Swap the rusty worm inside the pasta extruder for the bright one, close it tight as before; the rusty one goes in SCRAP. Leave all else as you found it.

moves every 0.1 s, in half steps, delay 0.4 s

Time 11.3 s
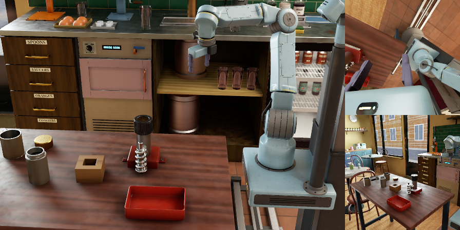C527 R531651660503599517580488559072e608609674

hold
B500503500
B500510500
B500519500
B500528500
B500537500
B500546500
B500552500
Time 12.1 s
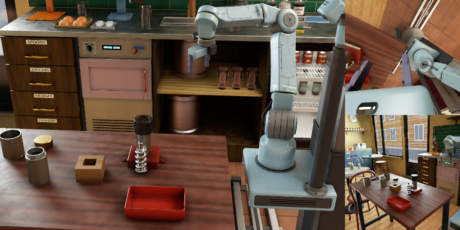C527 R531651656503599517580488559072e607609670

B500557500
B500561500
B500565501
B500566501
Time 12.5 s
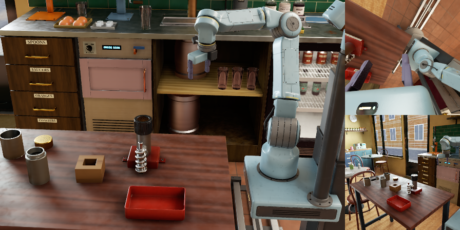C527 R529651637503599517580488559072e606609651

B500566500
B500564500
B501562500
B501557500
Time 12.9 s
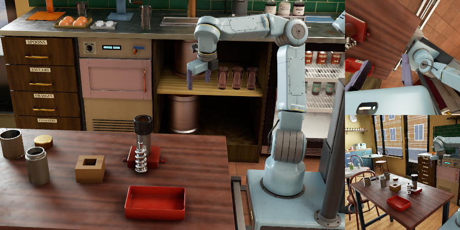C527 R527651609503599517580488559072e604609623

B500552500
B500545500
B500537500
B500529500
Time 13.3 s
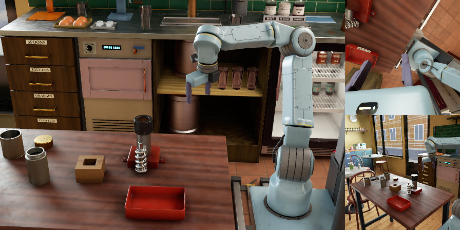C527 R525651581503598517580488559072e601609596

B500520500
B500510500
hold
hold
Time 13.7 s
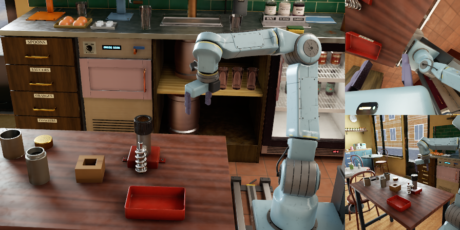C527 R524651565503599517580488559072e600609579

hold
hold
hold
hold
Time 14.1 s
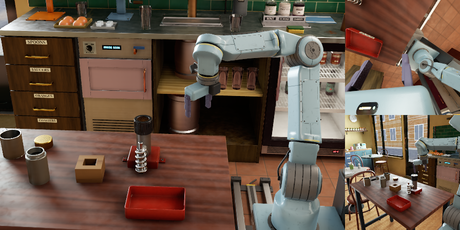C527 R524651562503599517580488559072e600609576

hold
R500500500500504500500
R500498500499506502500
R501496498500508503500
R503496500499510504500
R501498498499512504500
R502496501499512504500e508494489
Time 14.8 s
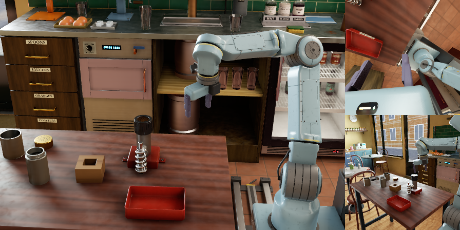C527 R524650562503599517582488557072e600609576

R501494498499516504500
R502494497498518506500
R501494498498520506500e511496491
R501494498497522508500
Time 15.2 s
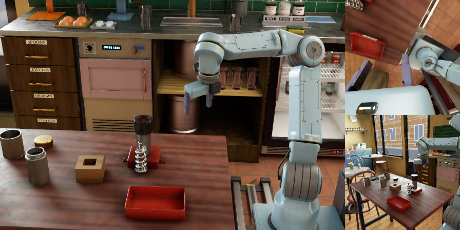C527 R524650562501599516586491550072e602608575

R502494497499524509500e513494485
R501494498499526509500
R501492496497530508500
R500492497496532509500e512494479
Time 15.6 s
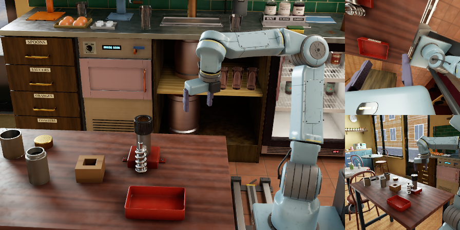C527 R524648561498599515593496536072e604608573

R501492496496532509500e514492476
R501492496496534509500e514492480
R498492496495536511500e513492482
R499492494495536511500e512494479
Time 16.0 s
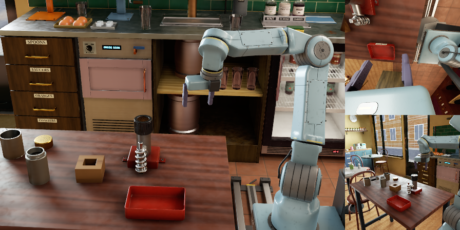C527 R524647561495599514599503514072e607606569

R499492494495538511500e512494476
R496492495495540511500e510494475
R495492494492542511500e508492474
R493492493492544511500e508492474
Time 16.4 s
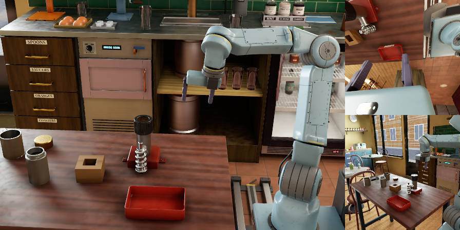C527 R524645560490599512599511487072e609605565

R492492494492546511500e507492476
R492494494491546513500e507494473
R491494496489548512500e505494472
R489494495489548512500e502494472
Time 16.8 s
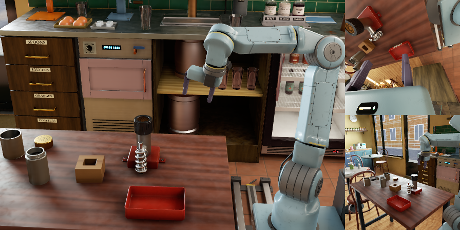C527 R523643559485598511588518456072e611603559

R486494495488548514500e502492472
R486494495486550512500e499494473
R486496495486552512500e497494473
R483496496485552511500e495494472
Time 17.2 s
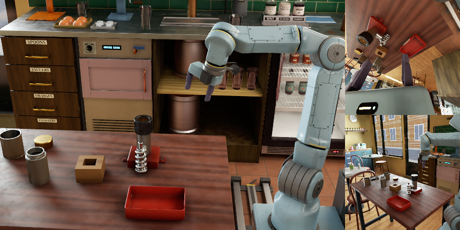C527 R521642557480597510564521426072e612602553

R482496497484552513500e494494474
R480498501484552513500e494494474
R480498501482554512500e491494474
R477498501481554513500e490496476
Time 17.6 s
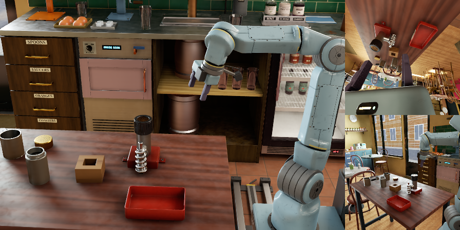C527 R518641556474596509529516406072e612600547

R476500503481554513500e487496476
R478500504479554512500e486496478
R477500506479556512500e485496480
R474502509479556512500e484496481
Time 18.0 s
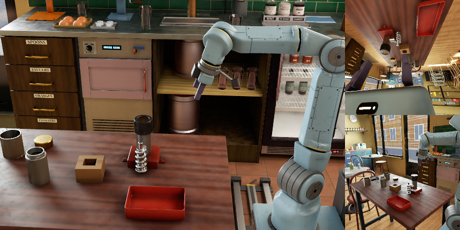C527 R513640557468594508487504401072e610599541

R473504511476554513500e483496483
R475504512476554513500e481498485
R475502514476554513500e483498486
R474504516474554513500e482498487
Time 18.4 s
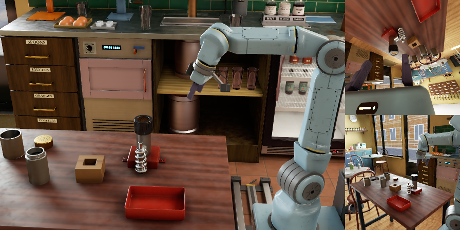C527 R508640558462592508448486416072e607598537

R473506518474554513500e481498489
R475504519474552513500e480500491
R476504520474552513500e480500493
R477506523472552512500e481500496
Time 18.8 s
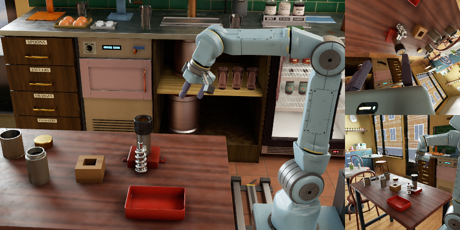C527 R503641560457590508424469443072e604598534

R477506523472550512500e478498497
R479506527474550513500
R481504528474550513500
R481506528472548512500
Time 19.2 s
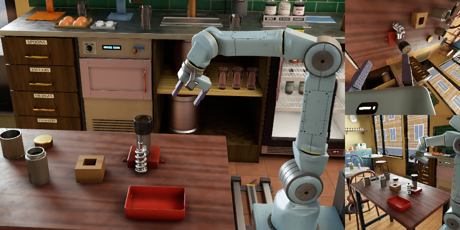C527 R497642565451587508413452491072e598597532

R479506530472546512500
R481506531474544513500
R485506531474544513500
R488506531474542513500
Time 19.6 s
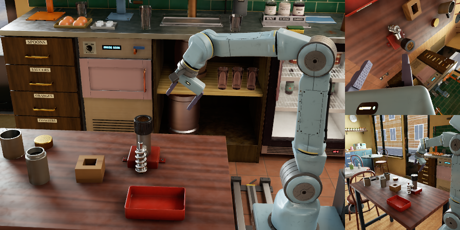C527 R492644571446584510422446533072e594597532

R487506530475540512500
R485506531475540512500
R490506532476538513500
R493506531476536513500
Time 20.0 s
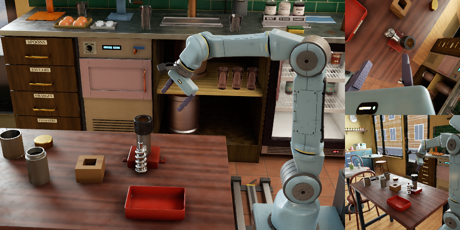C527 R489645578442580512445450567072e590597533

R491506530478534511500
R492506529480532511500e492502511
R495504528480530511500
R497504532476534513500
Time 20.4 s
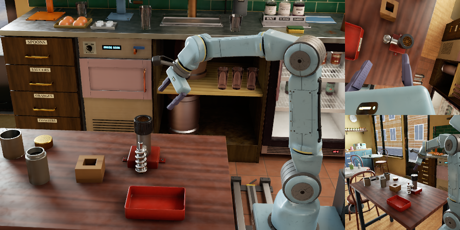C527 R486646584439578514468459586072e587598534

R495506531479530512500
R496504524483524510500
R497504522484522509500
R500504522484522509500
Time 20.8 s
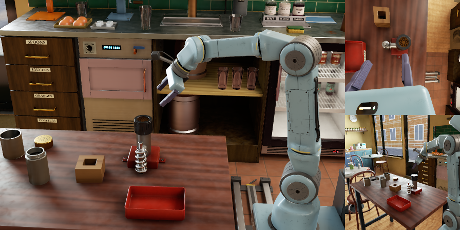C527 R485647590436575517493472596072e585598536

R499502519487518508500
R499502516488516506500
R499504516489514505500
R501502513492512504500e502502511
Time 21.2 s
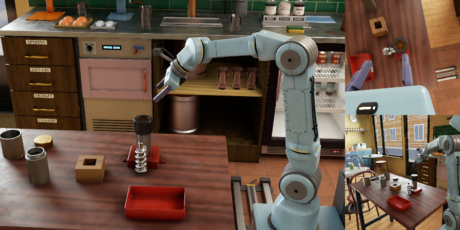C527 R484648596434573520515487598072e582599538

R500500510494510505500
R500500510495508504500
R499502504496506502500
R499502504
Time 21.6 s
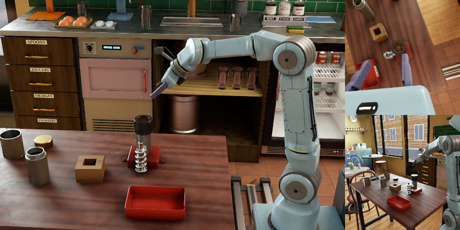C527 R484649599434572521525495597072e581599539

R500500503499502502500
hold
hold
R500504500498502496500
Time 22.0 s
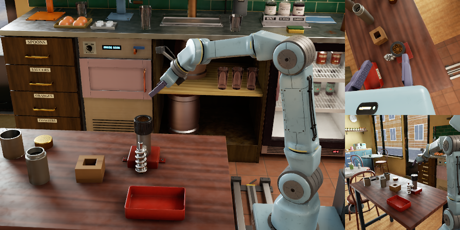C527 R484649601433571522531500595072e582599540

R497510500494504491500
R493520503490508483500
R492526504487514476500
R491530506486516475500
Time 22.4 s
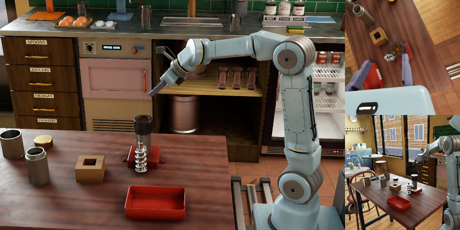C527 R484649602434571522532500595072e581599541

R491532506484516474500
R492532504483518471500
R491532503483518471500
R491530503485516472500
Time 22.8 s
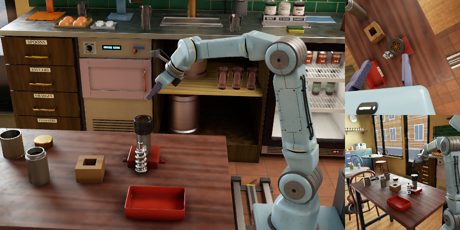C527 R482654602447582520541503591072e574601544

R491530503485516472500
R491528503482518473500
R492528501482518473500
R491528503484516474500
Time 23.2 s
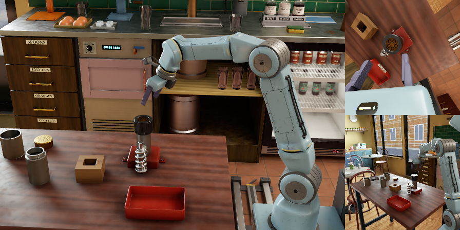C527 R480661603469594515553504585072e563605548

R492524501486514475500
R494516501489510480500
R496510499494506488500
R498504499496504495500
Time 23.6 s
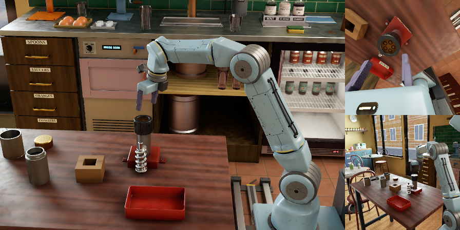C527 R478667604490599506564502576072e550612554

hold
R500500500
hold
R500502500
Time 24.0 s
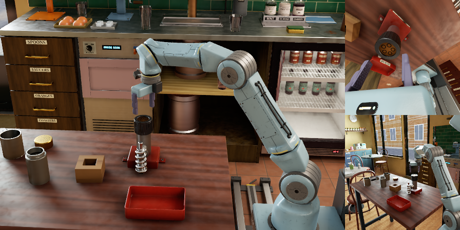C527 R477670604500600500569500573072e544617556

R498510499
R498520499
R497536498
R497546498
R498548499
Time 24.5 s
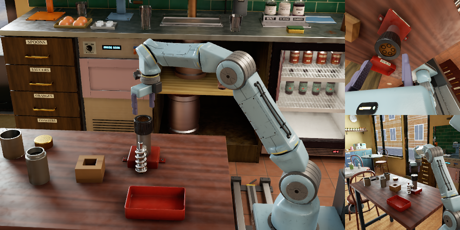C527 R477670604500600500569500572072e544617556

R500544500
R500534500
R500522500500500500460
R498510496500500500460
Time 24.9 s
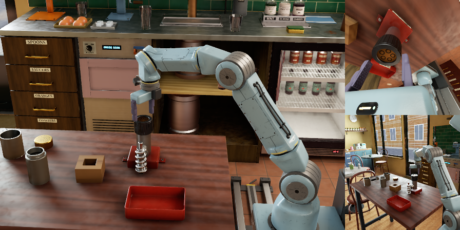C527 R477679603500600500569500572072e543617556

R496502495500500500460
R497500498500500500460
R500500500500500500490
R500500500500500500490
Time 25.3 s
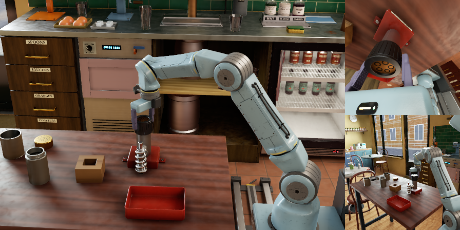C527 R477685603500600500569500572068e542618556

R500500500500500500490
hold
hold
hold
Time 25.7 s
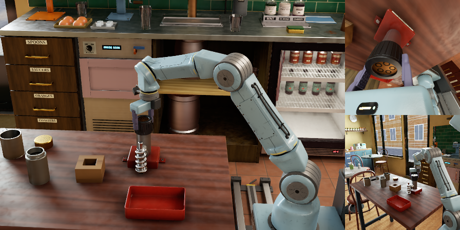C527 R476685602500600500569500572064e541618556

R495500504500476500500e502502514
R487500508500448500500
R480498511502422501500
R474500509500404503500
R471498504500394503500
R470498498499390502500
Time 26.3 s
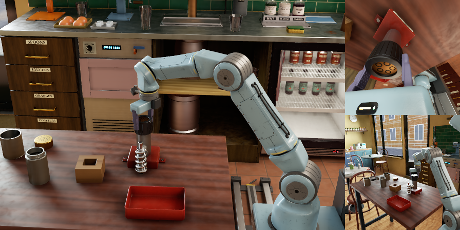C527 R475685603501600500555500583064e541619559

R471498492499390502500
R473498486499392502500e497514522
R477498481499392502500e498512520
R481498475499388502500e501508513
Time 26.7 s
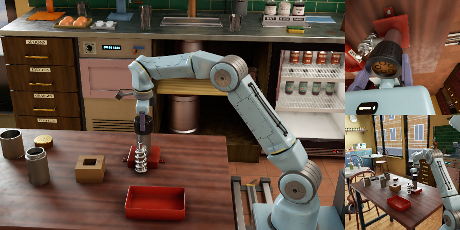C527 R470685605500600500492500600064e540622563

R486498471499388502500e504502508
R493498468499388502500e508498506
R500498468499388502500e514492505
R506498467500386503500e520488507
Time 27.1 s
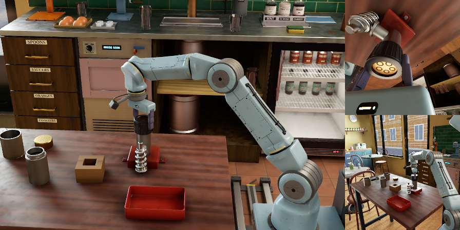C527 R464685601500600500415500553064e538626568

R513498470500386503500e524486507
R519498472500388503500e529484508
R523498477500390503500e532482510
R529498483499392502500e534482511
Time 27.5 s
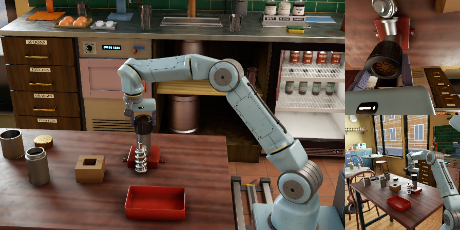C527 R463685594500600500405500469064e540625569

R530498489499394502500e535484512
R531498495499396502500e536486515
R530498502499398502500e535488520
R530498506499398502500e534492521
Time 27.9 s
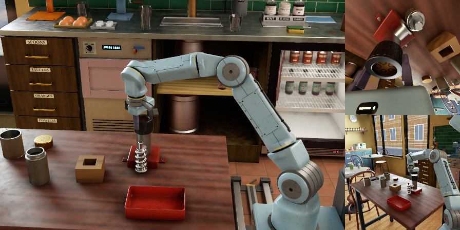C527 R467685589500600500459500409064e545622571

R528498512499400502500e531496522
R525498517500400500500e527500524
R522498520500402500500e523504526
R517498524500404500500e521508527
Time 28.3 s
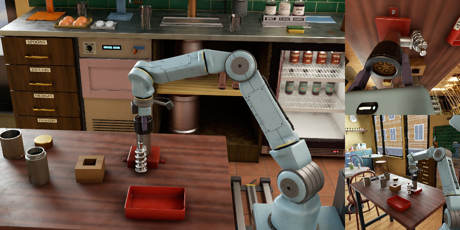C527 R473685589500600500537500407064e552620575

R512498525500406500500
R508498527500406500500e512516532
R503498527500406500500e511534554
R499498526499408502500e509550567
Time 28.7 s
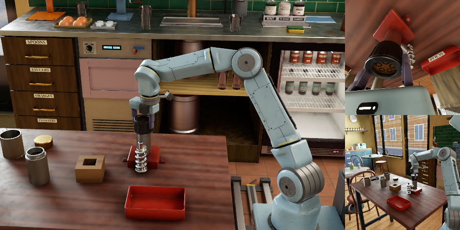C527 R478685593500600500590500457064e557621580

R494498523499420502500e503542551
R494498515499440502510e497524525
R496498509499468502500e499508509
R498500503499490502500e500502503
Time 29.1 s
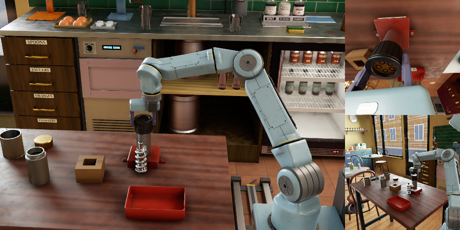C527 R478685599500600501597500526064e559627590

R500502500
R501500498500504500500
R508498496500524500500
R512500489500548500500
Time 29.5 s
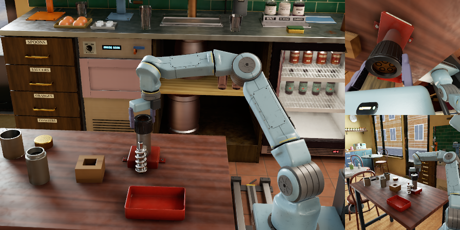C527 R477684601500600500585500552072e559630593

R511502481500570500500e506466463
R504502473498586499500e494450435
R500498468500594500500e492458438
R495498472500594500500e493474458
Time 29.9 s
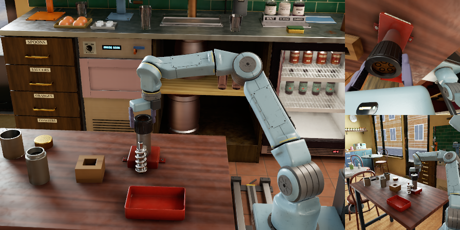C527 R478684600500600500591500541072e559629593

R491500474500594500500e489486470
R484500474500596500500
R480500476500598500500
R475500480500600500500
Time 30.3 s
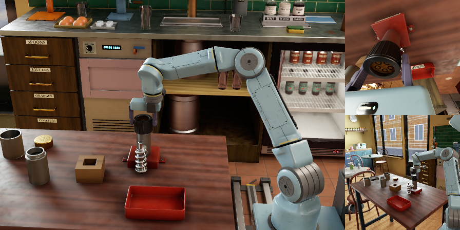C527 R479684594500600500595500469072e559620581

R473500486500602500500
R470500491500602500500
R468500497498602499500e469512488
R468500504498604499500e469516493
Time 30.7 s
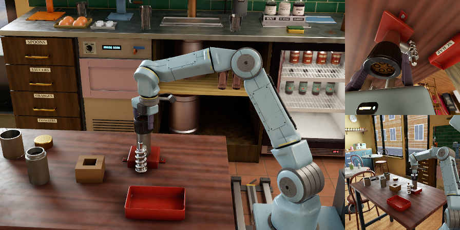C527 R476684589500600500557500418072e555619576

R469500513500606500500e468514490
R471500514500608500500e469516488
R475500522500610500500e470516491
R481502528500612500500e473518493
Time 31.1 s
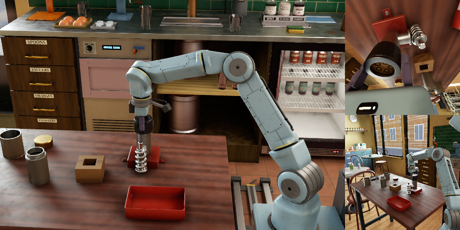C527 R468684588500600500473500404072e547621571

R485502531500612500500e476516496
R493500534500614500500
R500500534500614500500
R508500535499614502500
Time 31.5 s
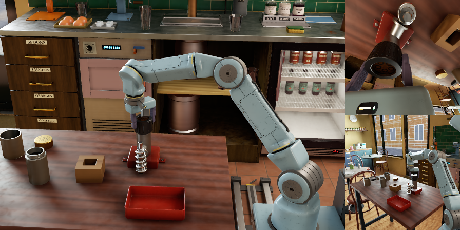C527 R463684593500600500410500455072e540624569

R514500532499612502500
R522500528498612499500
R525500520498608499500e509490494
R529500518500608500500e514484490
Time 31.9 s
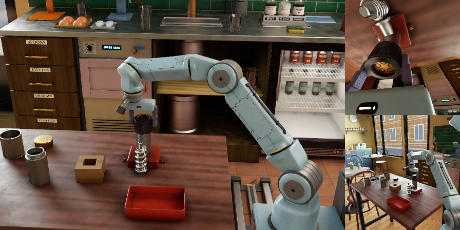C527 R462684600500600500408500539072e537626568

R534500511500608500500e514480483
R532500500500608500500e514478476
R532500496500606500500
R528498491500600500500
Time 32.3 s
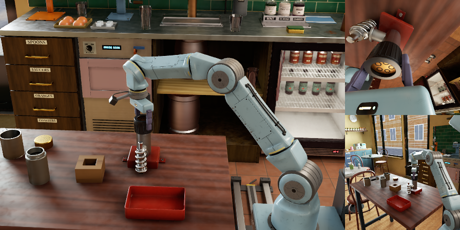C527 R468684605500600500467500595072e539624566

R519500487500582500500
R511500484500560500460
R505500489500534500460
R501500496500512500460
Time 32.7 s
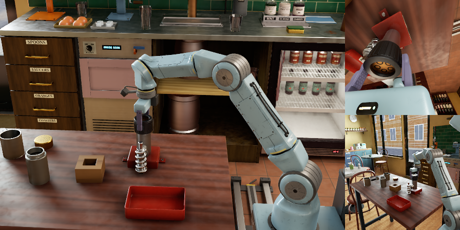C527 R475684605500600500545500589072e542619560

R498500499500500500490
R498500499500498500490
R500500500500500500490
hold
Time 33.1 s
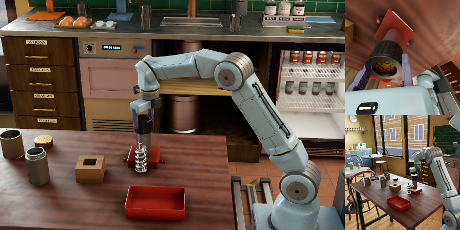C527 R476684602500600500569500572064e542618556

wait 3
R495500504500476500500
R487500508500448500500
R481500509500424500500
R474500509500406500500e493518534
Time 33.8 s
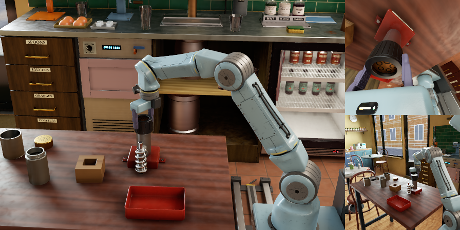C527 R476684602500600500569500573064e542618556

R471500504500396500500
R470500498500394500500
R471500492500394500500
R473500486500392500500
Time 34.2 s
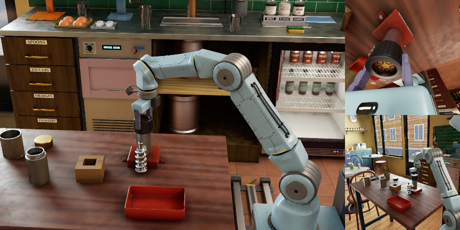C527 R473684604500600500531500595064e541620561

R477500481500392500500
R480500476502392501500
R486500471502390501500e505502511
R493500468502388501500e509498511
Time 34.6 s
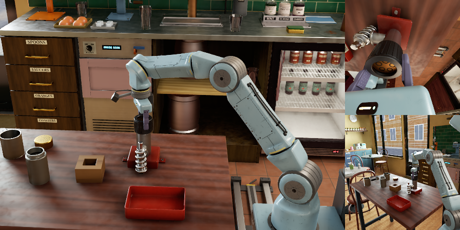C527 R467684604500600500453500588064e538624566

R498500467502386501500e514492508
R506500467500388503500
R512500469500388503500
R519500472500388503500
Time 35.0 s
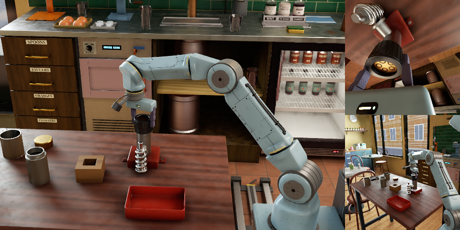C527 R463684599500600500403500525064e538626568

R524500476500388503500
R527500482500392503500
R531500487499394502500e537486516
R531500495499398502500e537488521
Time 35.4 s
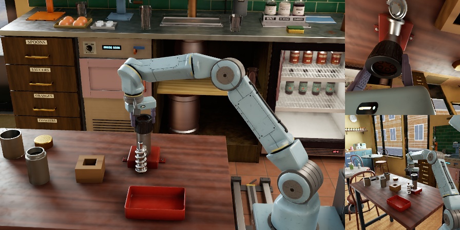C527 R464684592501600500418501443064e542623569

R532500500499398502500e535490520
R530500506499400502500e534492521
R529500511500402500500e531496522
R526500516500402500500
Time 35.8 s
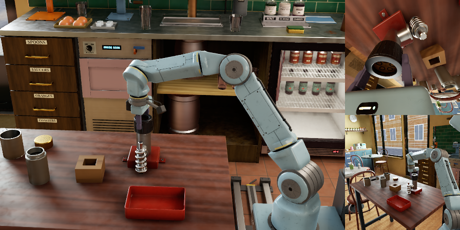C527 R468684589500600500477500403064e547621571

R522500520500402500500
R518500523500404500500
R513500526500404500500
R508500527500404500500e513516534
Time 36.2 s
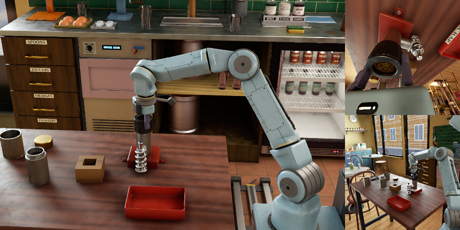C527 R475684590500600500559500419064e555620577

R503500527500406500500e513532555
R498500528500406500500e511550571
R496500524499420502500e503546556
R495500518499436502500e497528529
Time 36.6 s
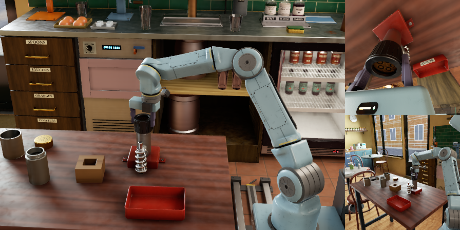C527 R478684595500600500598500479064e558621582

R495500511499462502500e496512512
Re499504504
R499500502499498502500
hold
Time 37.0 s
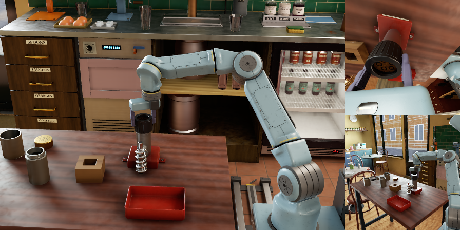C527 R478684600500600500591500542064e559630593

R500500500499500502510
hold
hold
R500500500
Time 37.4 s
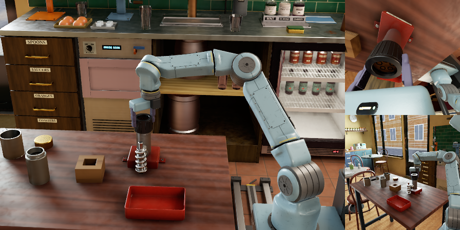C527 R477684601500600500585500553064e558630593

R500500500500502500500
R507500497500520500500
R511500491500544500500
R511500484500566500500e507470469
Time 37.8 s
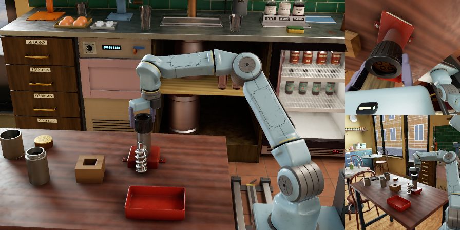C527 R477684601500600500585500553072e559630593

R507500473498584499500e498452440
R502498470500592500500e493454437
R496498471500594500500
R491500474500596500500
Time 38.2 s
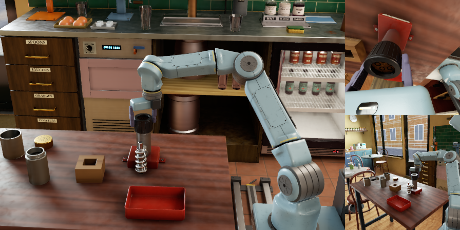C527 R479684599500600500597500525072e560627590

R486500475500596500500
R483500476500596500500
R475500480500600500500
R471500485500602500500e473504483
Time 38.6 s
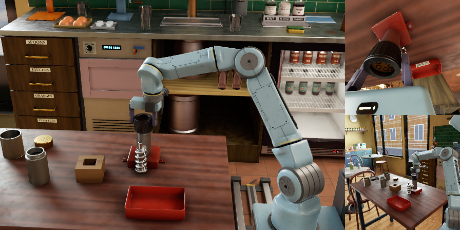C527 R479684593500600500589500455072e558619579

R470502491500602500500
R471502497498602499500
R468500500498602499500
R469500510500606500500
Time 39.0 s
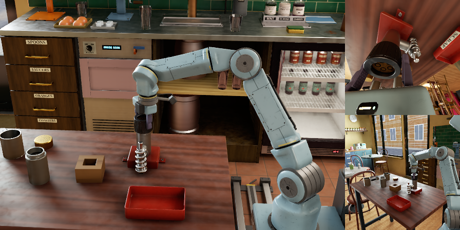C527 R474683589500600500543500410072e554618574

R470500515500606500500
R473500521500608500500e471520497
R479500527500612500500
R485500531500614500500
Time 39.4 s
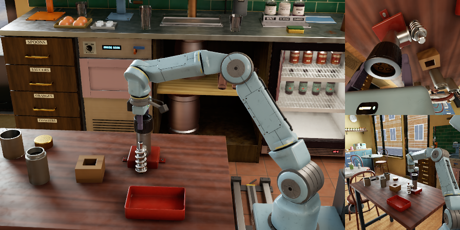C527 R467684589500600500457500410072e545621570

R492500533500612500500
R499500536500612500500
R505500535500612500500
R513500531499610502500e502500501
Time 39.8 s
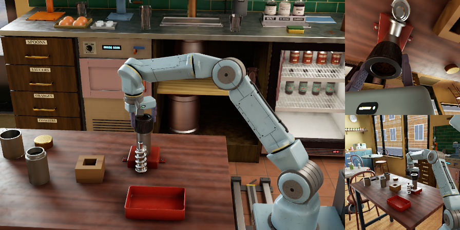C527 R462683594500600500404500472072e539625568

R521500527499610502500e507494500
R526500526498608499500e509490494
R526502516498606499500e509486487
R529502511500606500500e513480482
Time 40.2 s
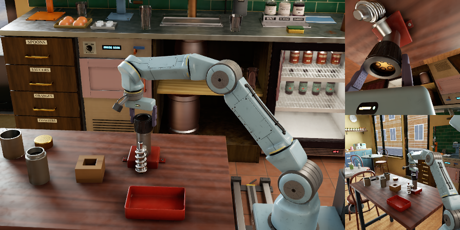C527 R463684601500600500415500553072e537626567

R534498504500606500500e516478477
R533500498500606500500e516478474
R532500493500604500500
R525500486500590500500
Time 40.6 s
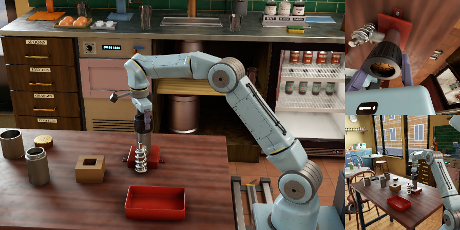C527 R468684605500600500472500596072e539624566

R513500482500568500460
R505500489500542500460
R502498497500516500460
R500500497500502500490
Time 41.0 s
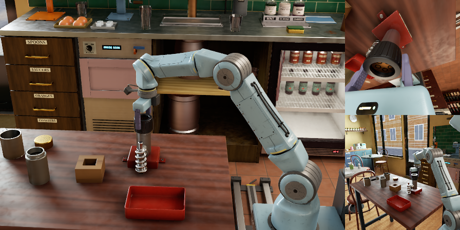C527 R475684604500600500554500584072e542619559

R498500499500500500490
R500500500500500500490
R500500500500498500500
R496500502500482500500
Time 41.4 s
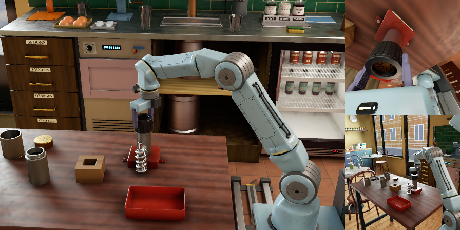C527 R476684603500600500569500572065e542618557

R491498506500458500500
R484498509500432500500
R477498508500410500500
R474498506500400500500e492518533
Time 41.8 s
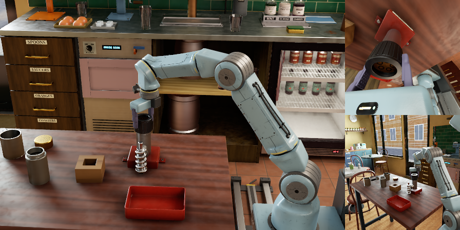C527 R476684603500600500565500576065e542618557

R471498499500394500500e493520531
R471498492500392500500
R474498489500392500500
R477498481502392501500
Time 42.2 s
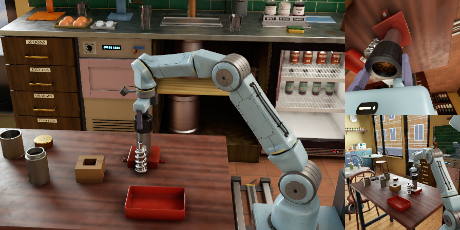C527 R472684605500600500518500598065e541620561

R482498477502392501500
R485498472502392501500
R492498470502390501500e508498510
R497498469502388501500
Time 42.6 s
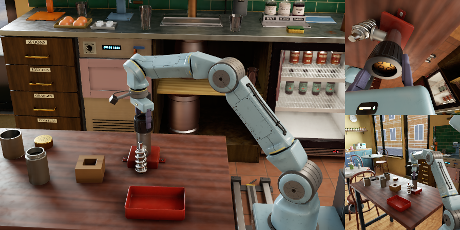C527 R465683603500600500433500574065e538625567

R505498469500388503500
R512498469500386503500
R518498471500388503500
R522498476500390503500
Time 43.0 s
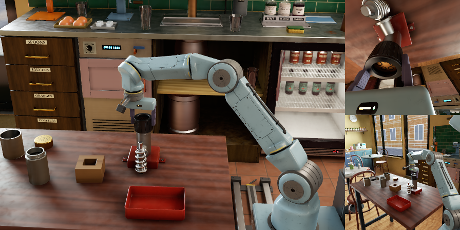C527 R462683598501600500401501510065e538626568

R527498482500390503500e537482514
R529498486500392503500e539484517
R532498493499394502500e537486516
R530498499499398502500e535488517
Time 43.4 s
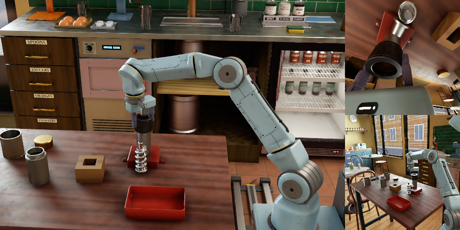C527 R465683591501600500435501424065e543623569

R531498505499400502500e533490518
R529498511499400502500e532494520
R526496516500402500500e528498522
R522496518500404500500e524502524
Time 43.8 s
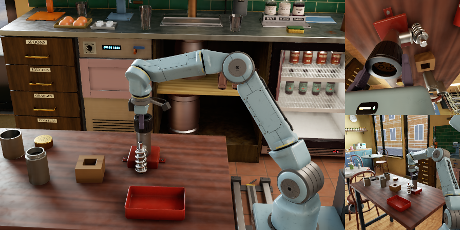C527 R471683589500600500510500400065e550620573

R518494523500404500500
R514492525500404500500
R509492526500404500500
R503490527500406500500e510524541
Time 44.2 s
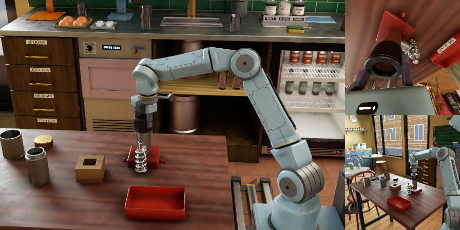C527 R476683591500600500575500434065e556620578

R499490526500408500500e510544566
R496490524499414502500e506546561
R495488518499430502500e499528533
R495490511499454502500
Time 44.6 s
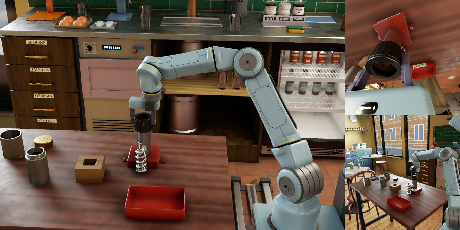C527 R479683597500600500600500500065e559623584

R497490505499480502500
hold
R500490500499500502500
hold
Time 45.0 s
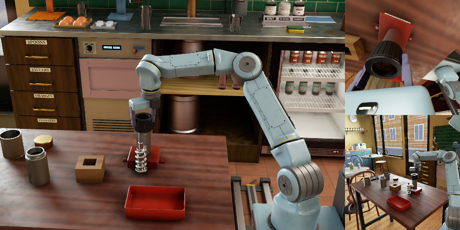C527 R478683600501600501588499548065e559629592

R500492500
R500496500
R500498500499500502510
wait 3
R504502498500514500500
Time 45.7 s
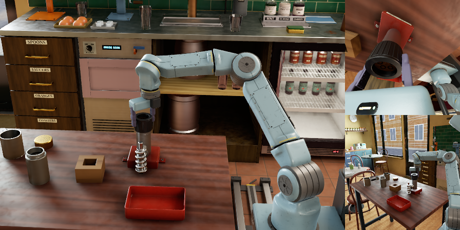C527 R477683601501600501585499553065e558630593

R510502492500536500500
R513500485500560500500e510476478
R509500477498580499500e502456448
R503500471498590499500e494452435
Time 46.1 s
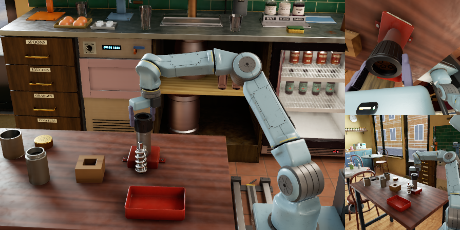C527 R477683601500600500585500553072e559630593

R498498472500594500500e492466448
R494500474500594500500e492482465
R487500474500596500500e488490472
R481500475500598500500
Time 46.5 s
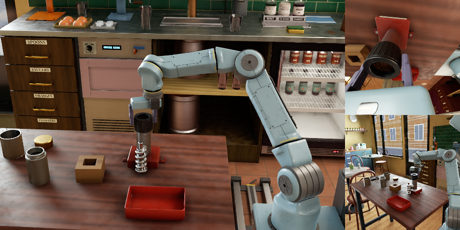C527 R479683597500600500600500504072e559622584

R478500480500600500500
R474500482500602500500
R470500487500602500500
R467500494500602500500e469510485
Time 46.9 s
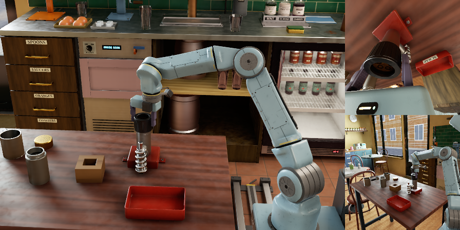C527 R478683591500600500578500437072e556619577

R467500502500604500500e468514490
R470500508498606499500
R469500513498608499500
R472502519500608500500
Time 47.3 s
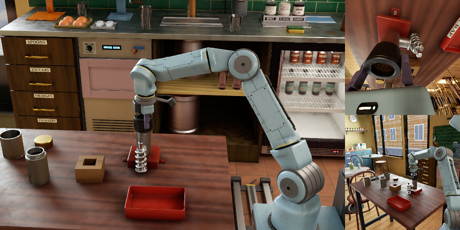C527 R472683588500600500512500401072e550619572

R477500526500610500500
R484500530500612500500e477516498
R489500534500614500500e481516503
R498500535500614500500
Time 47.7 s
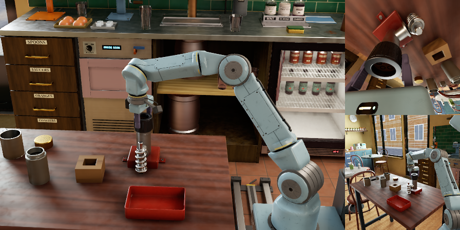C527 R465683590500600500436500423072e542623569

R505500535498614499500
R510502531497612500500
R517502529500608500500
R523498523500606500500
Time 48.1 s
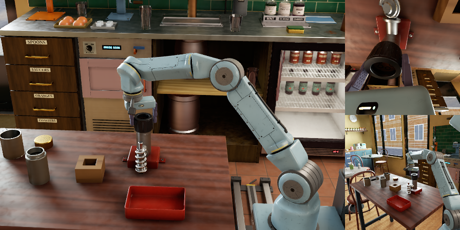C527 R462683596500600500400500497072e538626568

R526498518500608500500
R531500515500606500500e515482489
R533500506500608500500e519478484
R533500501500606500500e516478477
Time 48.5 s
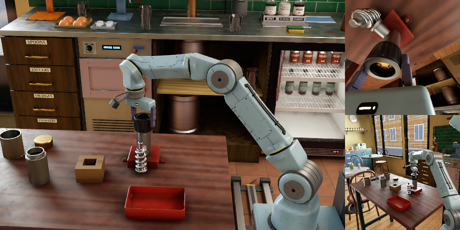C527 R465683603500600500431500573072e538625567

R532500493500604500500e515478471
R526500487500594500500e512480472
R516498484500576500500
R508500486500550500460
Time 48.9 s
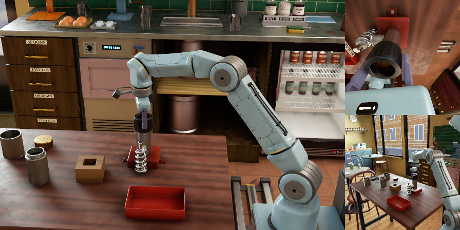C527 R471683606500600500506500600072e541621563

R503502492500522500460
R501500498500506500460
R500500500500500500490
R500500500500500500490
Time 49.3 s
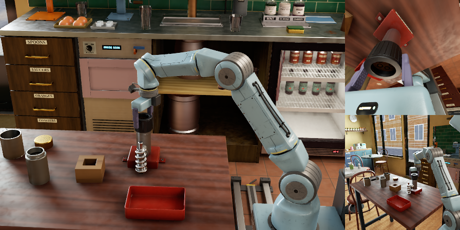C527 R476683603500600500564500577072e543618557

R500500500500500500490
R496500502500488500500
R491500506500466500500
R486500510500440500500
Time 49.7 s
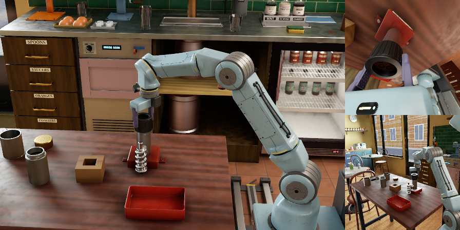C527 R476683602500600500569500573064e543617557

R479500510500416500500
R473500508500402500500
R470500501500394500500
R471500497500394500500
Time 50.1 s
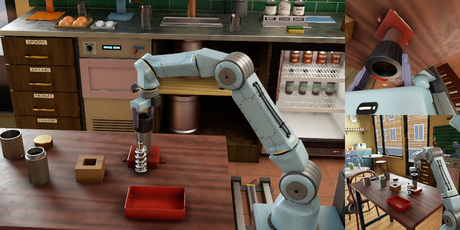C527 R475683603500600500555500583064e542619559

R471500489500392500500e492518526
R474500484500390500500
R479500478500390500500
R482498473502392501500
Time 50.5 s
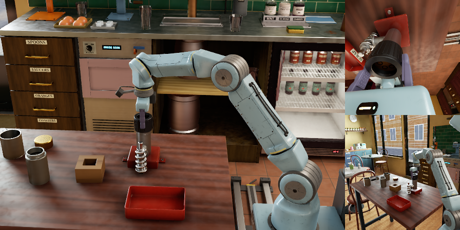C527 R469683605500600500484500599064e539623564

R488500472500390500500
R495500469500388500500
R501500467500386500500e513494509
R508498467500386500500e519492511
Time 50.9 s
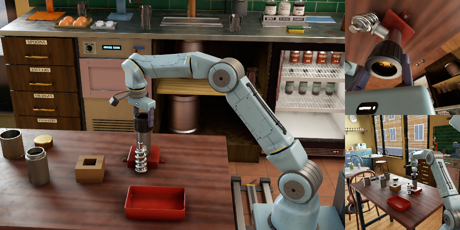C527 R464683601500600500417500556064e538625567

R515498469500386500500e523488509
R521498473500388500500e526484508
R525498478501388498500e528484509
R529498483501390498500
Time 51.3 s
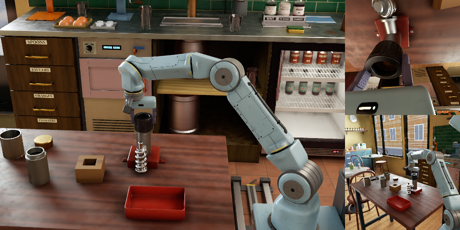C527 R463682595499600500403500474064e541624569

R531498490501394498500
R531498497500396500500
R530496502500398500500
R529498508503400500500e530496521
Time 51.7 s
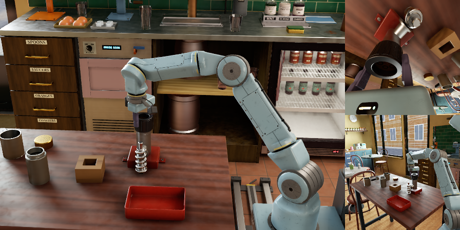C527 R467683590500600500456500410064e547621571

R526496511503402500500
R523494516500404500500
R520494521502402501500
R516494523502404501500
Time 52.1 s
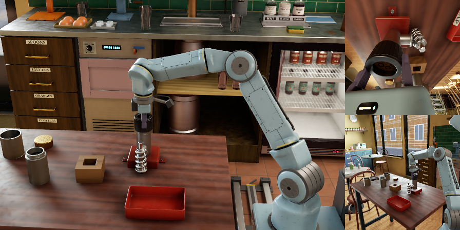C527 R472683589500600499523499403064e552619573

R510494524502406501500
R504492525500408500500e510520538
R502494526500406500500e511540561
R497494525500410500500e507550566
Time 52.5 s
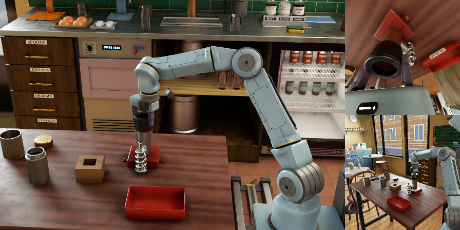C527 R478682593500600500588500452064e558620579

R495496521500426500500e500536542
R492496514500446503500
R495498507499472502500
R499498502500492500500
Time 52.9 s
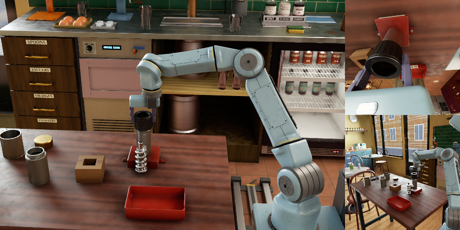C527 R478681598500600500598500522064e559627590

hold
hold
R500490500499500502500
R500478500
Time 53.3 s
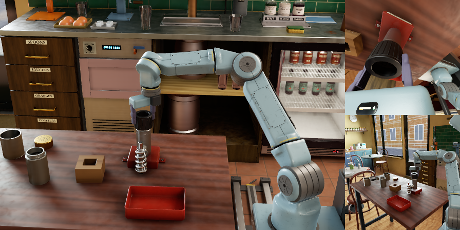C527 R477681601500600500585500552064e559629592

R501458498
R501444498500504500500
R505432493500522500500
R509432484499546502500
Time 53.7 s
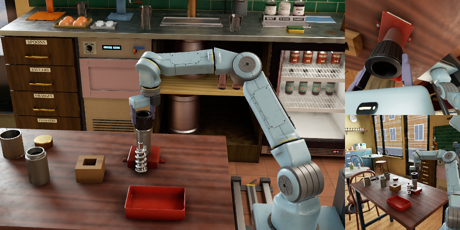C527 R477680601500600500585500552064e559629592

R517448465499568502500e514456449
R525466449500584500500e519440423
R531484434500590500500e526432403
R534500424500590500500e530436394
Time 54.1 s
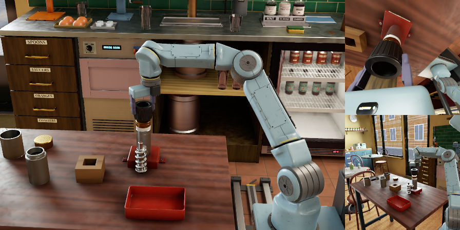C527 R478667600500600500591500542064e558624585

R535512422500590500500e526446393
R530518426500590500500e520460402
R524522431499590502500e515470413
R516530443499586502500e506482431
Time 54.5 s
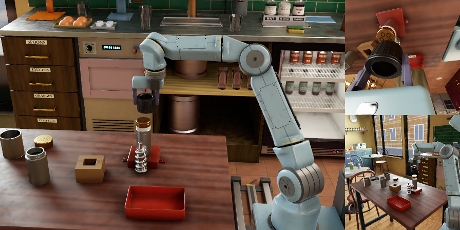C527 R483662590500600500599500489064e562613572

R510536454500582500500e502490452
R504542459501582498500e497496469
R498548467500582500500e491500481
R496556475500584500500
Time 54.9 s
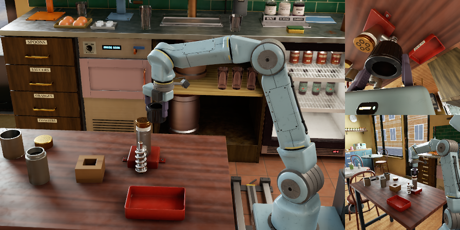C527 R490667572500600499564500423064e567603547

R494560481500584500500
R493562485500584500500
R494566488501586498500
R495568494501588498500
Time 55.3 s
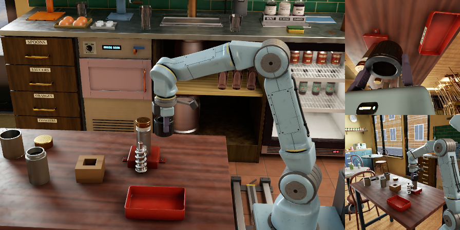C527 R490677564499600499506499400064e566603542

R495568497500590500500
R499566502500592500500
R500562507500594500500
R500558510498586499500
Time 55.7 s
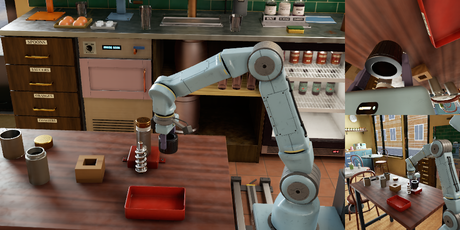C527 R489692561500600500445500417064e559605542

R502554511500568497500
R501544508501542498500
R500534503500518500500
R502522501
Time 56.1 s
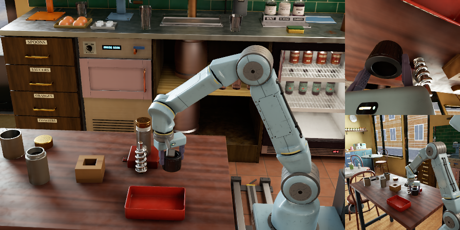C527 R489706561499600500404499472064e552609541

R502512501
R500504500
R500502500
hold
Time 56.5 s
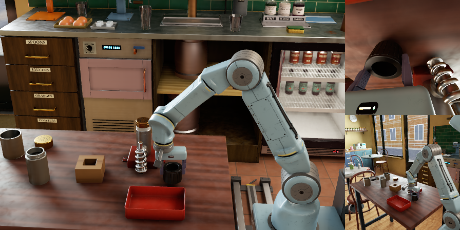C527 R489715563499600500400499498064e547611541

hold
R500504500500500500510
hold
hold
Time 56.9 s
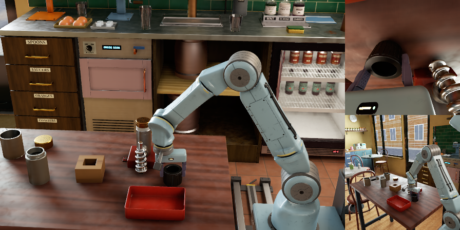C527 R489717563500600500400500498064e546612541

hold
R500498500
R497492500
R494478501
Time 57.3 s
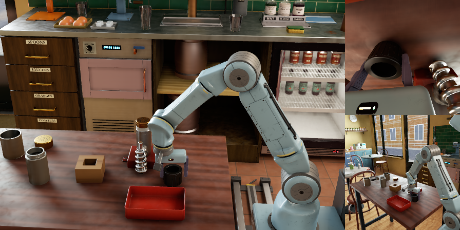C527 R489717563500600500400500498072e546612541

R496450502
R501428506498504503500
R503428519491510506500
R506442533485518507500
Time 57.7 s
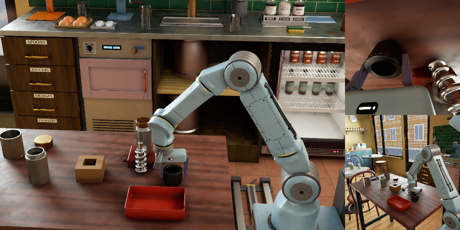C527 R488716563500600500400500498072e546612541

R505456545481524509500
R507464549479526512500
R508468555478526514500
R509468553478528514500
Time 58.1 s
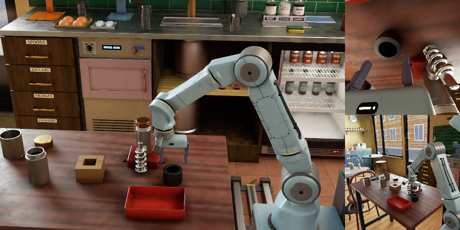C527 R489701567496600494400497506072e555607542

R508468552478528514500
R508470552478528514500
R503470551479526512500
R496470548479526512500
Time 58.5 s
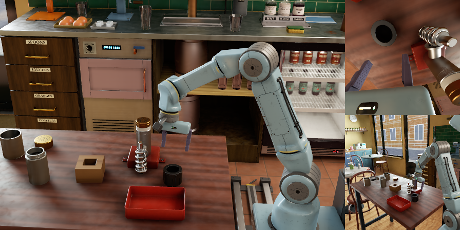C527 R490693578484597480404490527072e559607548

R489470544478528514500
R483470539478528514500
R473470535478528514500
R467472533478528514500
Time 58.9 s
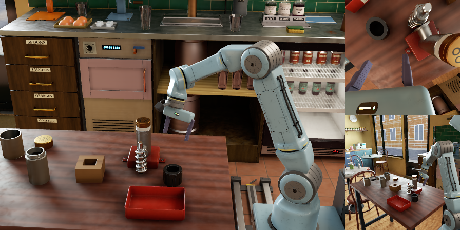C527 R491686589470590470413487548072e561607554

R464472531478528514500
R464472531478528514500
R462472530478526514500
R466474528479526512500
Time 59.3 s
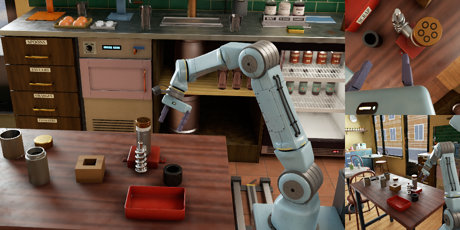C527 R485680597453581464427488568072e560609559

R470484525480524511500
R475494522485520511500
R481510516490514508500
R486520510492510504500
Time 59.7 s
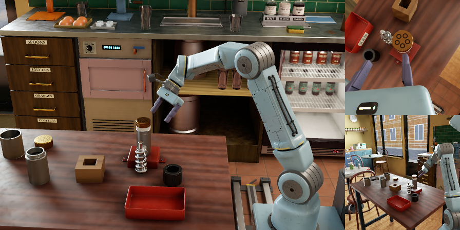C527 R478674604438569462444495582072e558612563

R492528504
R499526502499502502500
R500516500
hold
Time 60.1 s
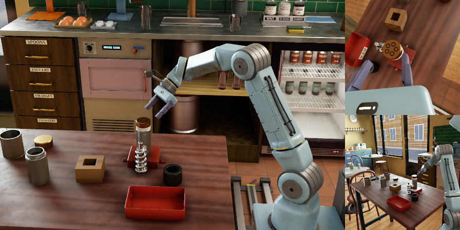C527 R473674607431562464453499588072e556613566

hold
hold
R497504498
R493508493
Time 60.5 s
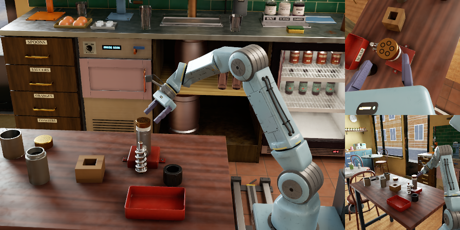C527 R473679608430561464455500589072e555615567

R486516488
R480522483
R477524481
R478522482
R485516487
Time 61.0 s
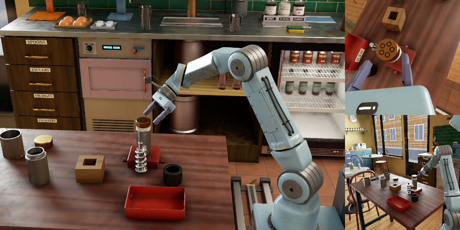C527 R471681606430561464455500589072e554615567

R491512491500500500460
R496506495500500500460
R500502497500500500460
R501500498500500500460
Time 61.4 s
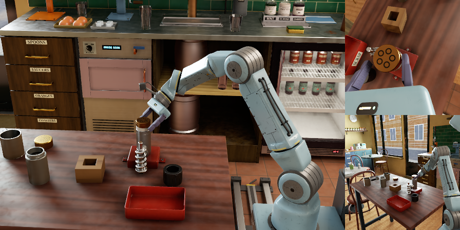C527 R467685602430561464455500589072e551616566

R500498500500500500460
R500498500500500500490
R500498500500500500490
R500498500500500500490
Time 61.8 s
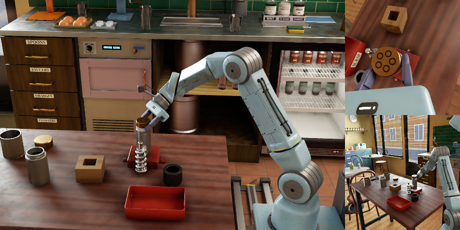C527 R466686602430562464455500589052e551616566

hold
hold
hold
hold
R502498501
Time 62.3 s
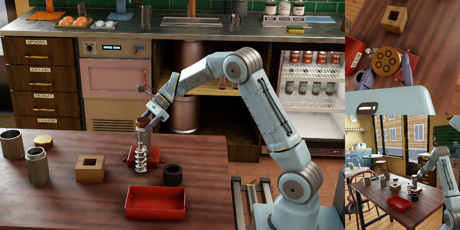C527 R466686602430562464455500589052e551616566

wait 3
R500488500
R500476500
R503456500
R502442501
R505442506
R510460514500504500500
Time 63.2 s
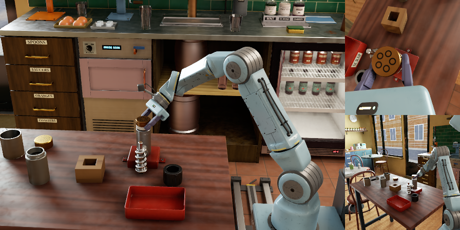C527 R466683602430562464455500589052e551616566

R522498532499508502500
R531534546499510502500
R539558556500512500500
R542566559500514500500
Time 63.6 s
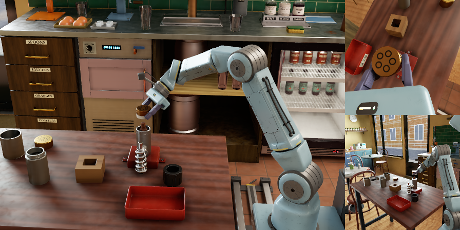C527 R467673603429562465456500590052e554613563

R544568560500514500500e505518542
R543568561498514499500
R541568560498514499500
R540568557500514500500
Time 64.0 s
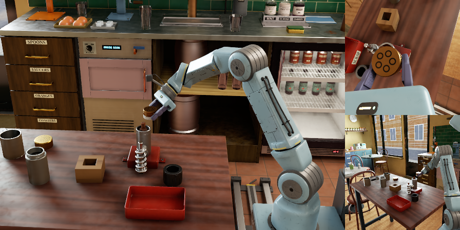C527 R475683615426561472464500593052e555616569

R540566557500514500500
R538566554500514500500
R530566541500510500500
R522566528500508500500
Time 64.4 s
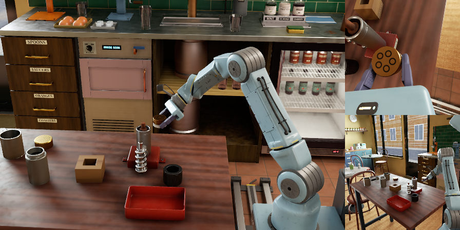C527 R484699628424561480474500597052e555621579

R510558514
R502548504
R500530500
R501516498
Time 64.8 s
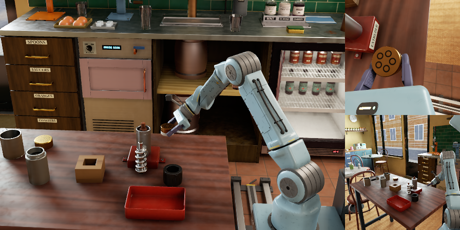C527 R491713637422561486482500598052e554628588

R501506498
hold
R500500500
hold
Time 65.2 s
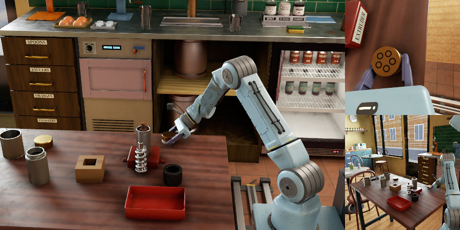C527 R491721638422561486483500598052e553632591

hold
hold
R500500500500500500514
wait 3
R502498501
R502494504
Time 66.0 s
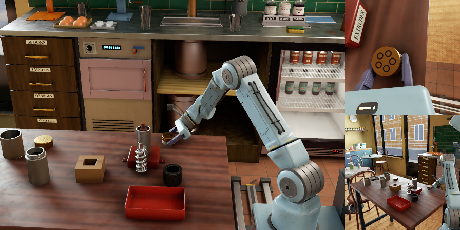C527 R491721638422561486483500598058e553632591

R513478506500500500506
R525454506
R526436498500498500500
R511432484500494500500
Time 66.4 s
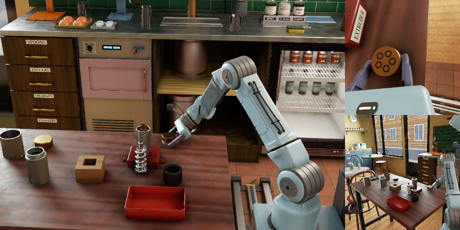C527 R491721638422561486483500598066e553632591

R490436466499490502500
R471438451499486502500
R458442441500484503500
R453442435499484504500
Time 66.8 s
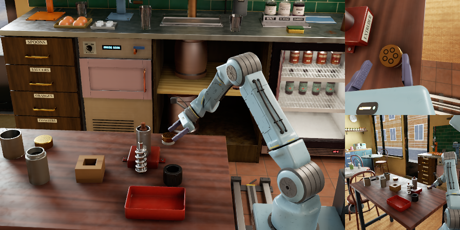C527 R496710638422561485481500598072e558625586

R453442435498484503500
R453442435499482502500
R453444438500482503500
R455446442499484504500
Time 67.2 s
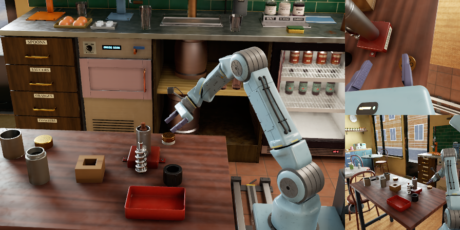C527 R489697627423560477471500596072e558619578

R464458453498488503500
R476470468499492502500
R488484482500496500500
hold
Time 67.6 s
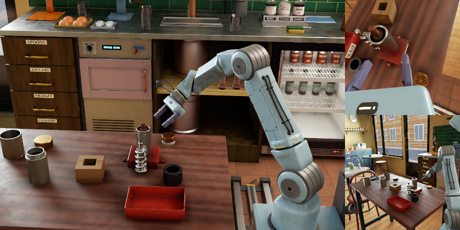C527 R480686615425558468461500592072e558616572

hold
R500500503
hold
R498502499500500500461
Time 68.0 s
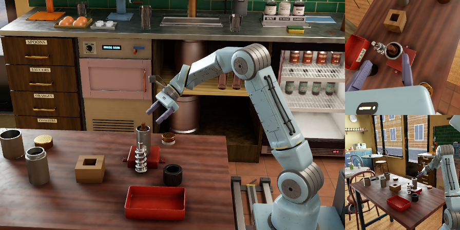C527 R474679607427557463455500589072e557614568

R495506494
R490510486
R484516477
R481522472
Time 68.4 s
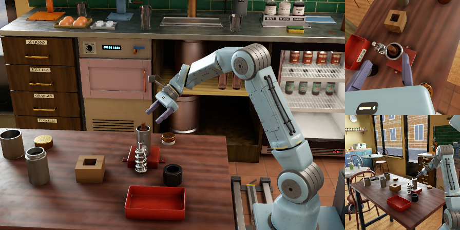C527 R474679607427557463455500589070e557614568

R477522470
R483518476
R488512482
R495506489500500500467
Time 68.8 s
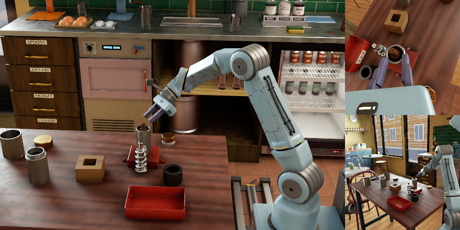C527 R471682602427557463455500589033e555614567

R499502494
hold
hold
hold
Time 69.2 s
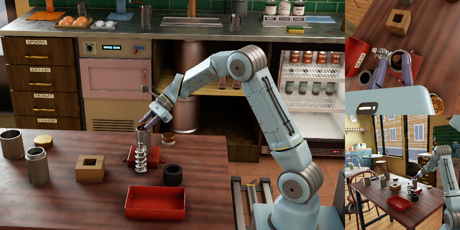C527 R468685598427557463455500589031e554614565

hold
hold
R500488500
R500470500
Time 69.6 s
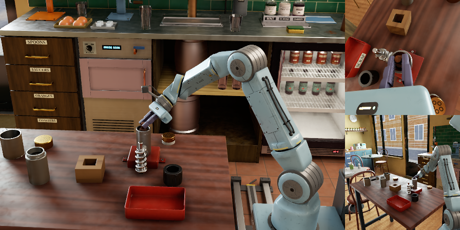C527 R468685598427557463455500589015e554614565

R500436500
R502408501
R503394500499500502500
R501390498
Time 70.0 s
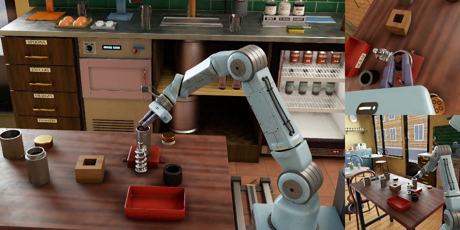C527 R468683598427558463455500589015e554614564

R501394498
R502402494501500498500
R504442473500504490500
R507490449497508481500
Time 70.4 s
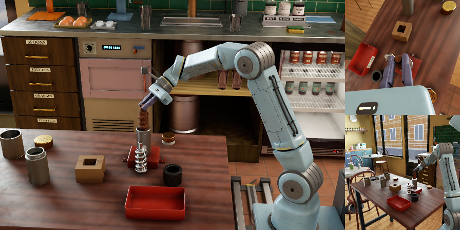C527 R469661598427558463455500589015e559610560

R510528429497510473500
R512550420498512467500
R513560414498512464500
R515562413496512463500
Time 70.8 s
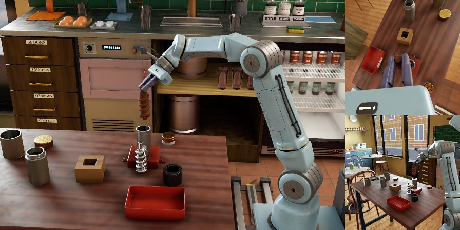C527 R469648594430562464457503590015e562607556

R517558417497512466500
R515560415498512464500
R515560415496512463500
R515560413496512463500
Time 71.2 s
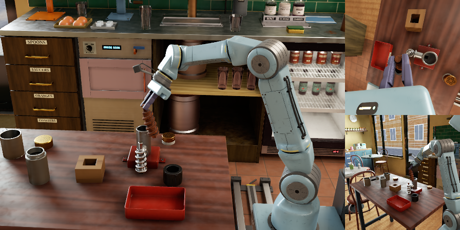C527 R472662574446579469468515594015e565604544

R516558414496512463500
R516556414495512465500
R514556417497512466500
R512552423498512467500
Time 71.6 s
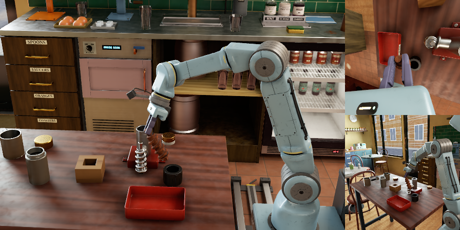C527 R475675555467590472482524596015e563603537

R510538444497508476500
R508522464497506483500
R504508483
hold
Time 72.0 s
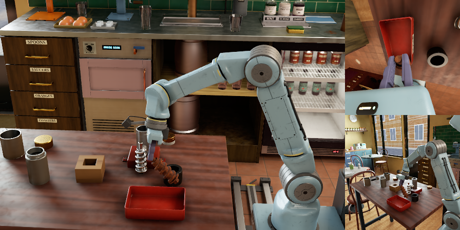C527 R479688537487595473498527596015e557606531

hold
R502496501
R502498501500500497500
R500504500
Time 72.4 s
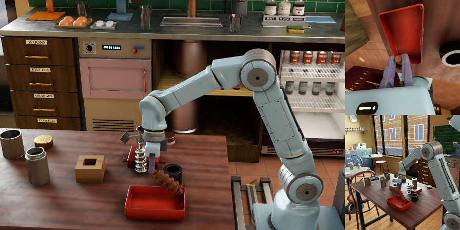C527 R479692532493596472502528596015e554607529

R499512502
R499524502e486506510
R498536503
R495546504497500498500
R492548501
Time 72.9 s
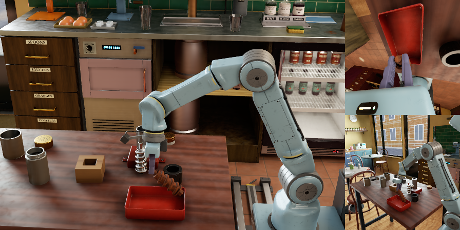C527 R479693532494596472502528596015e553607529

R484544499
R477540494
R471542489
R472544488
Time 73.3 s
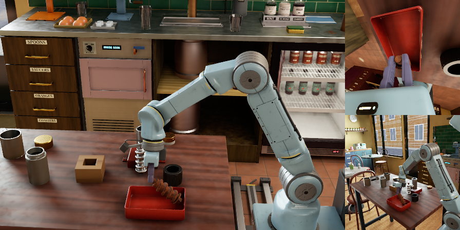C527 R478703533494596471502529596015e548610531

R478540487
R482538487
R487528491
R492516494
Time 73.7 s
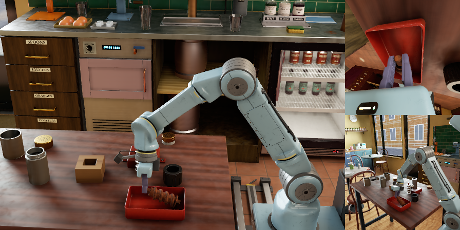C527 R472712531495595470503530595015e539615531

R497506498
hold
R500502500
R500502500500500503500
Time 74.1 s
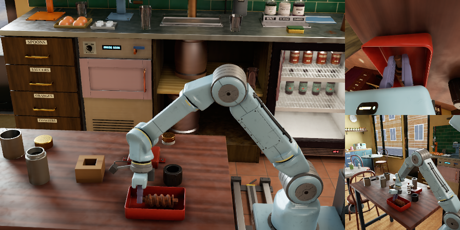C527 R470718529495596471503529596015e534618530

hold
hold
R500502500502500501511
hold
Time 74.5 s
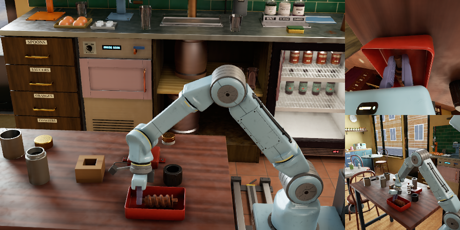C527 R469718529495595471503529596015e534618530

hold
hold
R500498500
R502492504
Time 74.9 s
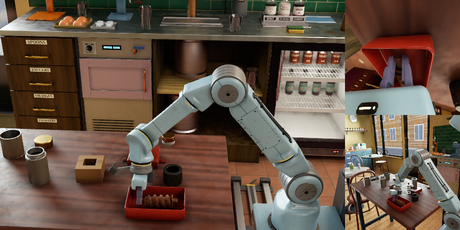C527 R469719529494596472503529596021e534618529

R502482511500500500540
R502452518500500500540
R506426526500500500540
R515420537501500506500
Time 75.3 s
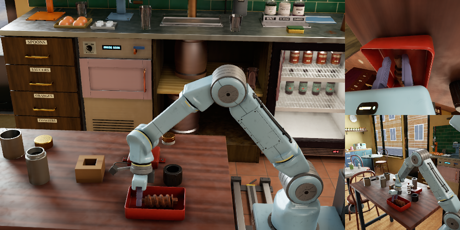C527 R470718529494596472502529596026e535618530

R523432548504498512500
R536448560507496522500
R547464569508496530500
R546474578509498536500
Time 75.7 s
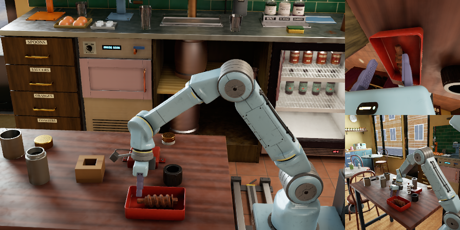C527 R471705535492596472502528596072e542613531

R537476580511496537500
R524474580511496537500
R510476580509496536500
R492476582509496536500
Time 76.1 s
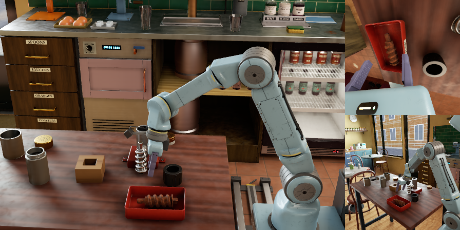C527 R480696549473593477494523597072e558605536

R479476583511496537500
R468478580510496534500
R465480578509496533500
R472484558506496526500
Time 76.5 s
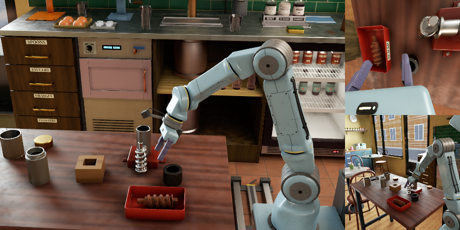C527 R482690567448584482486512598072e567602541

R485488536506498516500
R492492514504500508500
R497500505
hold
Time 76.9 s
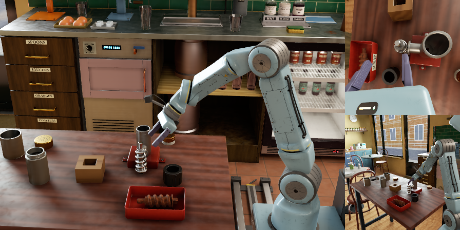C527 R476686583431571485482503598072e565604549

hold
hold
hold
hold
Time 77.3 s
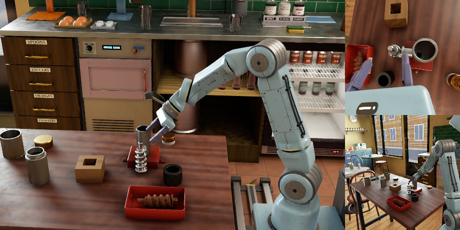C527 R475685585428568486482500598072e565605550

R500500497
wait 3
R497506498500500500463
R491510491
R483520486e490506510
R478526480
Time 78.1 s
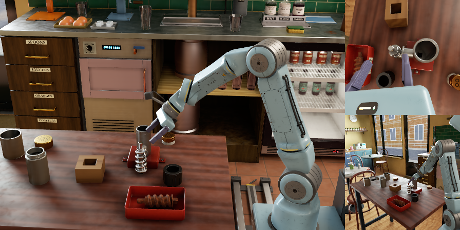C527 R475685585428568486481500598072e564605549

R474528477
R476526476
R481522482
R488514489499500502465
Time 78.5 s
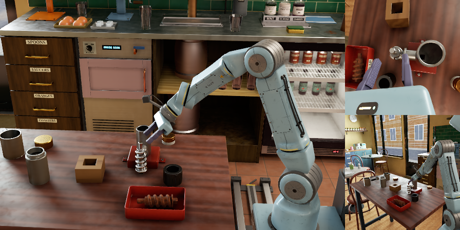C527 R471689582428568486482500598035e562606551

R495504494
hold
R501500498
hold
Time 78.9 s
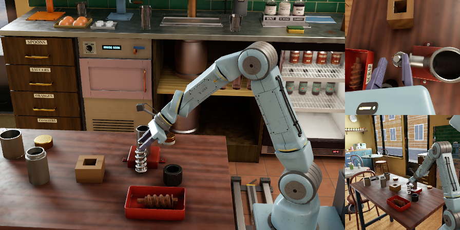C527 R467694578428568486482501598035e558608552

hold
hold
hold
hold
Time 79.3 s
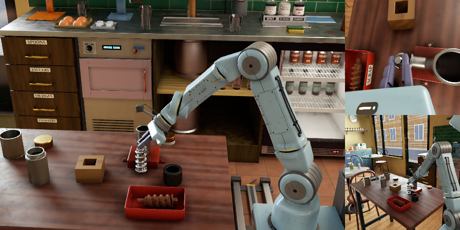C527 R467694577428568486482500598015e558608552

R500490497
R499476494
R500448493
R501422496
R501406496
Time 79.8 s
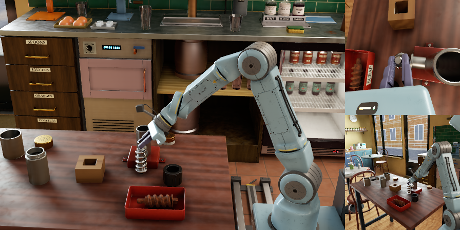C527 R467694577428568486482501598015e558607551

R501398498
R500400500
R500406507
R501420530
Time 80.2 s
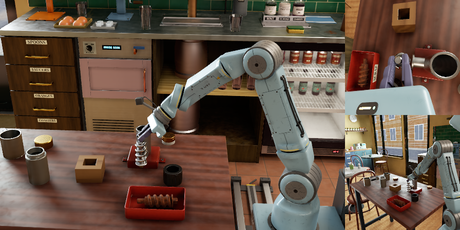C527 R467681576428568486482501598015e565604546

R505438555502502501500
R507460581502504501500
R506474589500504500500
R506492575499504502500
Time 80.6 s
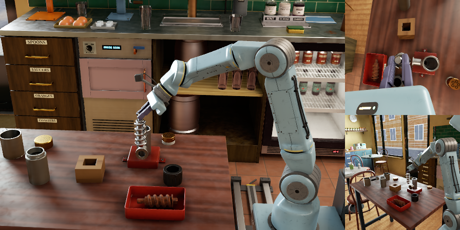C527 R467660577428568486481501598015e570602543

R505506549
R503512524
R501514508
R501510498
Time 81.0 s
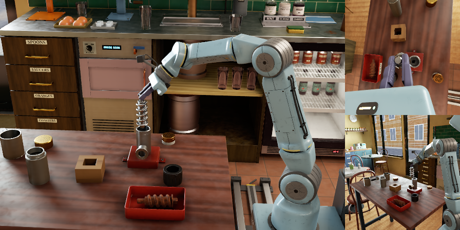C527 R468653592428569488484500599015e567603547

hold
hold
hold
R500502500
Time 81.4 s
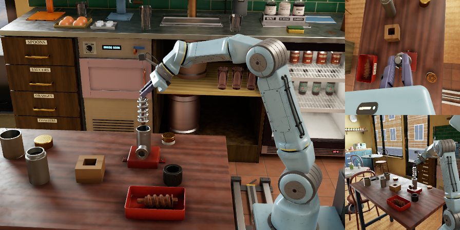C527 R469656599427568489485500599015e565605550

R500510500
R500522500
R501532498
R501542498
R501550498
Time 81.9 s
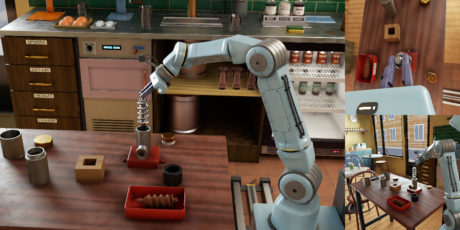C527 R469657599427568489485500599015e565605551

R502560501
R502564501
R502560501
R500550500501500498500
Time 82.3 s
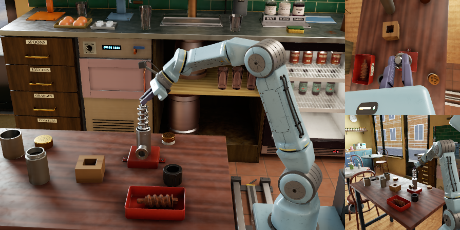C527 R469665599427568489485500599015e563606552

R501538498501496498500
R500528500500488500500
R501514498499478502500
R501504498500470500500
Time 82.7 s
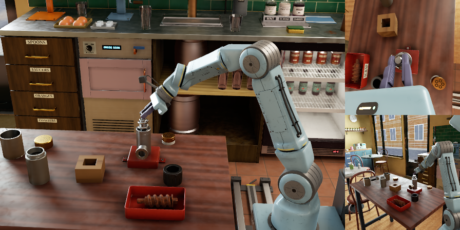C527 R469678599427568489485500599015e560608555

R498498499500468500500
R500498500500468500500
R501498498502466501500
R501498498502464501500
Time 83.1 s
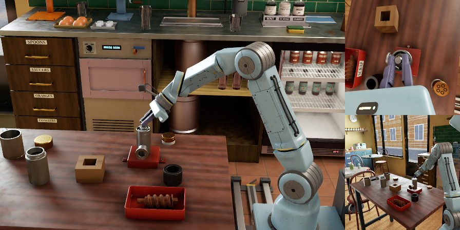C527 R469684598429568480473500596015e557611560

R501502498500472500500
R500504500500480500500
R502510501501494498500
R502514501501504498500
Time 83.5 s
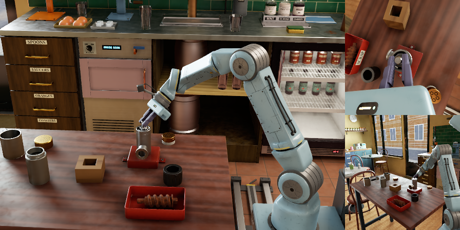C527 R469684598436568463450500587015e554615566

R502510501
R502504501500502500500
hold
hold
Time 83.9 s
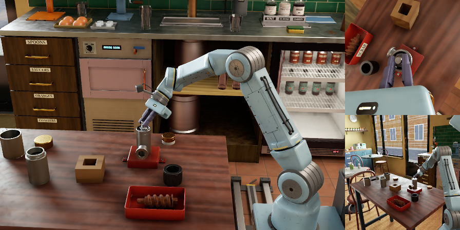C527 R468685598440568457442500581015e553616568

R502504501500500500512
hold
R500504500
hold
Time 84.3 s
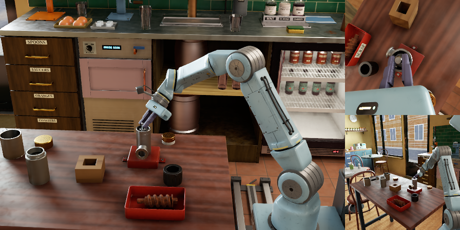C527 R468685598440568458443500582015e553616568

R499498502
R501492506
R511478512500502500540
R524458522500502500540
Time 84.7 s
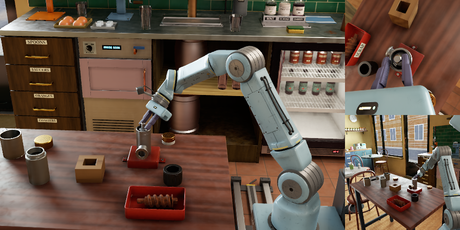C527 R469686598440568458443500582027e553616568

R535456534500504500540
R543474547499510502536
R546500559499516502500
R548522568499520504500
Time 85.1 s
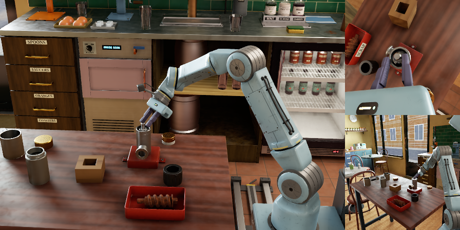C527 R470683600439568459444500583030e554616568

R547538569499520504500e522508532
R548548568498520503500
R544554563498520503500
R541562560499520504500
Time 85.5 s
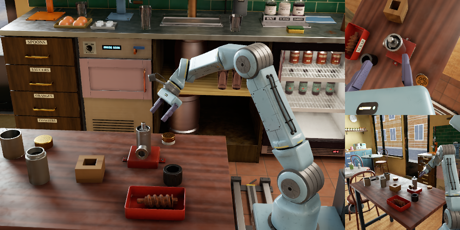C527 R481680613434566465453500588071e560614571

R540566557499518504500
R540572555498518503500
R536572550499516502500
R533570547499514502500
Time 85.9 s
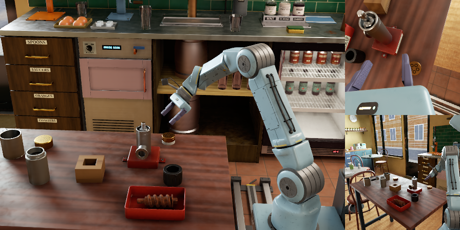C527 R489690625428564473465500594071e562616577

R529558539499512502500
R521538527499510502500
R509520511
R504510505
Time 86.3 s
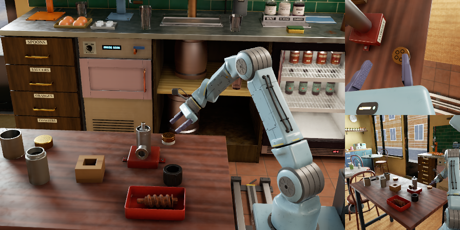C527 R499707638424562483478500598071e563624589

hold
hold
hold
hold
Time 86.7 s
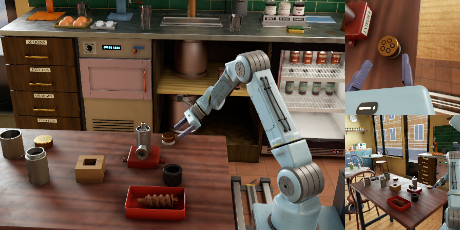C527 R501713642422562486483501598071e564627592

hold
R494504498
R486508495
R477518491
R472524488
R466528486
R466526486
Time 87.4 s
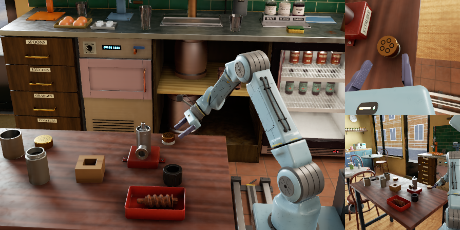C527 R501713642422562486483501598071e563627593

R475520490
R485514494502500501460
R492506497502500501460
R498500496500500500460
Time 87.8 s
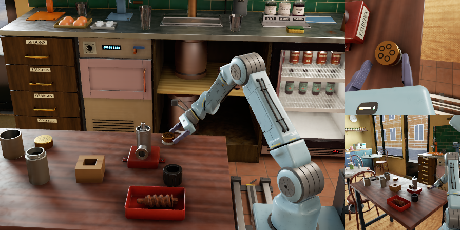C527 R495718639423562486483501598071e559630593

R501498498500500500460
R500498500500500500490
R502498501500500500490
R500498500500500500490
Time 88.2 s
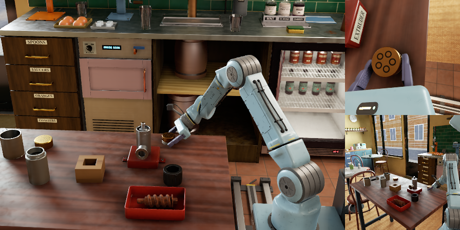C527 R491721638422561486483500598052e557631594

hold
R500500500
hold
hold
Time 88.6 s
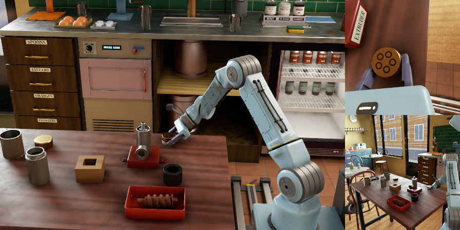C527 R491721638422562486483500598052e557631593

hold
R500482500
R500464497
R495444489
R488428482500496500500
R478418468500492500500
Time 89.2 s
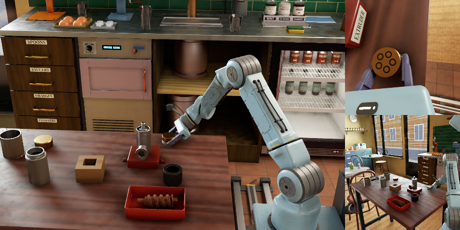C527 R491720638422562487483500598052e557631593

R471418458498490499500
R464418450498488499500
R462422449500488500500
R462428446499486502500
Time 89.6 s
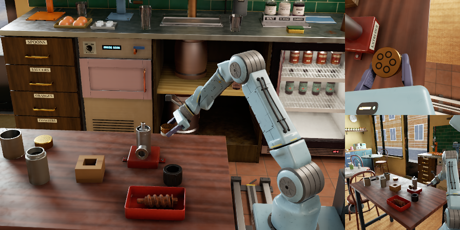C527 R489705634423562484480499598052e559623585

R460434445499486502500
R460442443500486500500
R457448439500486500500
R457458439500484500500
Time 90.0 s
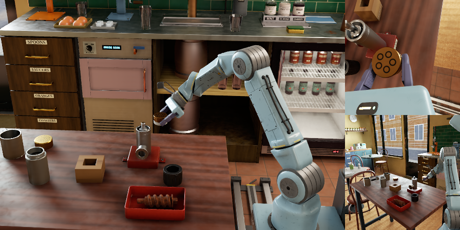C527 R480688622425562477471500596052e559617575

R458468441500486500500
R468486455500490500500
R479500471499492502500
R492510487
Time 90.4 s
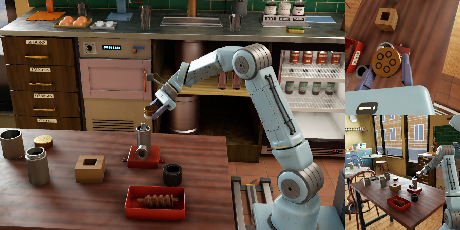C527 R471677609428562469460500592052e557614568

R498514496
hold
hold
R502500501
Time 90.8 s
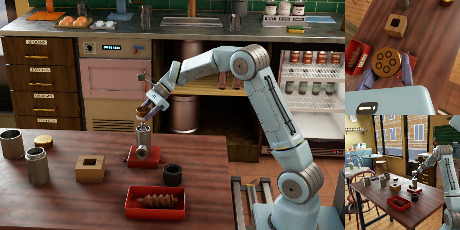C527 R466676602430561465455500589052e556614566

hold
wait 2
R498504499
R498512499
R498520499
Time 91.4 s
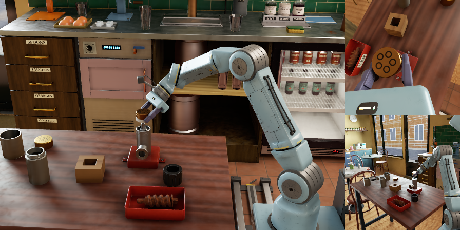C527 R466678602429561464455500589052e555614567

R501524498
R501526498
R502524501
R502520501
R500512500
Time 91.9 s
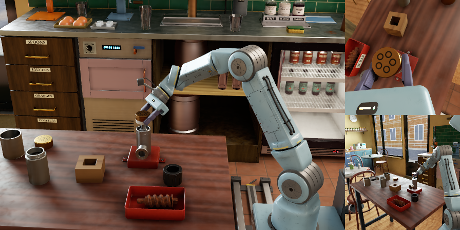C527 R466681602430561465455500589052e554615568

hold
R500500500
hold
hold
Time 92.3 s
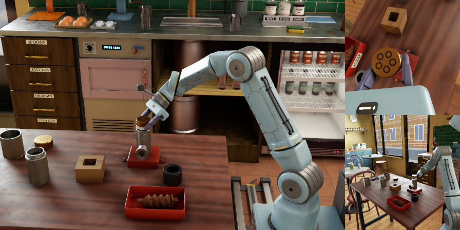C527 R466686602429561465455500589052e553616569

R500502500500500500514
hold
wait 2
R502496501
R504490505
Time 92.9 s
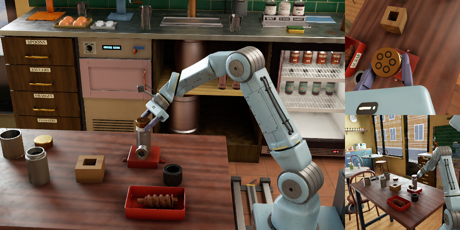C527 R466686602429561465455500589057e553616569

R515472513501500498506
R532448517
R545448512503498495500
R550470501510494490500
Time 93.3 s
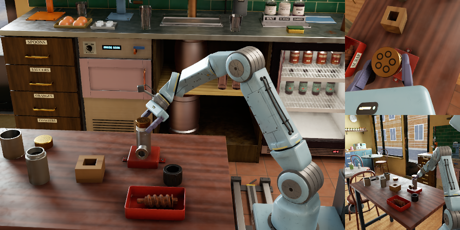C527 R466685602429561464455500589066e553616569

R552500485514490483500
R554524472519488477500
R553538466521486473500
R552544463521484473500
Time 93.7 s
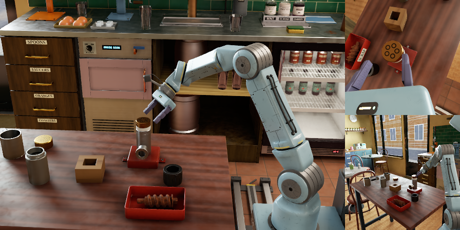C527 R475676605433566465453499588072e559612566

R547544460522484472500
R535542456522486472500
R524544451522486472500
R512542448519486472500
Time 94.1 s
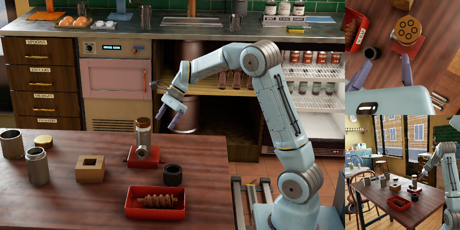C527 R487683598450581470444495582072e563608558

R501542442519486472500
R492542438522486472500
R487542438521486473500e466508472
R486540439521486473500e463510472
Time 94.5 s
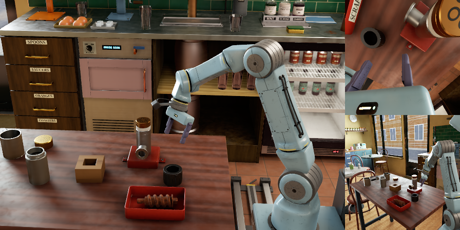C527 R493692589468593479435495576072e563606552

R488534450518488478500
R491522464512492486500
R497512481506496492500
hold
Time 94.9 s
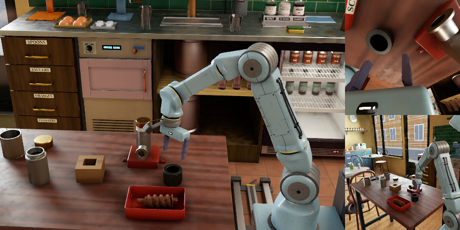C527 R491701575490599492426498567072e557607545

hold
hold
hold
R500510500
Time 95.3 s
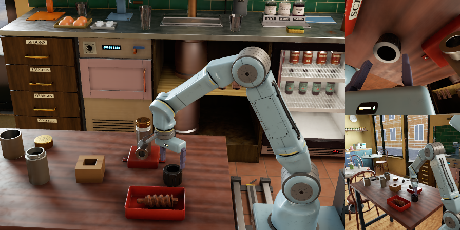C527 R490705569500600500422500563072e552609540

R501522498
R501532498
R500536500
R500538500
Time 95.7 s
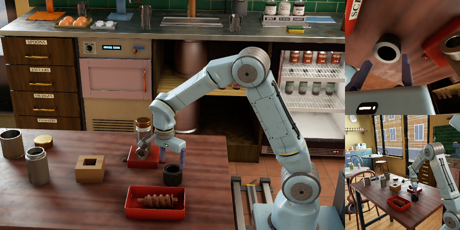C527 R490706569499600500422500563072e551609541

R500534500
R500524500
R500514500500500500460
R504506498500498500460
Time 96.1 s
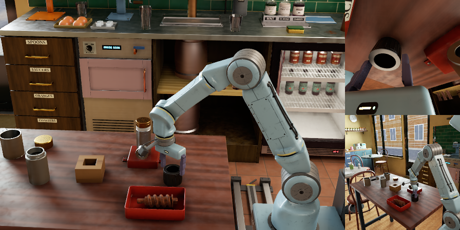C527 R490712569500600500422500563072e549610541

R506502495500498500460
R504500498500500500460
R501500498500502500490
R500500500500500500490
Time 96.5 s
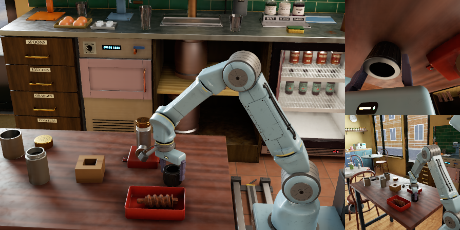C527 R490717569500600500422500563069e546612542

R500500500500500500490
R500500500
hold
hold
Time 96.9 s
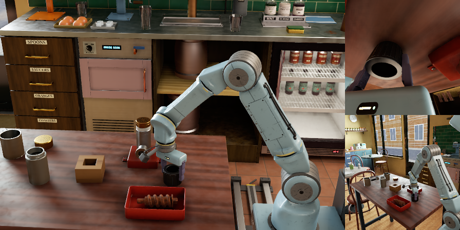C527 R491717568500600500422500563065e546612542

R500490500
R498476499500496500500
R496456495500476500500
R494438488500452500500
R491428481501426498500
R491424474501406498500
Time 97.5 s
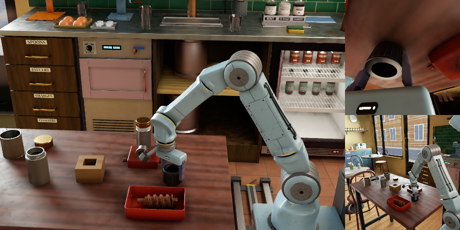C527 R490715568500600500422500562065e547611541

R496424471498398499500
R504422473498398499500
R507424476500402500500
R510426475500404500500
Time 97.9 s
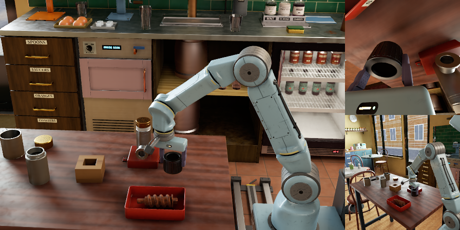C527 R489703565500600500403500524065e553608541

R513432482500406500500
R510440492500410500500
R509448501500410500500
R505458511500412500500
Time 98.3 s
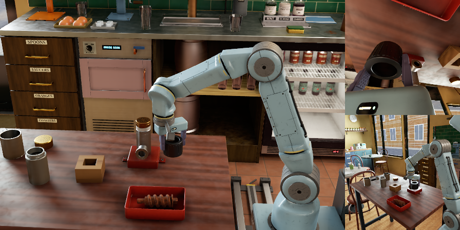C527 R490684558500600500418500442065e564603540

R502466521500414500500
R498474530500414500500
R493482541502414501500
R487488550502414501500
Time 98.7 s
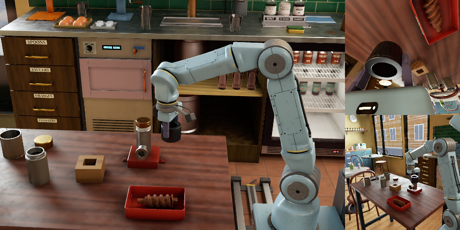C527 R492673558500600500473500404065e569602539

R484494557502414501500
R480496564502414501500
R477496567500416500500
R475498570500416500500e473522552
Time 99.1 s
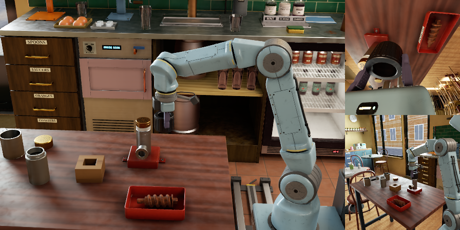C527 R490669567500600499536499407065e567603543

R471498573502414501500e472526558
R470500571500414503500
R471502565500412503500
R474504562502414501500
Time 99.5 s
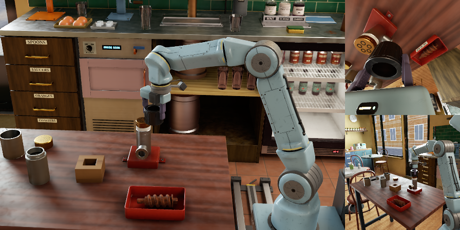C527 R485668581501600499586499448065e561607553

R481508545500424500500
R487514525500438500500
R495508511502464501500
R498500503500488503500
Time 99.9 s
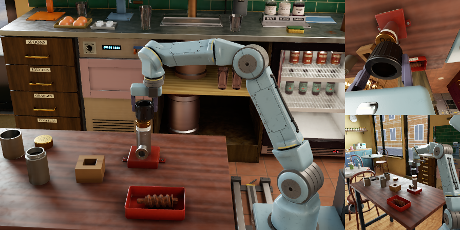C527 R479669596500600500599500511065e554614565

R500498500
hold
hold
R501502498
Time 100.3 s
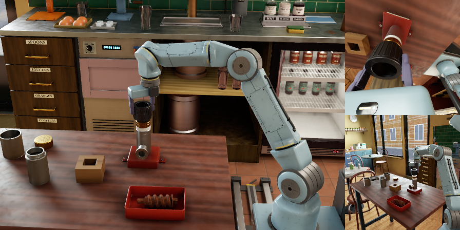C527 R477671600500600500592500540065e553616568

R504508498
R503518500
R502528501
R500534500
R501534498
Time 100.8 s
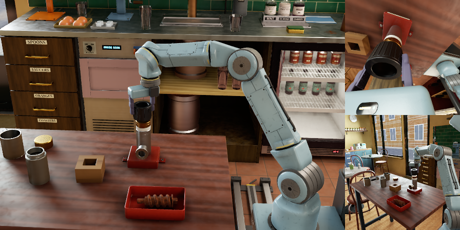C527 R477672600500600500592500540065e553616568

R500526500
R500518500
R500512500
R501508498499502502500
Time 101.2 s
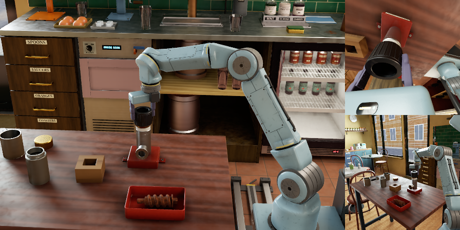C527 R478679600500600500592500540065e553617569

R500504493499520502500
R503504485499546502500
R503504478499570502500
R499504473497588500500
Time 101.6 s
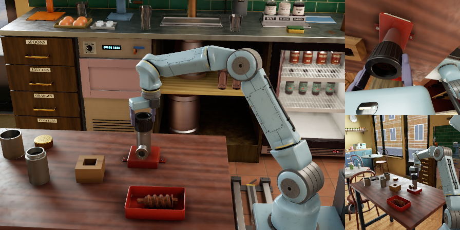C527 R478683600500600500592500539065e553617570

R495504472499598502500
R491504472499598502500
R486504475500598500500
R482504477500598500500
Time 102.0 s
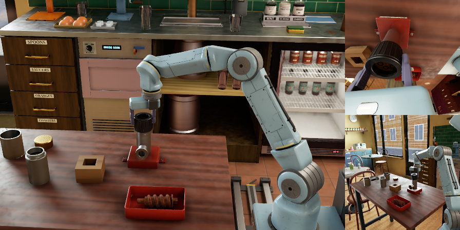C527 R479683597500600500600500509065e553616567

R479504481500600500500
R476504486500602500500
R472504491498604499500
R471504497498608499500
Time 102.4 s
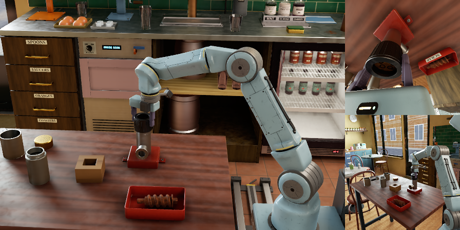C527 R476683591500600500574500433065e549614560

R472504502498608499500
R473504508497610500500
R475504514497612500500
R479506520497614500500
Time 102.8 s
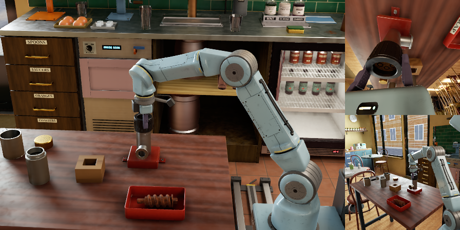C527 R471683589500600500506500400065e543616555

R483506525497616500500
R491506528497616500500
R497506529497616500500
R504506529497616500500
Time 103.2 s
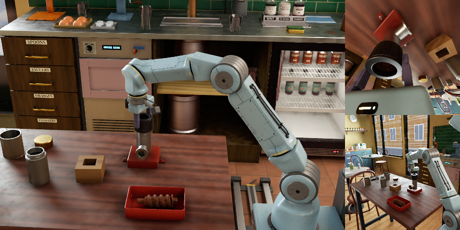C527 R465683591500600501430500428065e536621553

R509506528497616500500
R516506526497616500500
R523506523497616500500
R526506518499614502500
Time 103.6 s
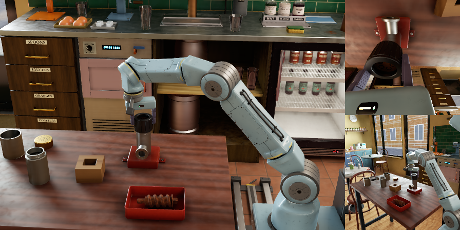C527 R462683597500600501400500506064e530626552

R531506512499614502500
R533506506497614500500
R533506498498614499500e502492472
R533506491498614499500
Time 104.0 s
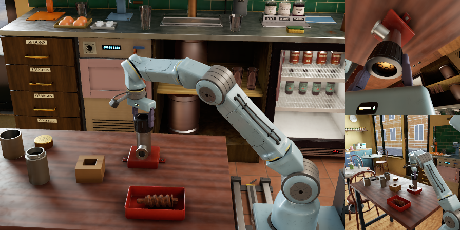C527 R466683603500600500440500580065e528627550

R530506485498614499500
R524506483498596499500
R516506484498572499500
R508506489497542500500
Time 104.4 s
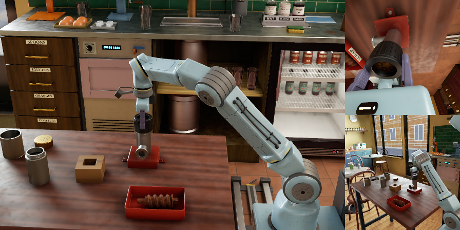C527 R471683605500600500511500599065e528626546

R505506493497518500500
hold
hold
R500508497498500499510
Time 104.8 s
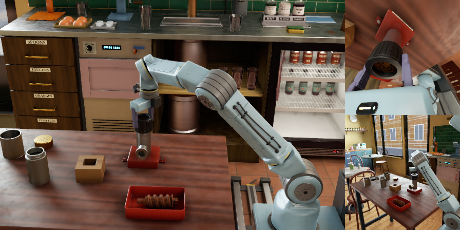C527 R477683602500600501576500565065e527625537

hold
hold
hold
R499502502500492500500
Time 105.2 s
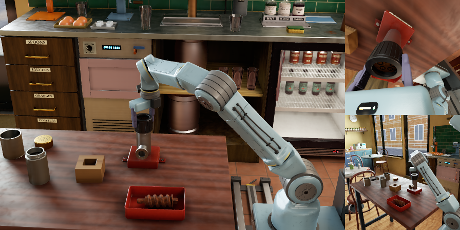C527 R477683602500600501579500562065e527625537

R497502508500470500500
R491500516499444502500
R482500519499416502500
R474498516500396500500
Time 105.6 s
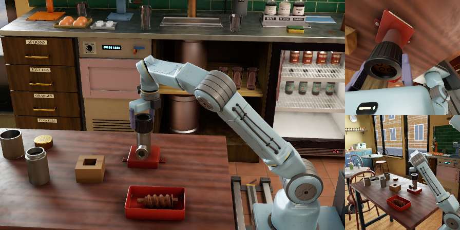C527 R477684602500600500578500562072e527626537

R467498509500388500500
R464498502500388500500
R465500495500386500500
R468500487500386500500
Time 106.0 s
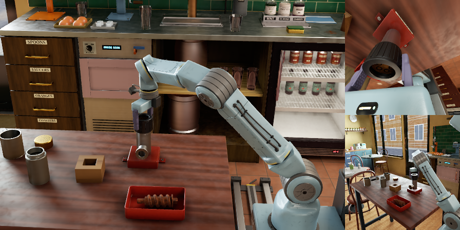C527 R474684605500600500538500592072e528626545

R472500481499388502500
R477500474499388502500
R483500471502388501500
R488498468502388501500
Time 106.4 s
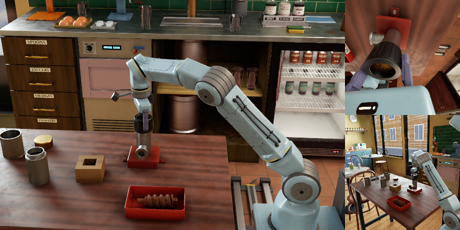C527 R467684604500600500455500589072e528627552

R495498465500388500500
R504500466500388500500
R511500466500386500500
R519498469500388500500
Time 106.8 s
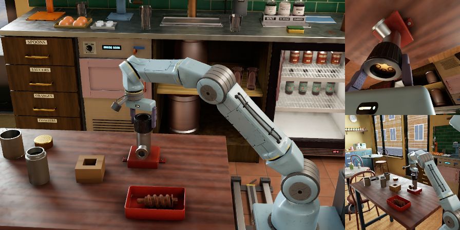C527 R462684599500600500403500524072e530626553

R526498474500386500500
R528498481500388500500
R531498487500392500500
R532500493500392500500
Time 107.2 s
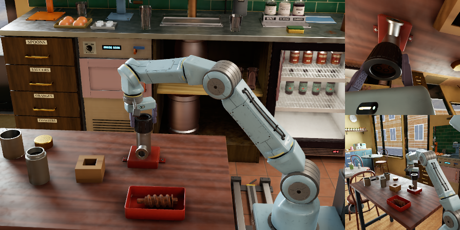C527 R463684591500600500418500442072e536621554

R533498501499394502500
R531498507499396502500
R530500513502400501500
R525500517502400501500
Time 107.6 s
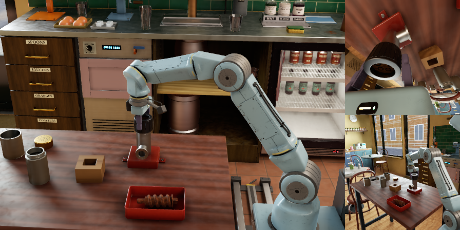C527 R470684588500600500489500401072e544616556

R521500522500402500500
R516500526500402500500
R512500528500402500500
R507500529500402500500
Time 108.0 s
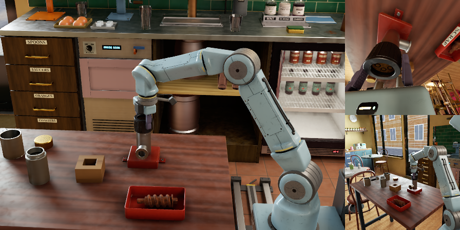C527 R476683589500600500562500422072e550614559

R501500530500404500500
R494498523500420500500
R489500516500440500460
R490500508500466500460
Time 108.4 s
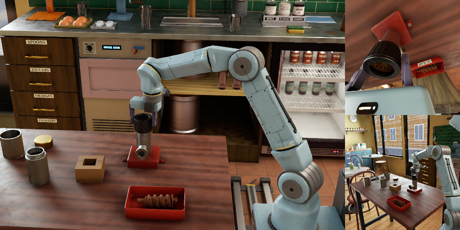C527 R480683595500600500599500485072e553615565

R498500503500490500460
R500500500500500500460
R500500500500500500490
R500500500500500500490
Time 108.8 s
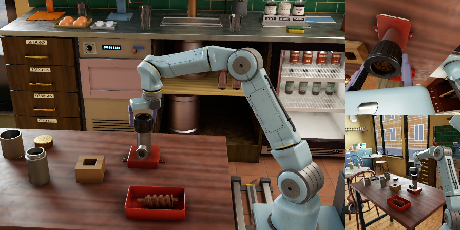C527 R478683600500600500592500538069e552617570

R501500498500504500490
R502500494500524500500
R505500486500550500500
R502500480500574500500
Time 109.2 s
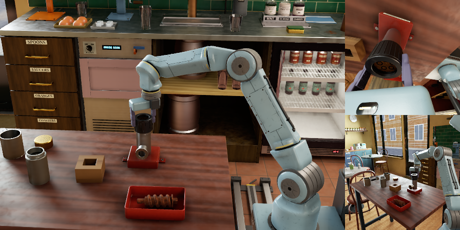C527 R478683600500600500592500540064e552617570

R500500476500590500500
R496500475500596500500
R493500475500598500500
R487500476500598500500
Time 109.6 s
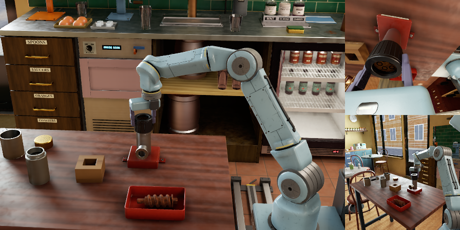C527 R479683598500600500599500515064e552616567

R485500480500598500500
R481500485500598500500
R479500488498602499500
R476500493498604499500e474512489
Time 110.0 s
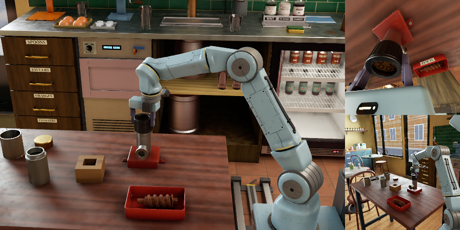C527 R477683592500600500584500445064e550614560

R475500497498606499500e471516492
R475500504498608499500
R476502510498612499500
R478502514498612499500
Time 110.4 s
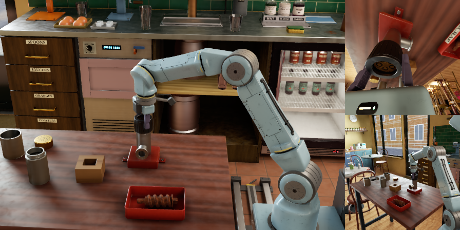C527 R472683589500600500523500403064e545616556

R482502519498614499500
R486502524498616499500
R493502527497616500500
R499502529497616500500
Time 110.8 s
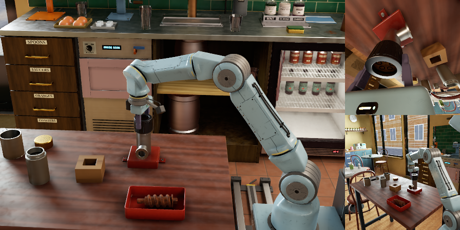C527 R466684590500600501445500416064e538620554

R505502528497614500500
R511502527497616500500
R517502524497616500500
R522502520497614500500
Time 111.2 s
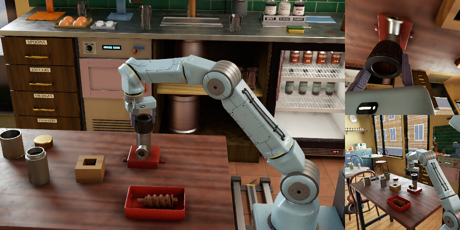C527 R462684596500600501401500487064e531625553

R526502516497614500500
R529502511497612500500
R531502505498612499500
R531502497498612499500
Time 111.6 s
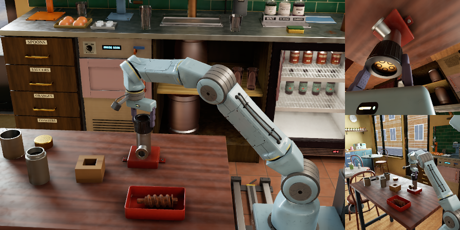C527 R465684602500600500426500568064e529627551

R530504492498614499500
R528504485498610499500
R521502483498594499500
R513502485498570499500
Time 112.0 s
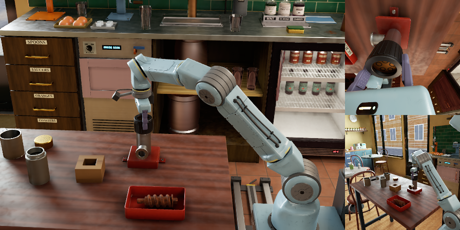C527 R470684605500600500492500600064e528626547

R507502490498540499500
hold
hold
R500502500497500500510
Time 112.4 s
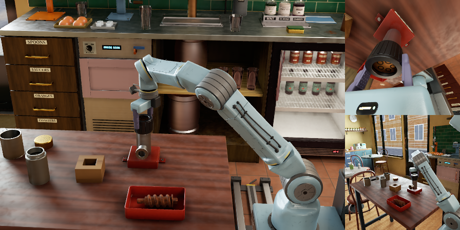C527 R476684602500600500571500571064e527626537

hold
hold
R498502499500500500500
R498502499500498500500
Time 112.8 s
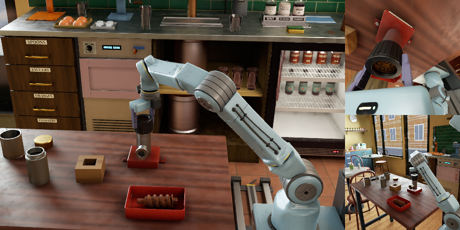C527 R477684602500600500578500562065e526626537

R498500506500480500500
R495500514500456500500
R486500520500428500500
R476500517500402500500
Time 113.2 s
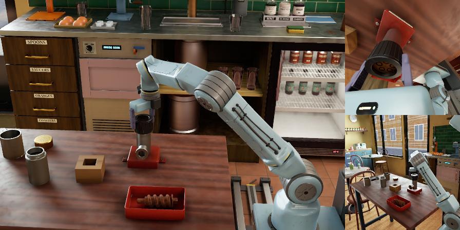C527 R477684602500600500578500562072e526626537

R469500513502390501500
R467498506500388503500
R465498498499386502500
R466500489500388500500
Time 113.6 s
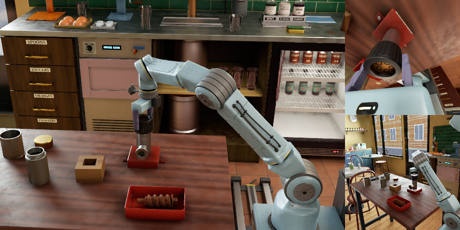C527 R474684605500600500537500593072e528626544

R469502481500388500500
R473500476500386500500
R481500475500388500500
R487500469502388501500
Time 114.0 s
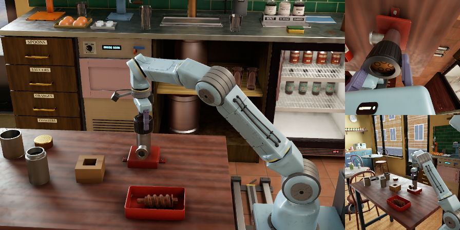C527 R467684604500600500454500589072e528627551

R492500465502386501500
R501498464500386500500
R510498465500386500500
R515500469500388500500
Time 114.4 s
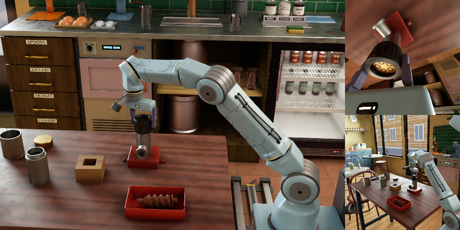C527 R462684600500600500406500533072e529627553

R521500473500388500500
R528500478500388500500
R531498483500390500500
R531500490500390500500
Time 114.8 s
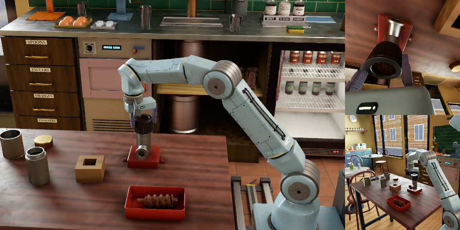C527 R464684591500600500419500441072e535622553

R533500498500394500500
R533498506500396500500
R529498511499398502500
R526500516499400502500
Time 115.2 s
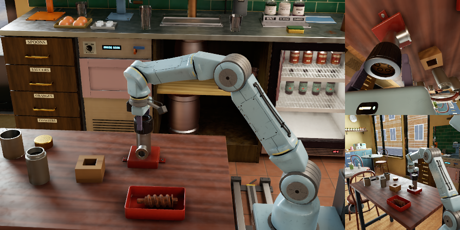C527 R469684588500600500481500402072e541618555

R523500519500402500500
R520500524502402501500
R515500528500402500500
R508500530500402500500
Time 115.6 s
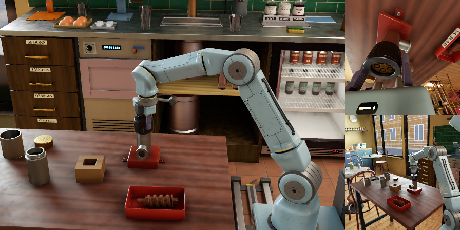C527 R476684590500600499564499423072e550614559

R501502530500404500500
R496500527500414500500
R492500519499430502460e500514532
R490502510499454502460
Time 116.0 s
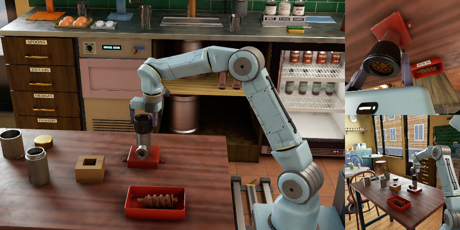C527 R480684595500600500599500487072e553615565

R497500505500482500460
R498500499500496500460
R500500500500500500490
R501500498500502500490
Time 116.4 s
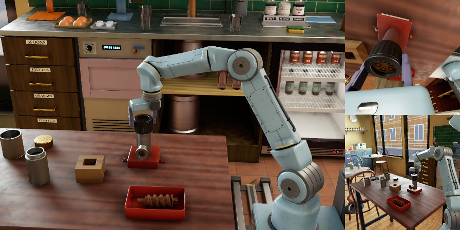C527 R478684600500600499592500538065e553617571

R501500498500502500490
R502500497500516500500
R504500491500538500500
R504500483500564500500
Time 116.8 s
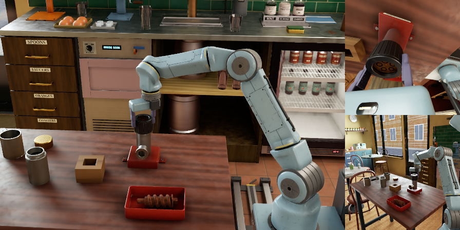C527 R478684600500600500592500540063e553618571

R503500478500584500500
R498500474500596500500
R494500474500598500500
R490500476500598500500
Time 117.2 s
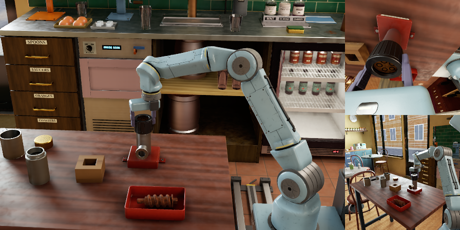C527 R478684598500600500599500513063e553616568

R486500478498598499500
R484500481498598499500
R479500485498600499500
R476500488498604499500
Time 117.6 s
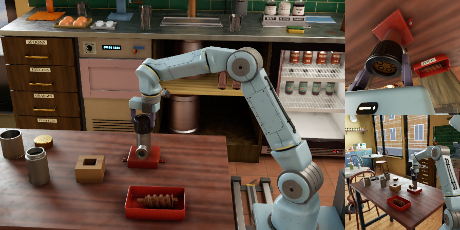C527 R477684593500600500588500452063e551615563

R475500494498606499500
R476500500498606499500
R474500506498610499500
R475500512498614499500
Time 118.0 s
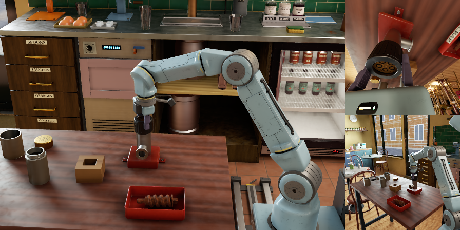C527 R472684589499600500521500402063e546616557

R479502517498614499500
R484500523497614500500
R489500526497616500500
R495502528497614500500
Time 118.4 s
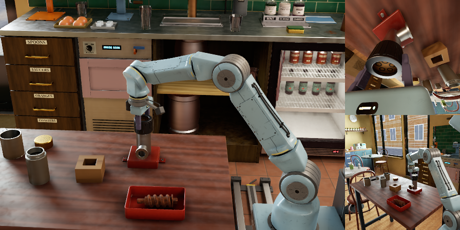C527 R467684590500600501452501412063e540618554

R502502528497614500500
R508502527497614500500
R513502526497616500500
R518502523497614500500
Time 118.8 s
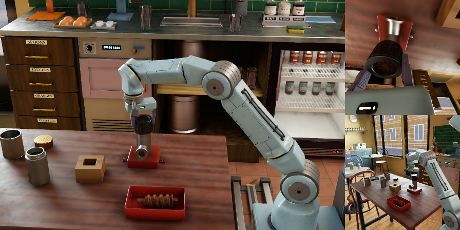C527 R463684595500600501402501479063e533623553

R523502519499614502500
R527502514499614502500
R530502506499614502500
R530502502499614502500e504490473
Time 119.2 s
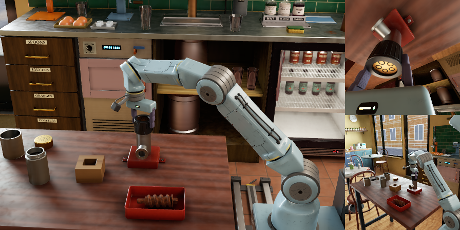C527 R465684602501600501427500569063e528627551

R531502495499612502500
R530504489499612502500
R525502486500602500500
R518502485500580500500
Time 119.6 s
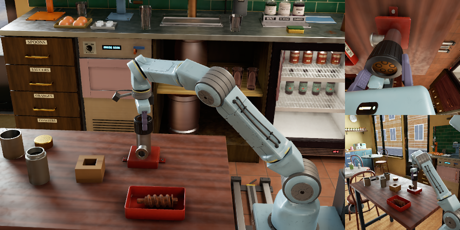C527 R471684605501600500505500600063e528626547

R510502490500552500500
R503502495500522500500
R501502498
hold
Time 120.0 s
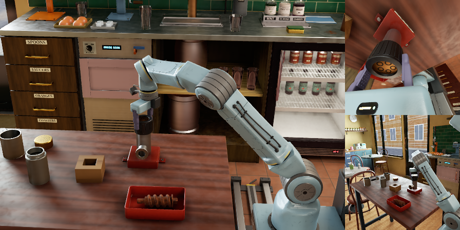C527 R476685602500600500572500570063e527626539

R500502500500500500500
R500502500500500500510
hold
hold
hold
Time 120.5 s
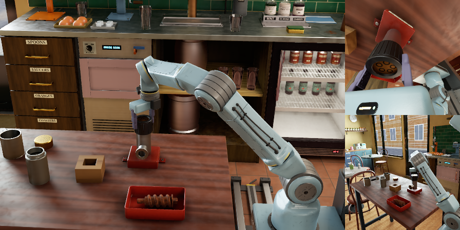C527 R477685601500600500578500562063e527626537

R500500503500490500500
R498500510500468500500
R490500518500440500500
R480500518499412502500
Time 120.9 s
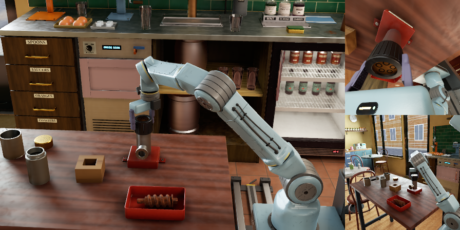C527 R477685601500600500578500562072e526626537

R472500515499396502500
R469498510502392501500
R466500500502390501500
R466500493500390500500
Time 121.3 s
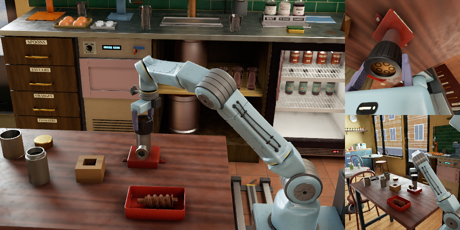C527 R475685604500600499545500589072e528626543

R469500488500390500500
R472500481499388502500
R477500474499390502500
R482500470500390500500
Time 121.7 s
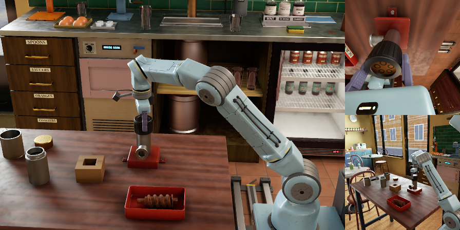C527 R468685605500600500465500594072e528627550

R490500469500390500500
R497500466500390500500
R504498466502390501500
R508500467500390500500
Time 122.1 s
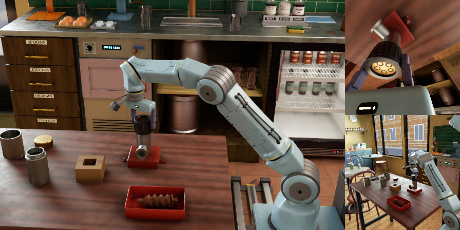C527 R463685601500600499411500545072e529627553

R516498470500392500500
R522500476500390500500
R525498481499400502500
R522500493499422502500
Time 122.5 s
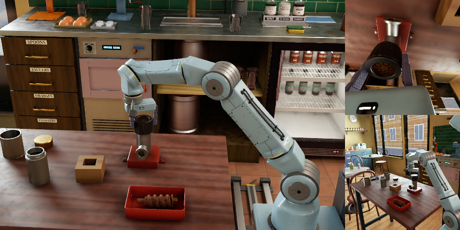C527 R463685592500600500411500454072e534623554

R516500501500450500460
R506500502500478500460
R503500500500494500460
R502500501500500500460
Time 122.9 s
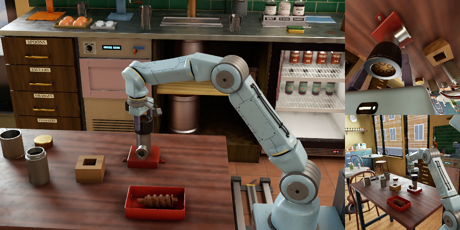C527 R468685589500600499464499407072e540618555

R502500501500502500490
R502500501500502500490
R499500502500512500490
R493500503500534500500
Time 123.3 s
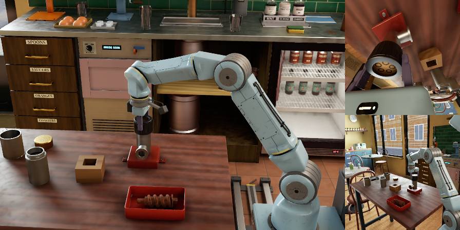C527 R469685589500600499474500403065e541618556

R487500508500560500500
R481500513500588500500
R481500521500608500500
R484500526498612499500
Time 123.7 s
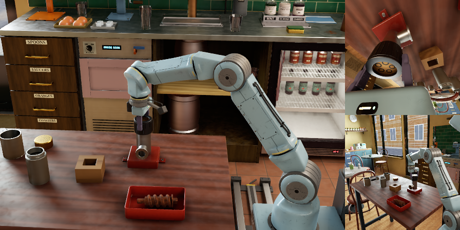C527 R468685589500600500468500405065e541618555

R491500528498614499500
R497500529498614499500
R503502531498616499500
R511502530498614499500
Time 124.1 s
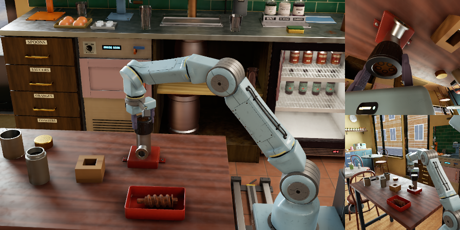C527 R463685593500600500411500454065e534623554

R517500529500618500500
R524500529500622500500
R532502527501620498500
R537502521500622500500
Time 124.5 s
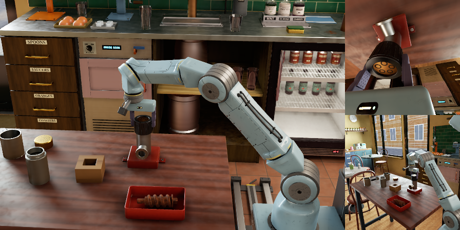C527 R463685598500600499403500524064e530626553

R540502513498620499500
R543502505498622499500
R532502496498618499460e500492468
R534500487498620499460
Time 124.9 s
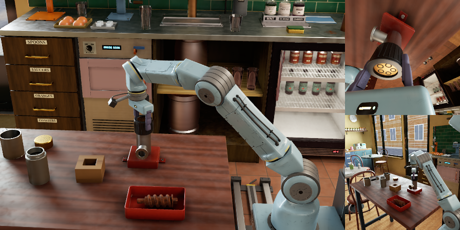C527 R466685604500600500461500592065e528627550

R529500483498608499490
R523498482498588499490
R512498486498558499490
R506498492498530499490
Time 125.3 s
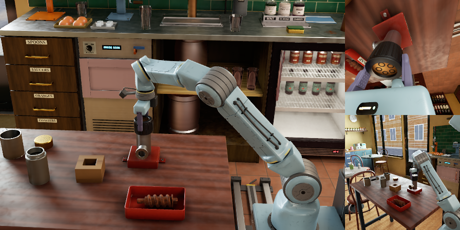C527 R474685604500600500544500590065e528625543

R502500497499512502460
R500500497499506502490
R500498497500506500490
R498498499498504499490
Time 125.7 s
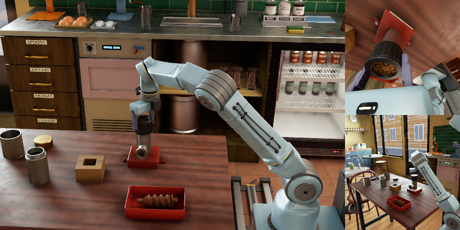C527 R477685602500600500577500564065e527626538

hold
hold
R498500499499504502510
hold
hold
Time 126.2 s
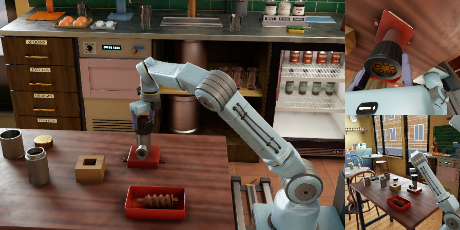C527 R477685602500600500577500563064e527626537

hold
R500500500500498500500
R498500506500480500500
R495500514500458500500
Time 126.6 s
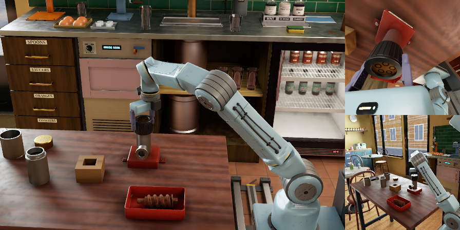C527 R477685602500600500578500562072e527626537

R487498518500432500500
R479498517500410500500
R472500512500400500500
R469500505500398500500
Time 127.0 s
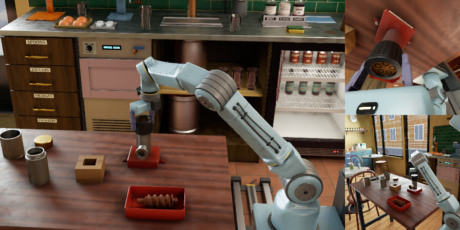C527 R477685602500600500571500570072e527625540

R468500500499398502500
R469500495499398502500
R471498489502400501500
R474498482502400501500
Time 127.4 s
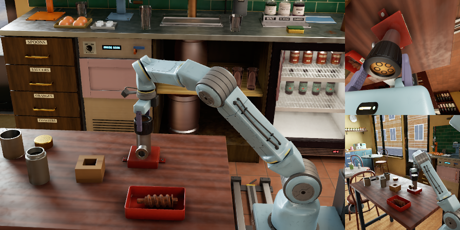C527 R472685605500600500511500599072e528626548

R477500477500398500500
R482500473500396500500
R489500470500398500500
R495498469500398500500
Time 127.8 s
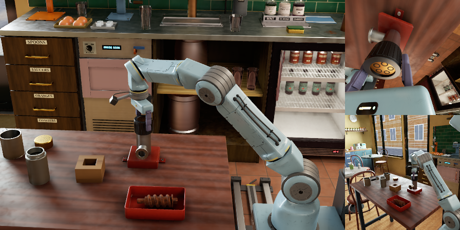C527 R465685604500600500439500579072e528627552

R499498470500400500500
R506500470500402500500
R512500476500418500500
R514500488500440500460
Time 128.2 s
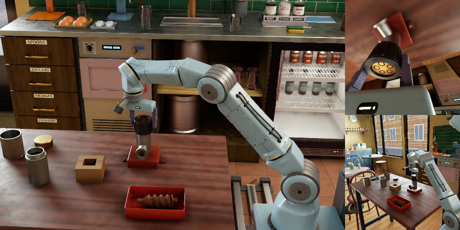C527 R462685598500600500401500513072e531626554

R511500495500468500460
R504500498500490500460
R503498500500498500490
R502498501500500500490
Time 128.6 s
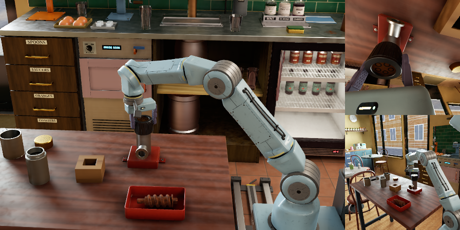C527 R463685592500600500414500448072e535622554

R502498501500500500490
R502498501500502500500
R499498504500520500500
R495500511500544500500
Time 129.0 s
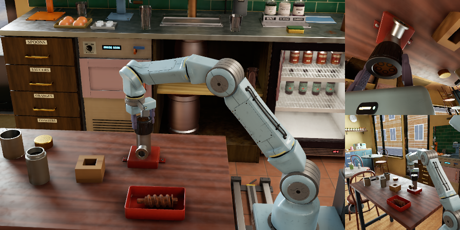C527 R464685592500600500420500440064e536622554

R492500519500572500500
R494500525500598500500
R498500530500612500500
R503500534500612500490
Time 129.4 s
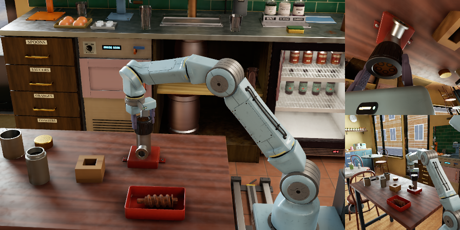C527 R464685592500600500415500447064e534623554

R512500535497612500490
R518502537500612500490
R525502527500612500490
R527502521500612500490
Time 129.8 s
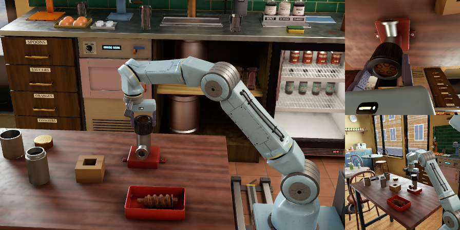C527 R462685596500600500400500500065e531625553

R533502516500614500490
R534502511498612499460
R533502501498612499490
R536500498498612499460
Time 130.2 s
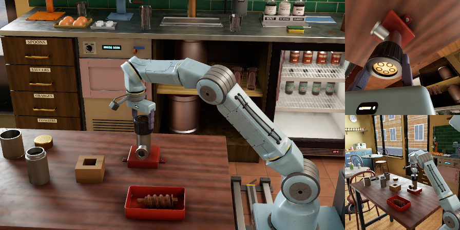C527 R465685603500600500436500577065e528627551

R530502489498612499460
R529500486498610499490
R521500483498592499490
R512500486498570499490
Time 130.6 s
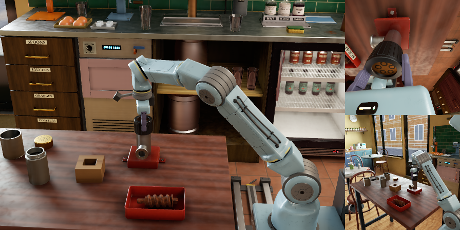C527 R471685605499600500499500600065e528626547

R503500492498546499500
hold
hold
hold
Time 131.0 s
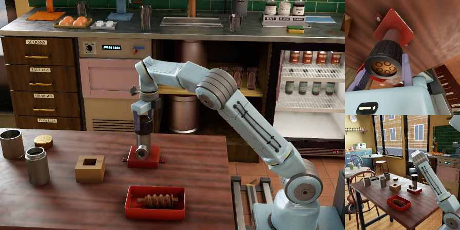C527 R477685602500600500567500574064e527625538

hold
hold
R493500507499514502510
hold
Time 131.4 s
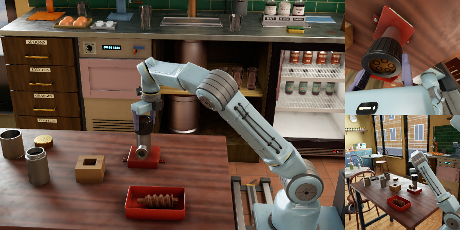C527 R478685600501600500574500567064e527625537

hold
hold
hold
R500500500500506500500
R500498500
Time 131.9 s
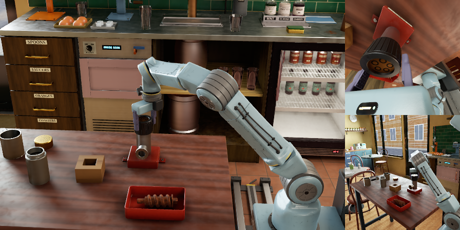C527 R479685601500600500575500566070e527625537

R502492501
R503472502
R502444501502500501500
R502430494504496505500
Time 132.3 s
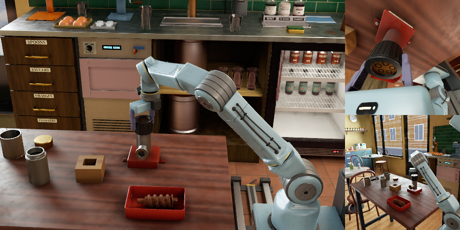C527 R477685602500600500578500562072e527626537

R500438483506488509500e537466489
R497456473510482514500
R495470465513480519500
R496478463515478520500
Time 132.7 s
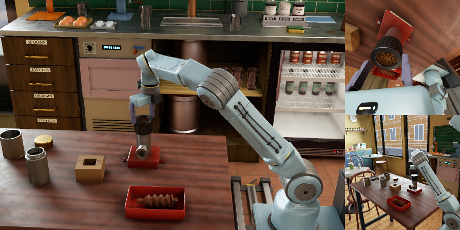C527 R477677602499600501578500562072e528624538

R498478472517476521500
R501478484516476523500
R505478496516474523500
R509478511516476523500
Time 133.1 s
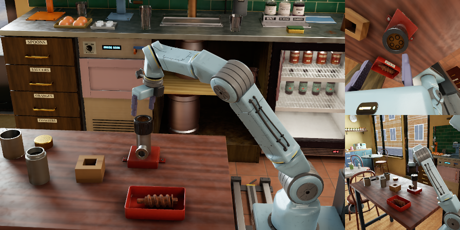C527 R477667594485598509567504574072e540614530

R516476523516476523500
R517476531515476520500
R518476537515478520500
R516480533512480518500
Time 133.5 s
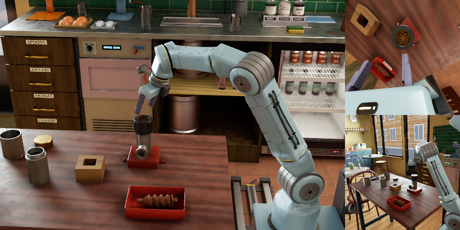C527 R478662593465592516551504586072e553607528

R513486524508486513500
R505492513505492506500
hold
hold
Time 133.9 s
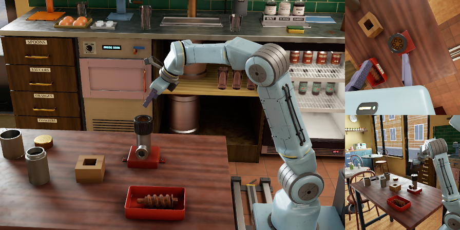C527 R481658600450585518537502593072e561604531

hold
hold
hold
hold
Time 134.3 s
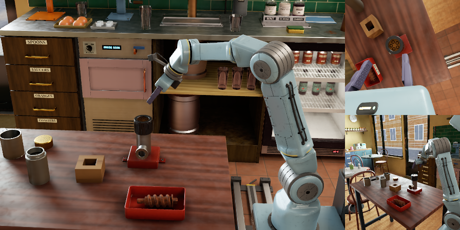C527 R482656602446582518531500595072e565602534

hold
hold
hold
hold
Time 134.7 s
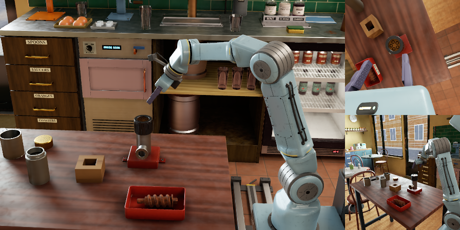C527 R482656602446582518532500595072e565602534

hold
hold
hold
hold
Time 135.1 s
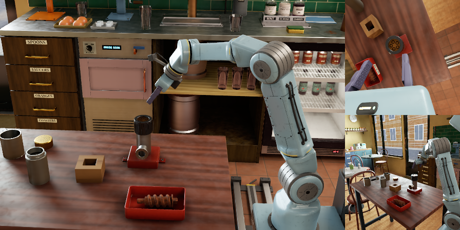C527 R482656602446582518532500595072e565602534

done
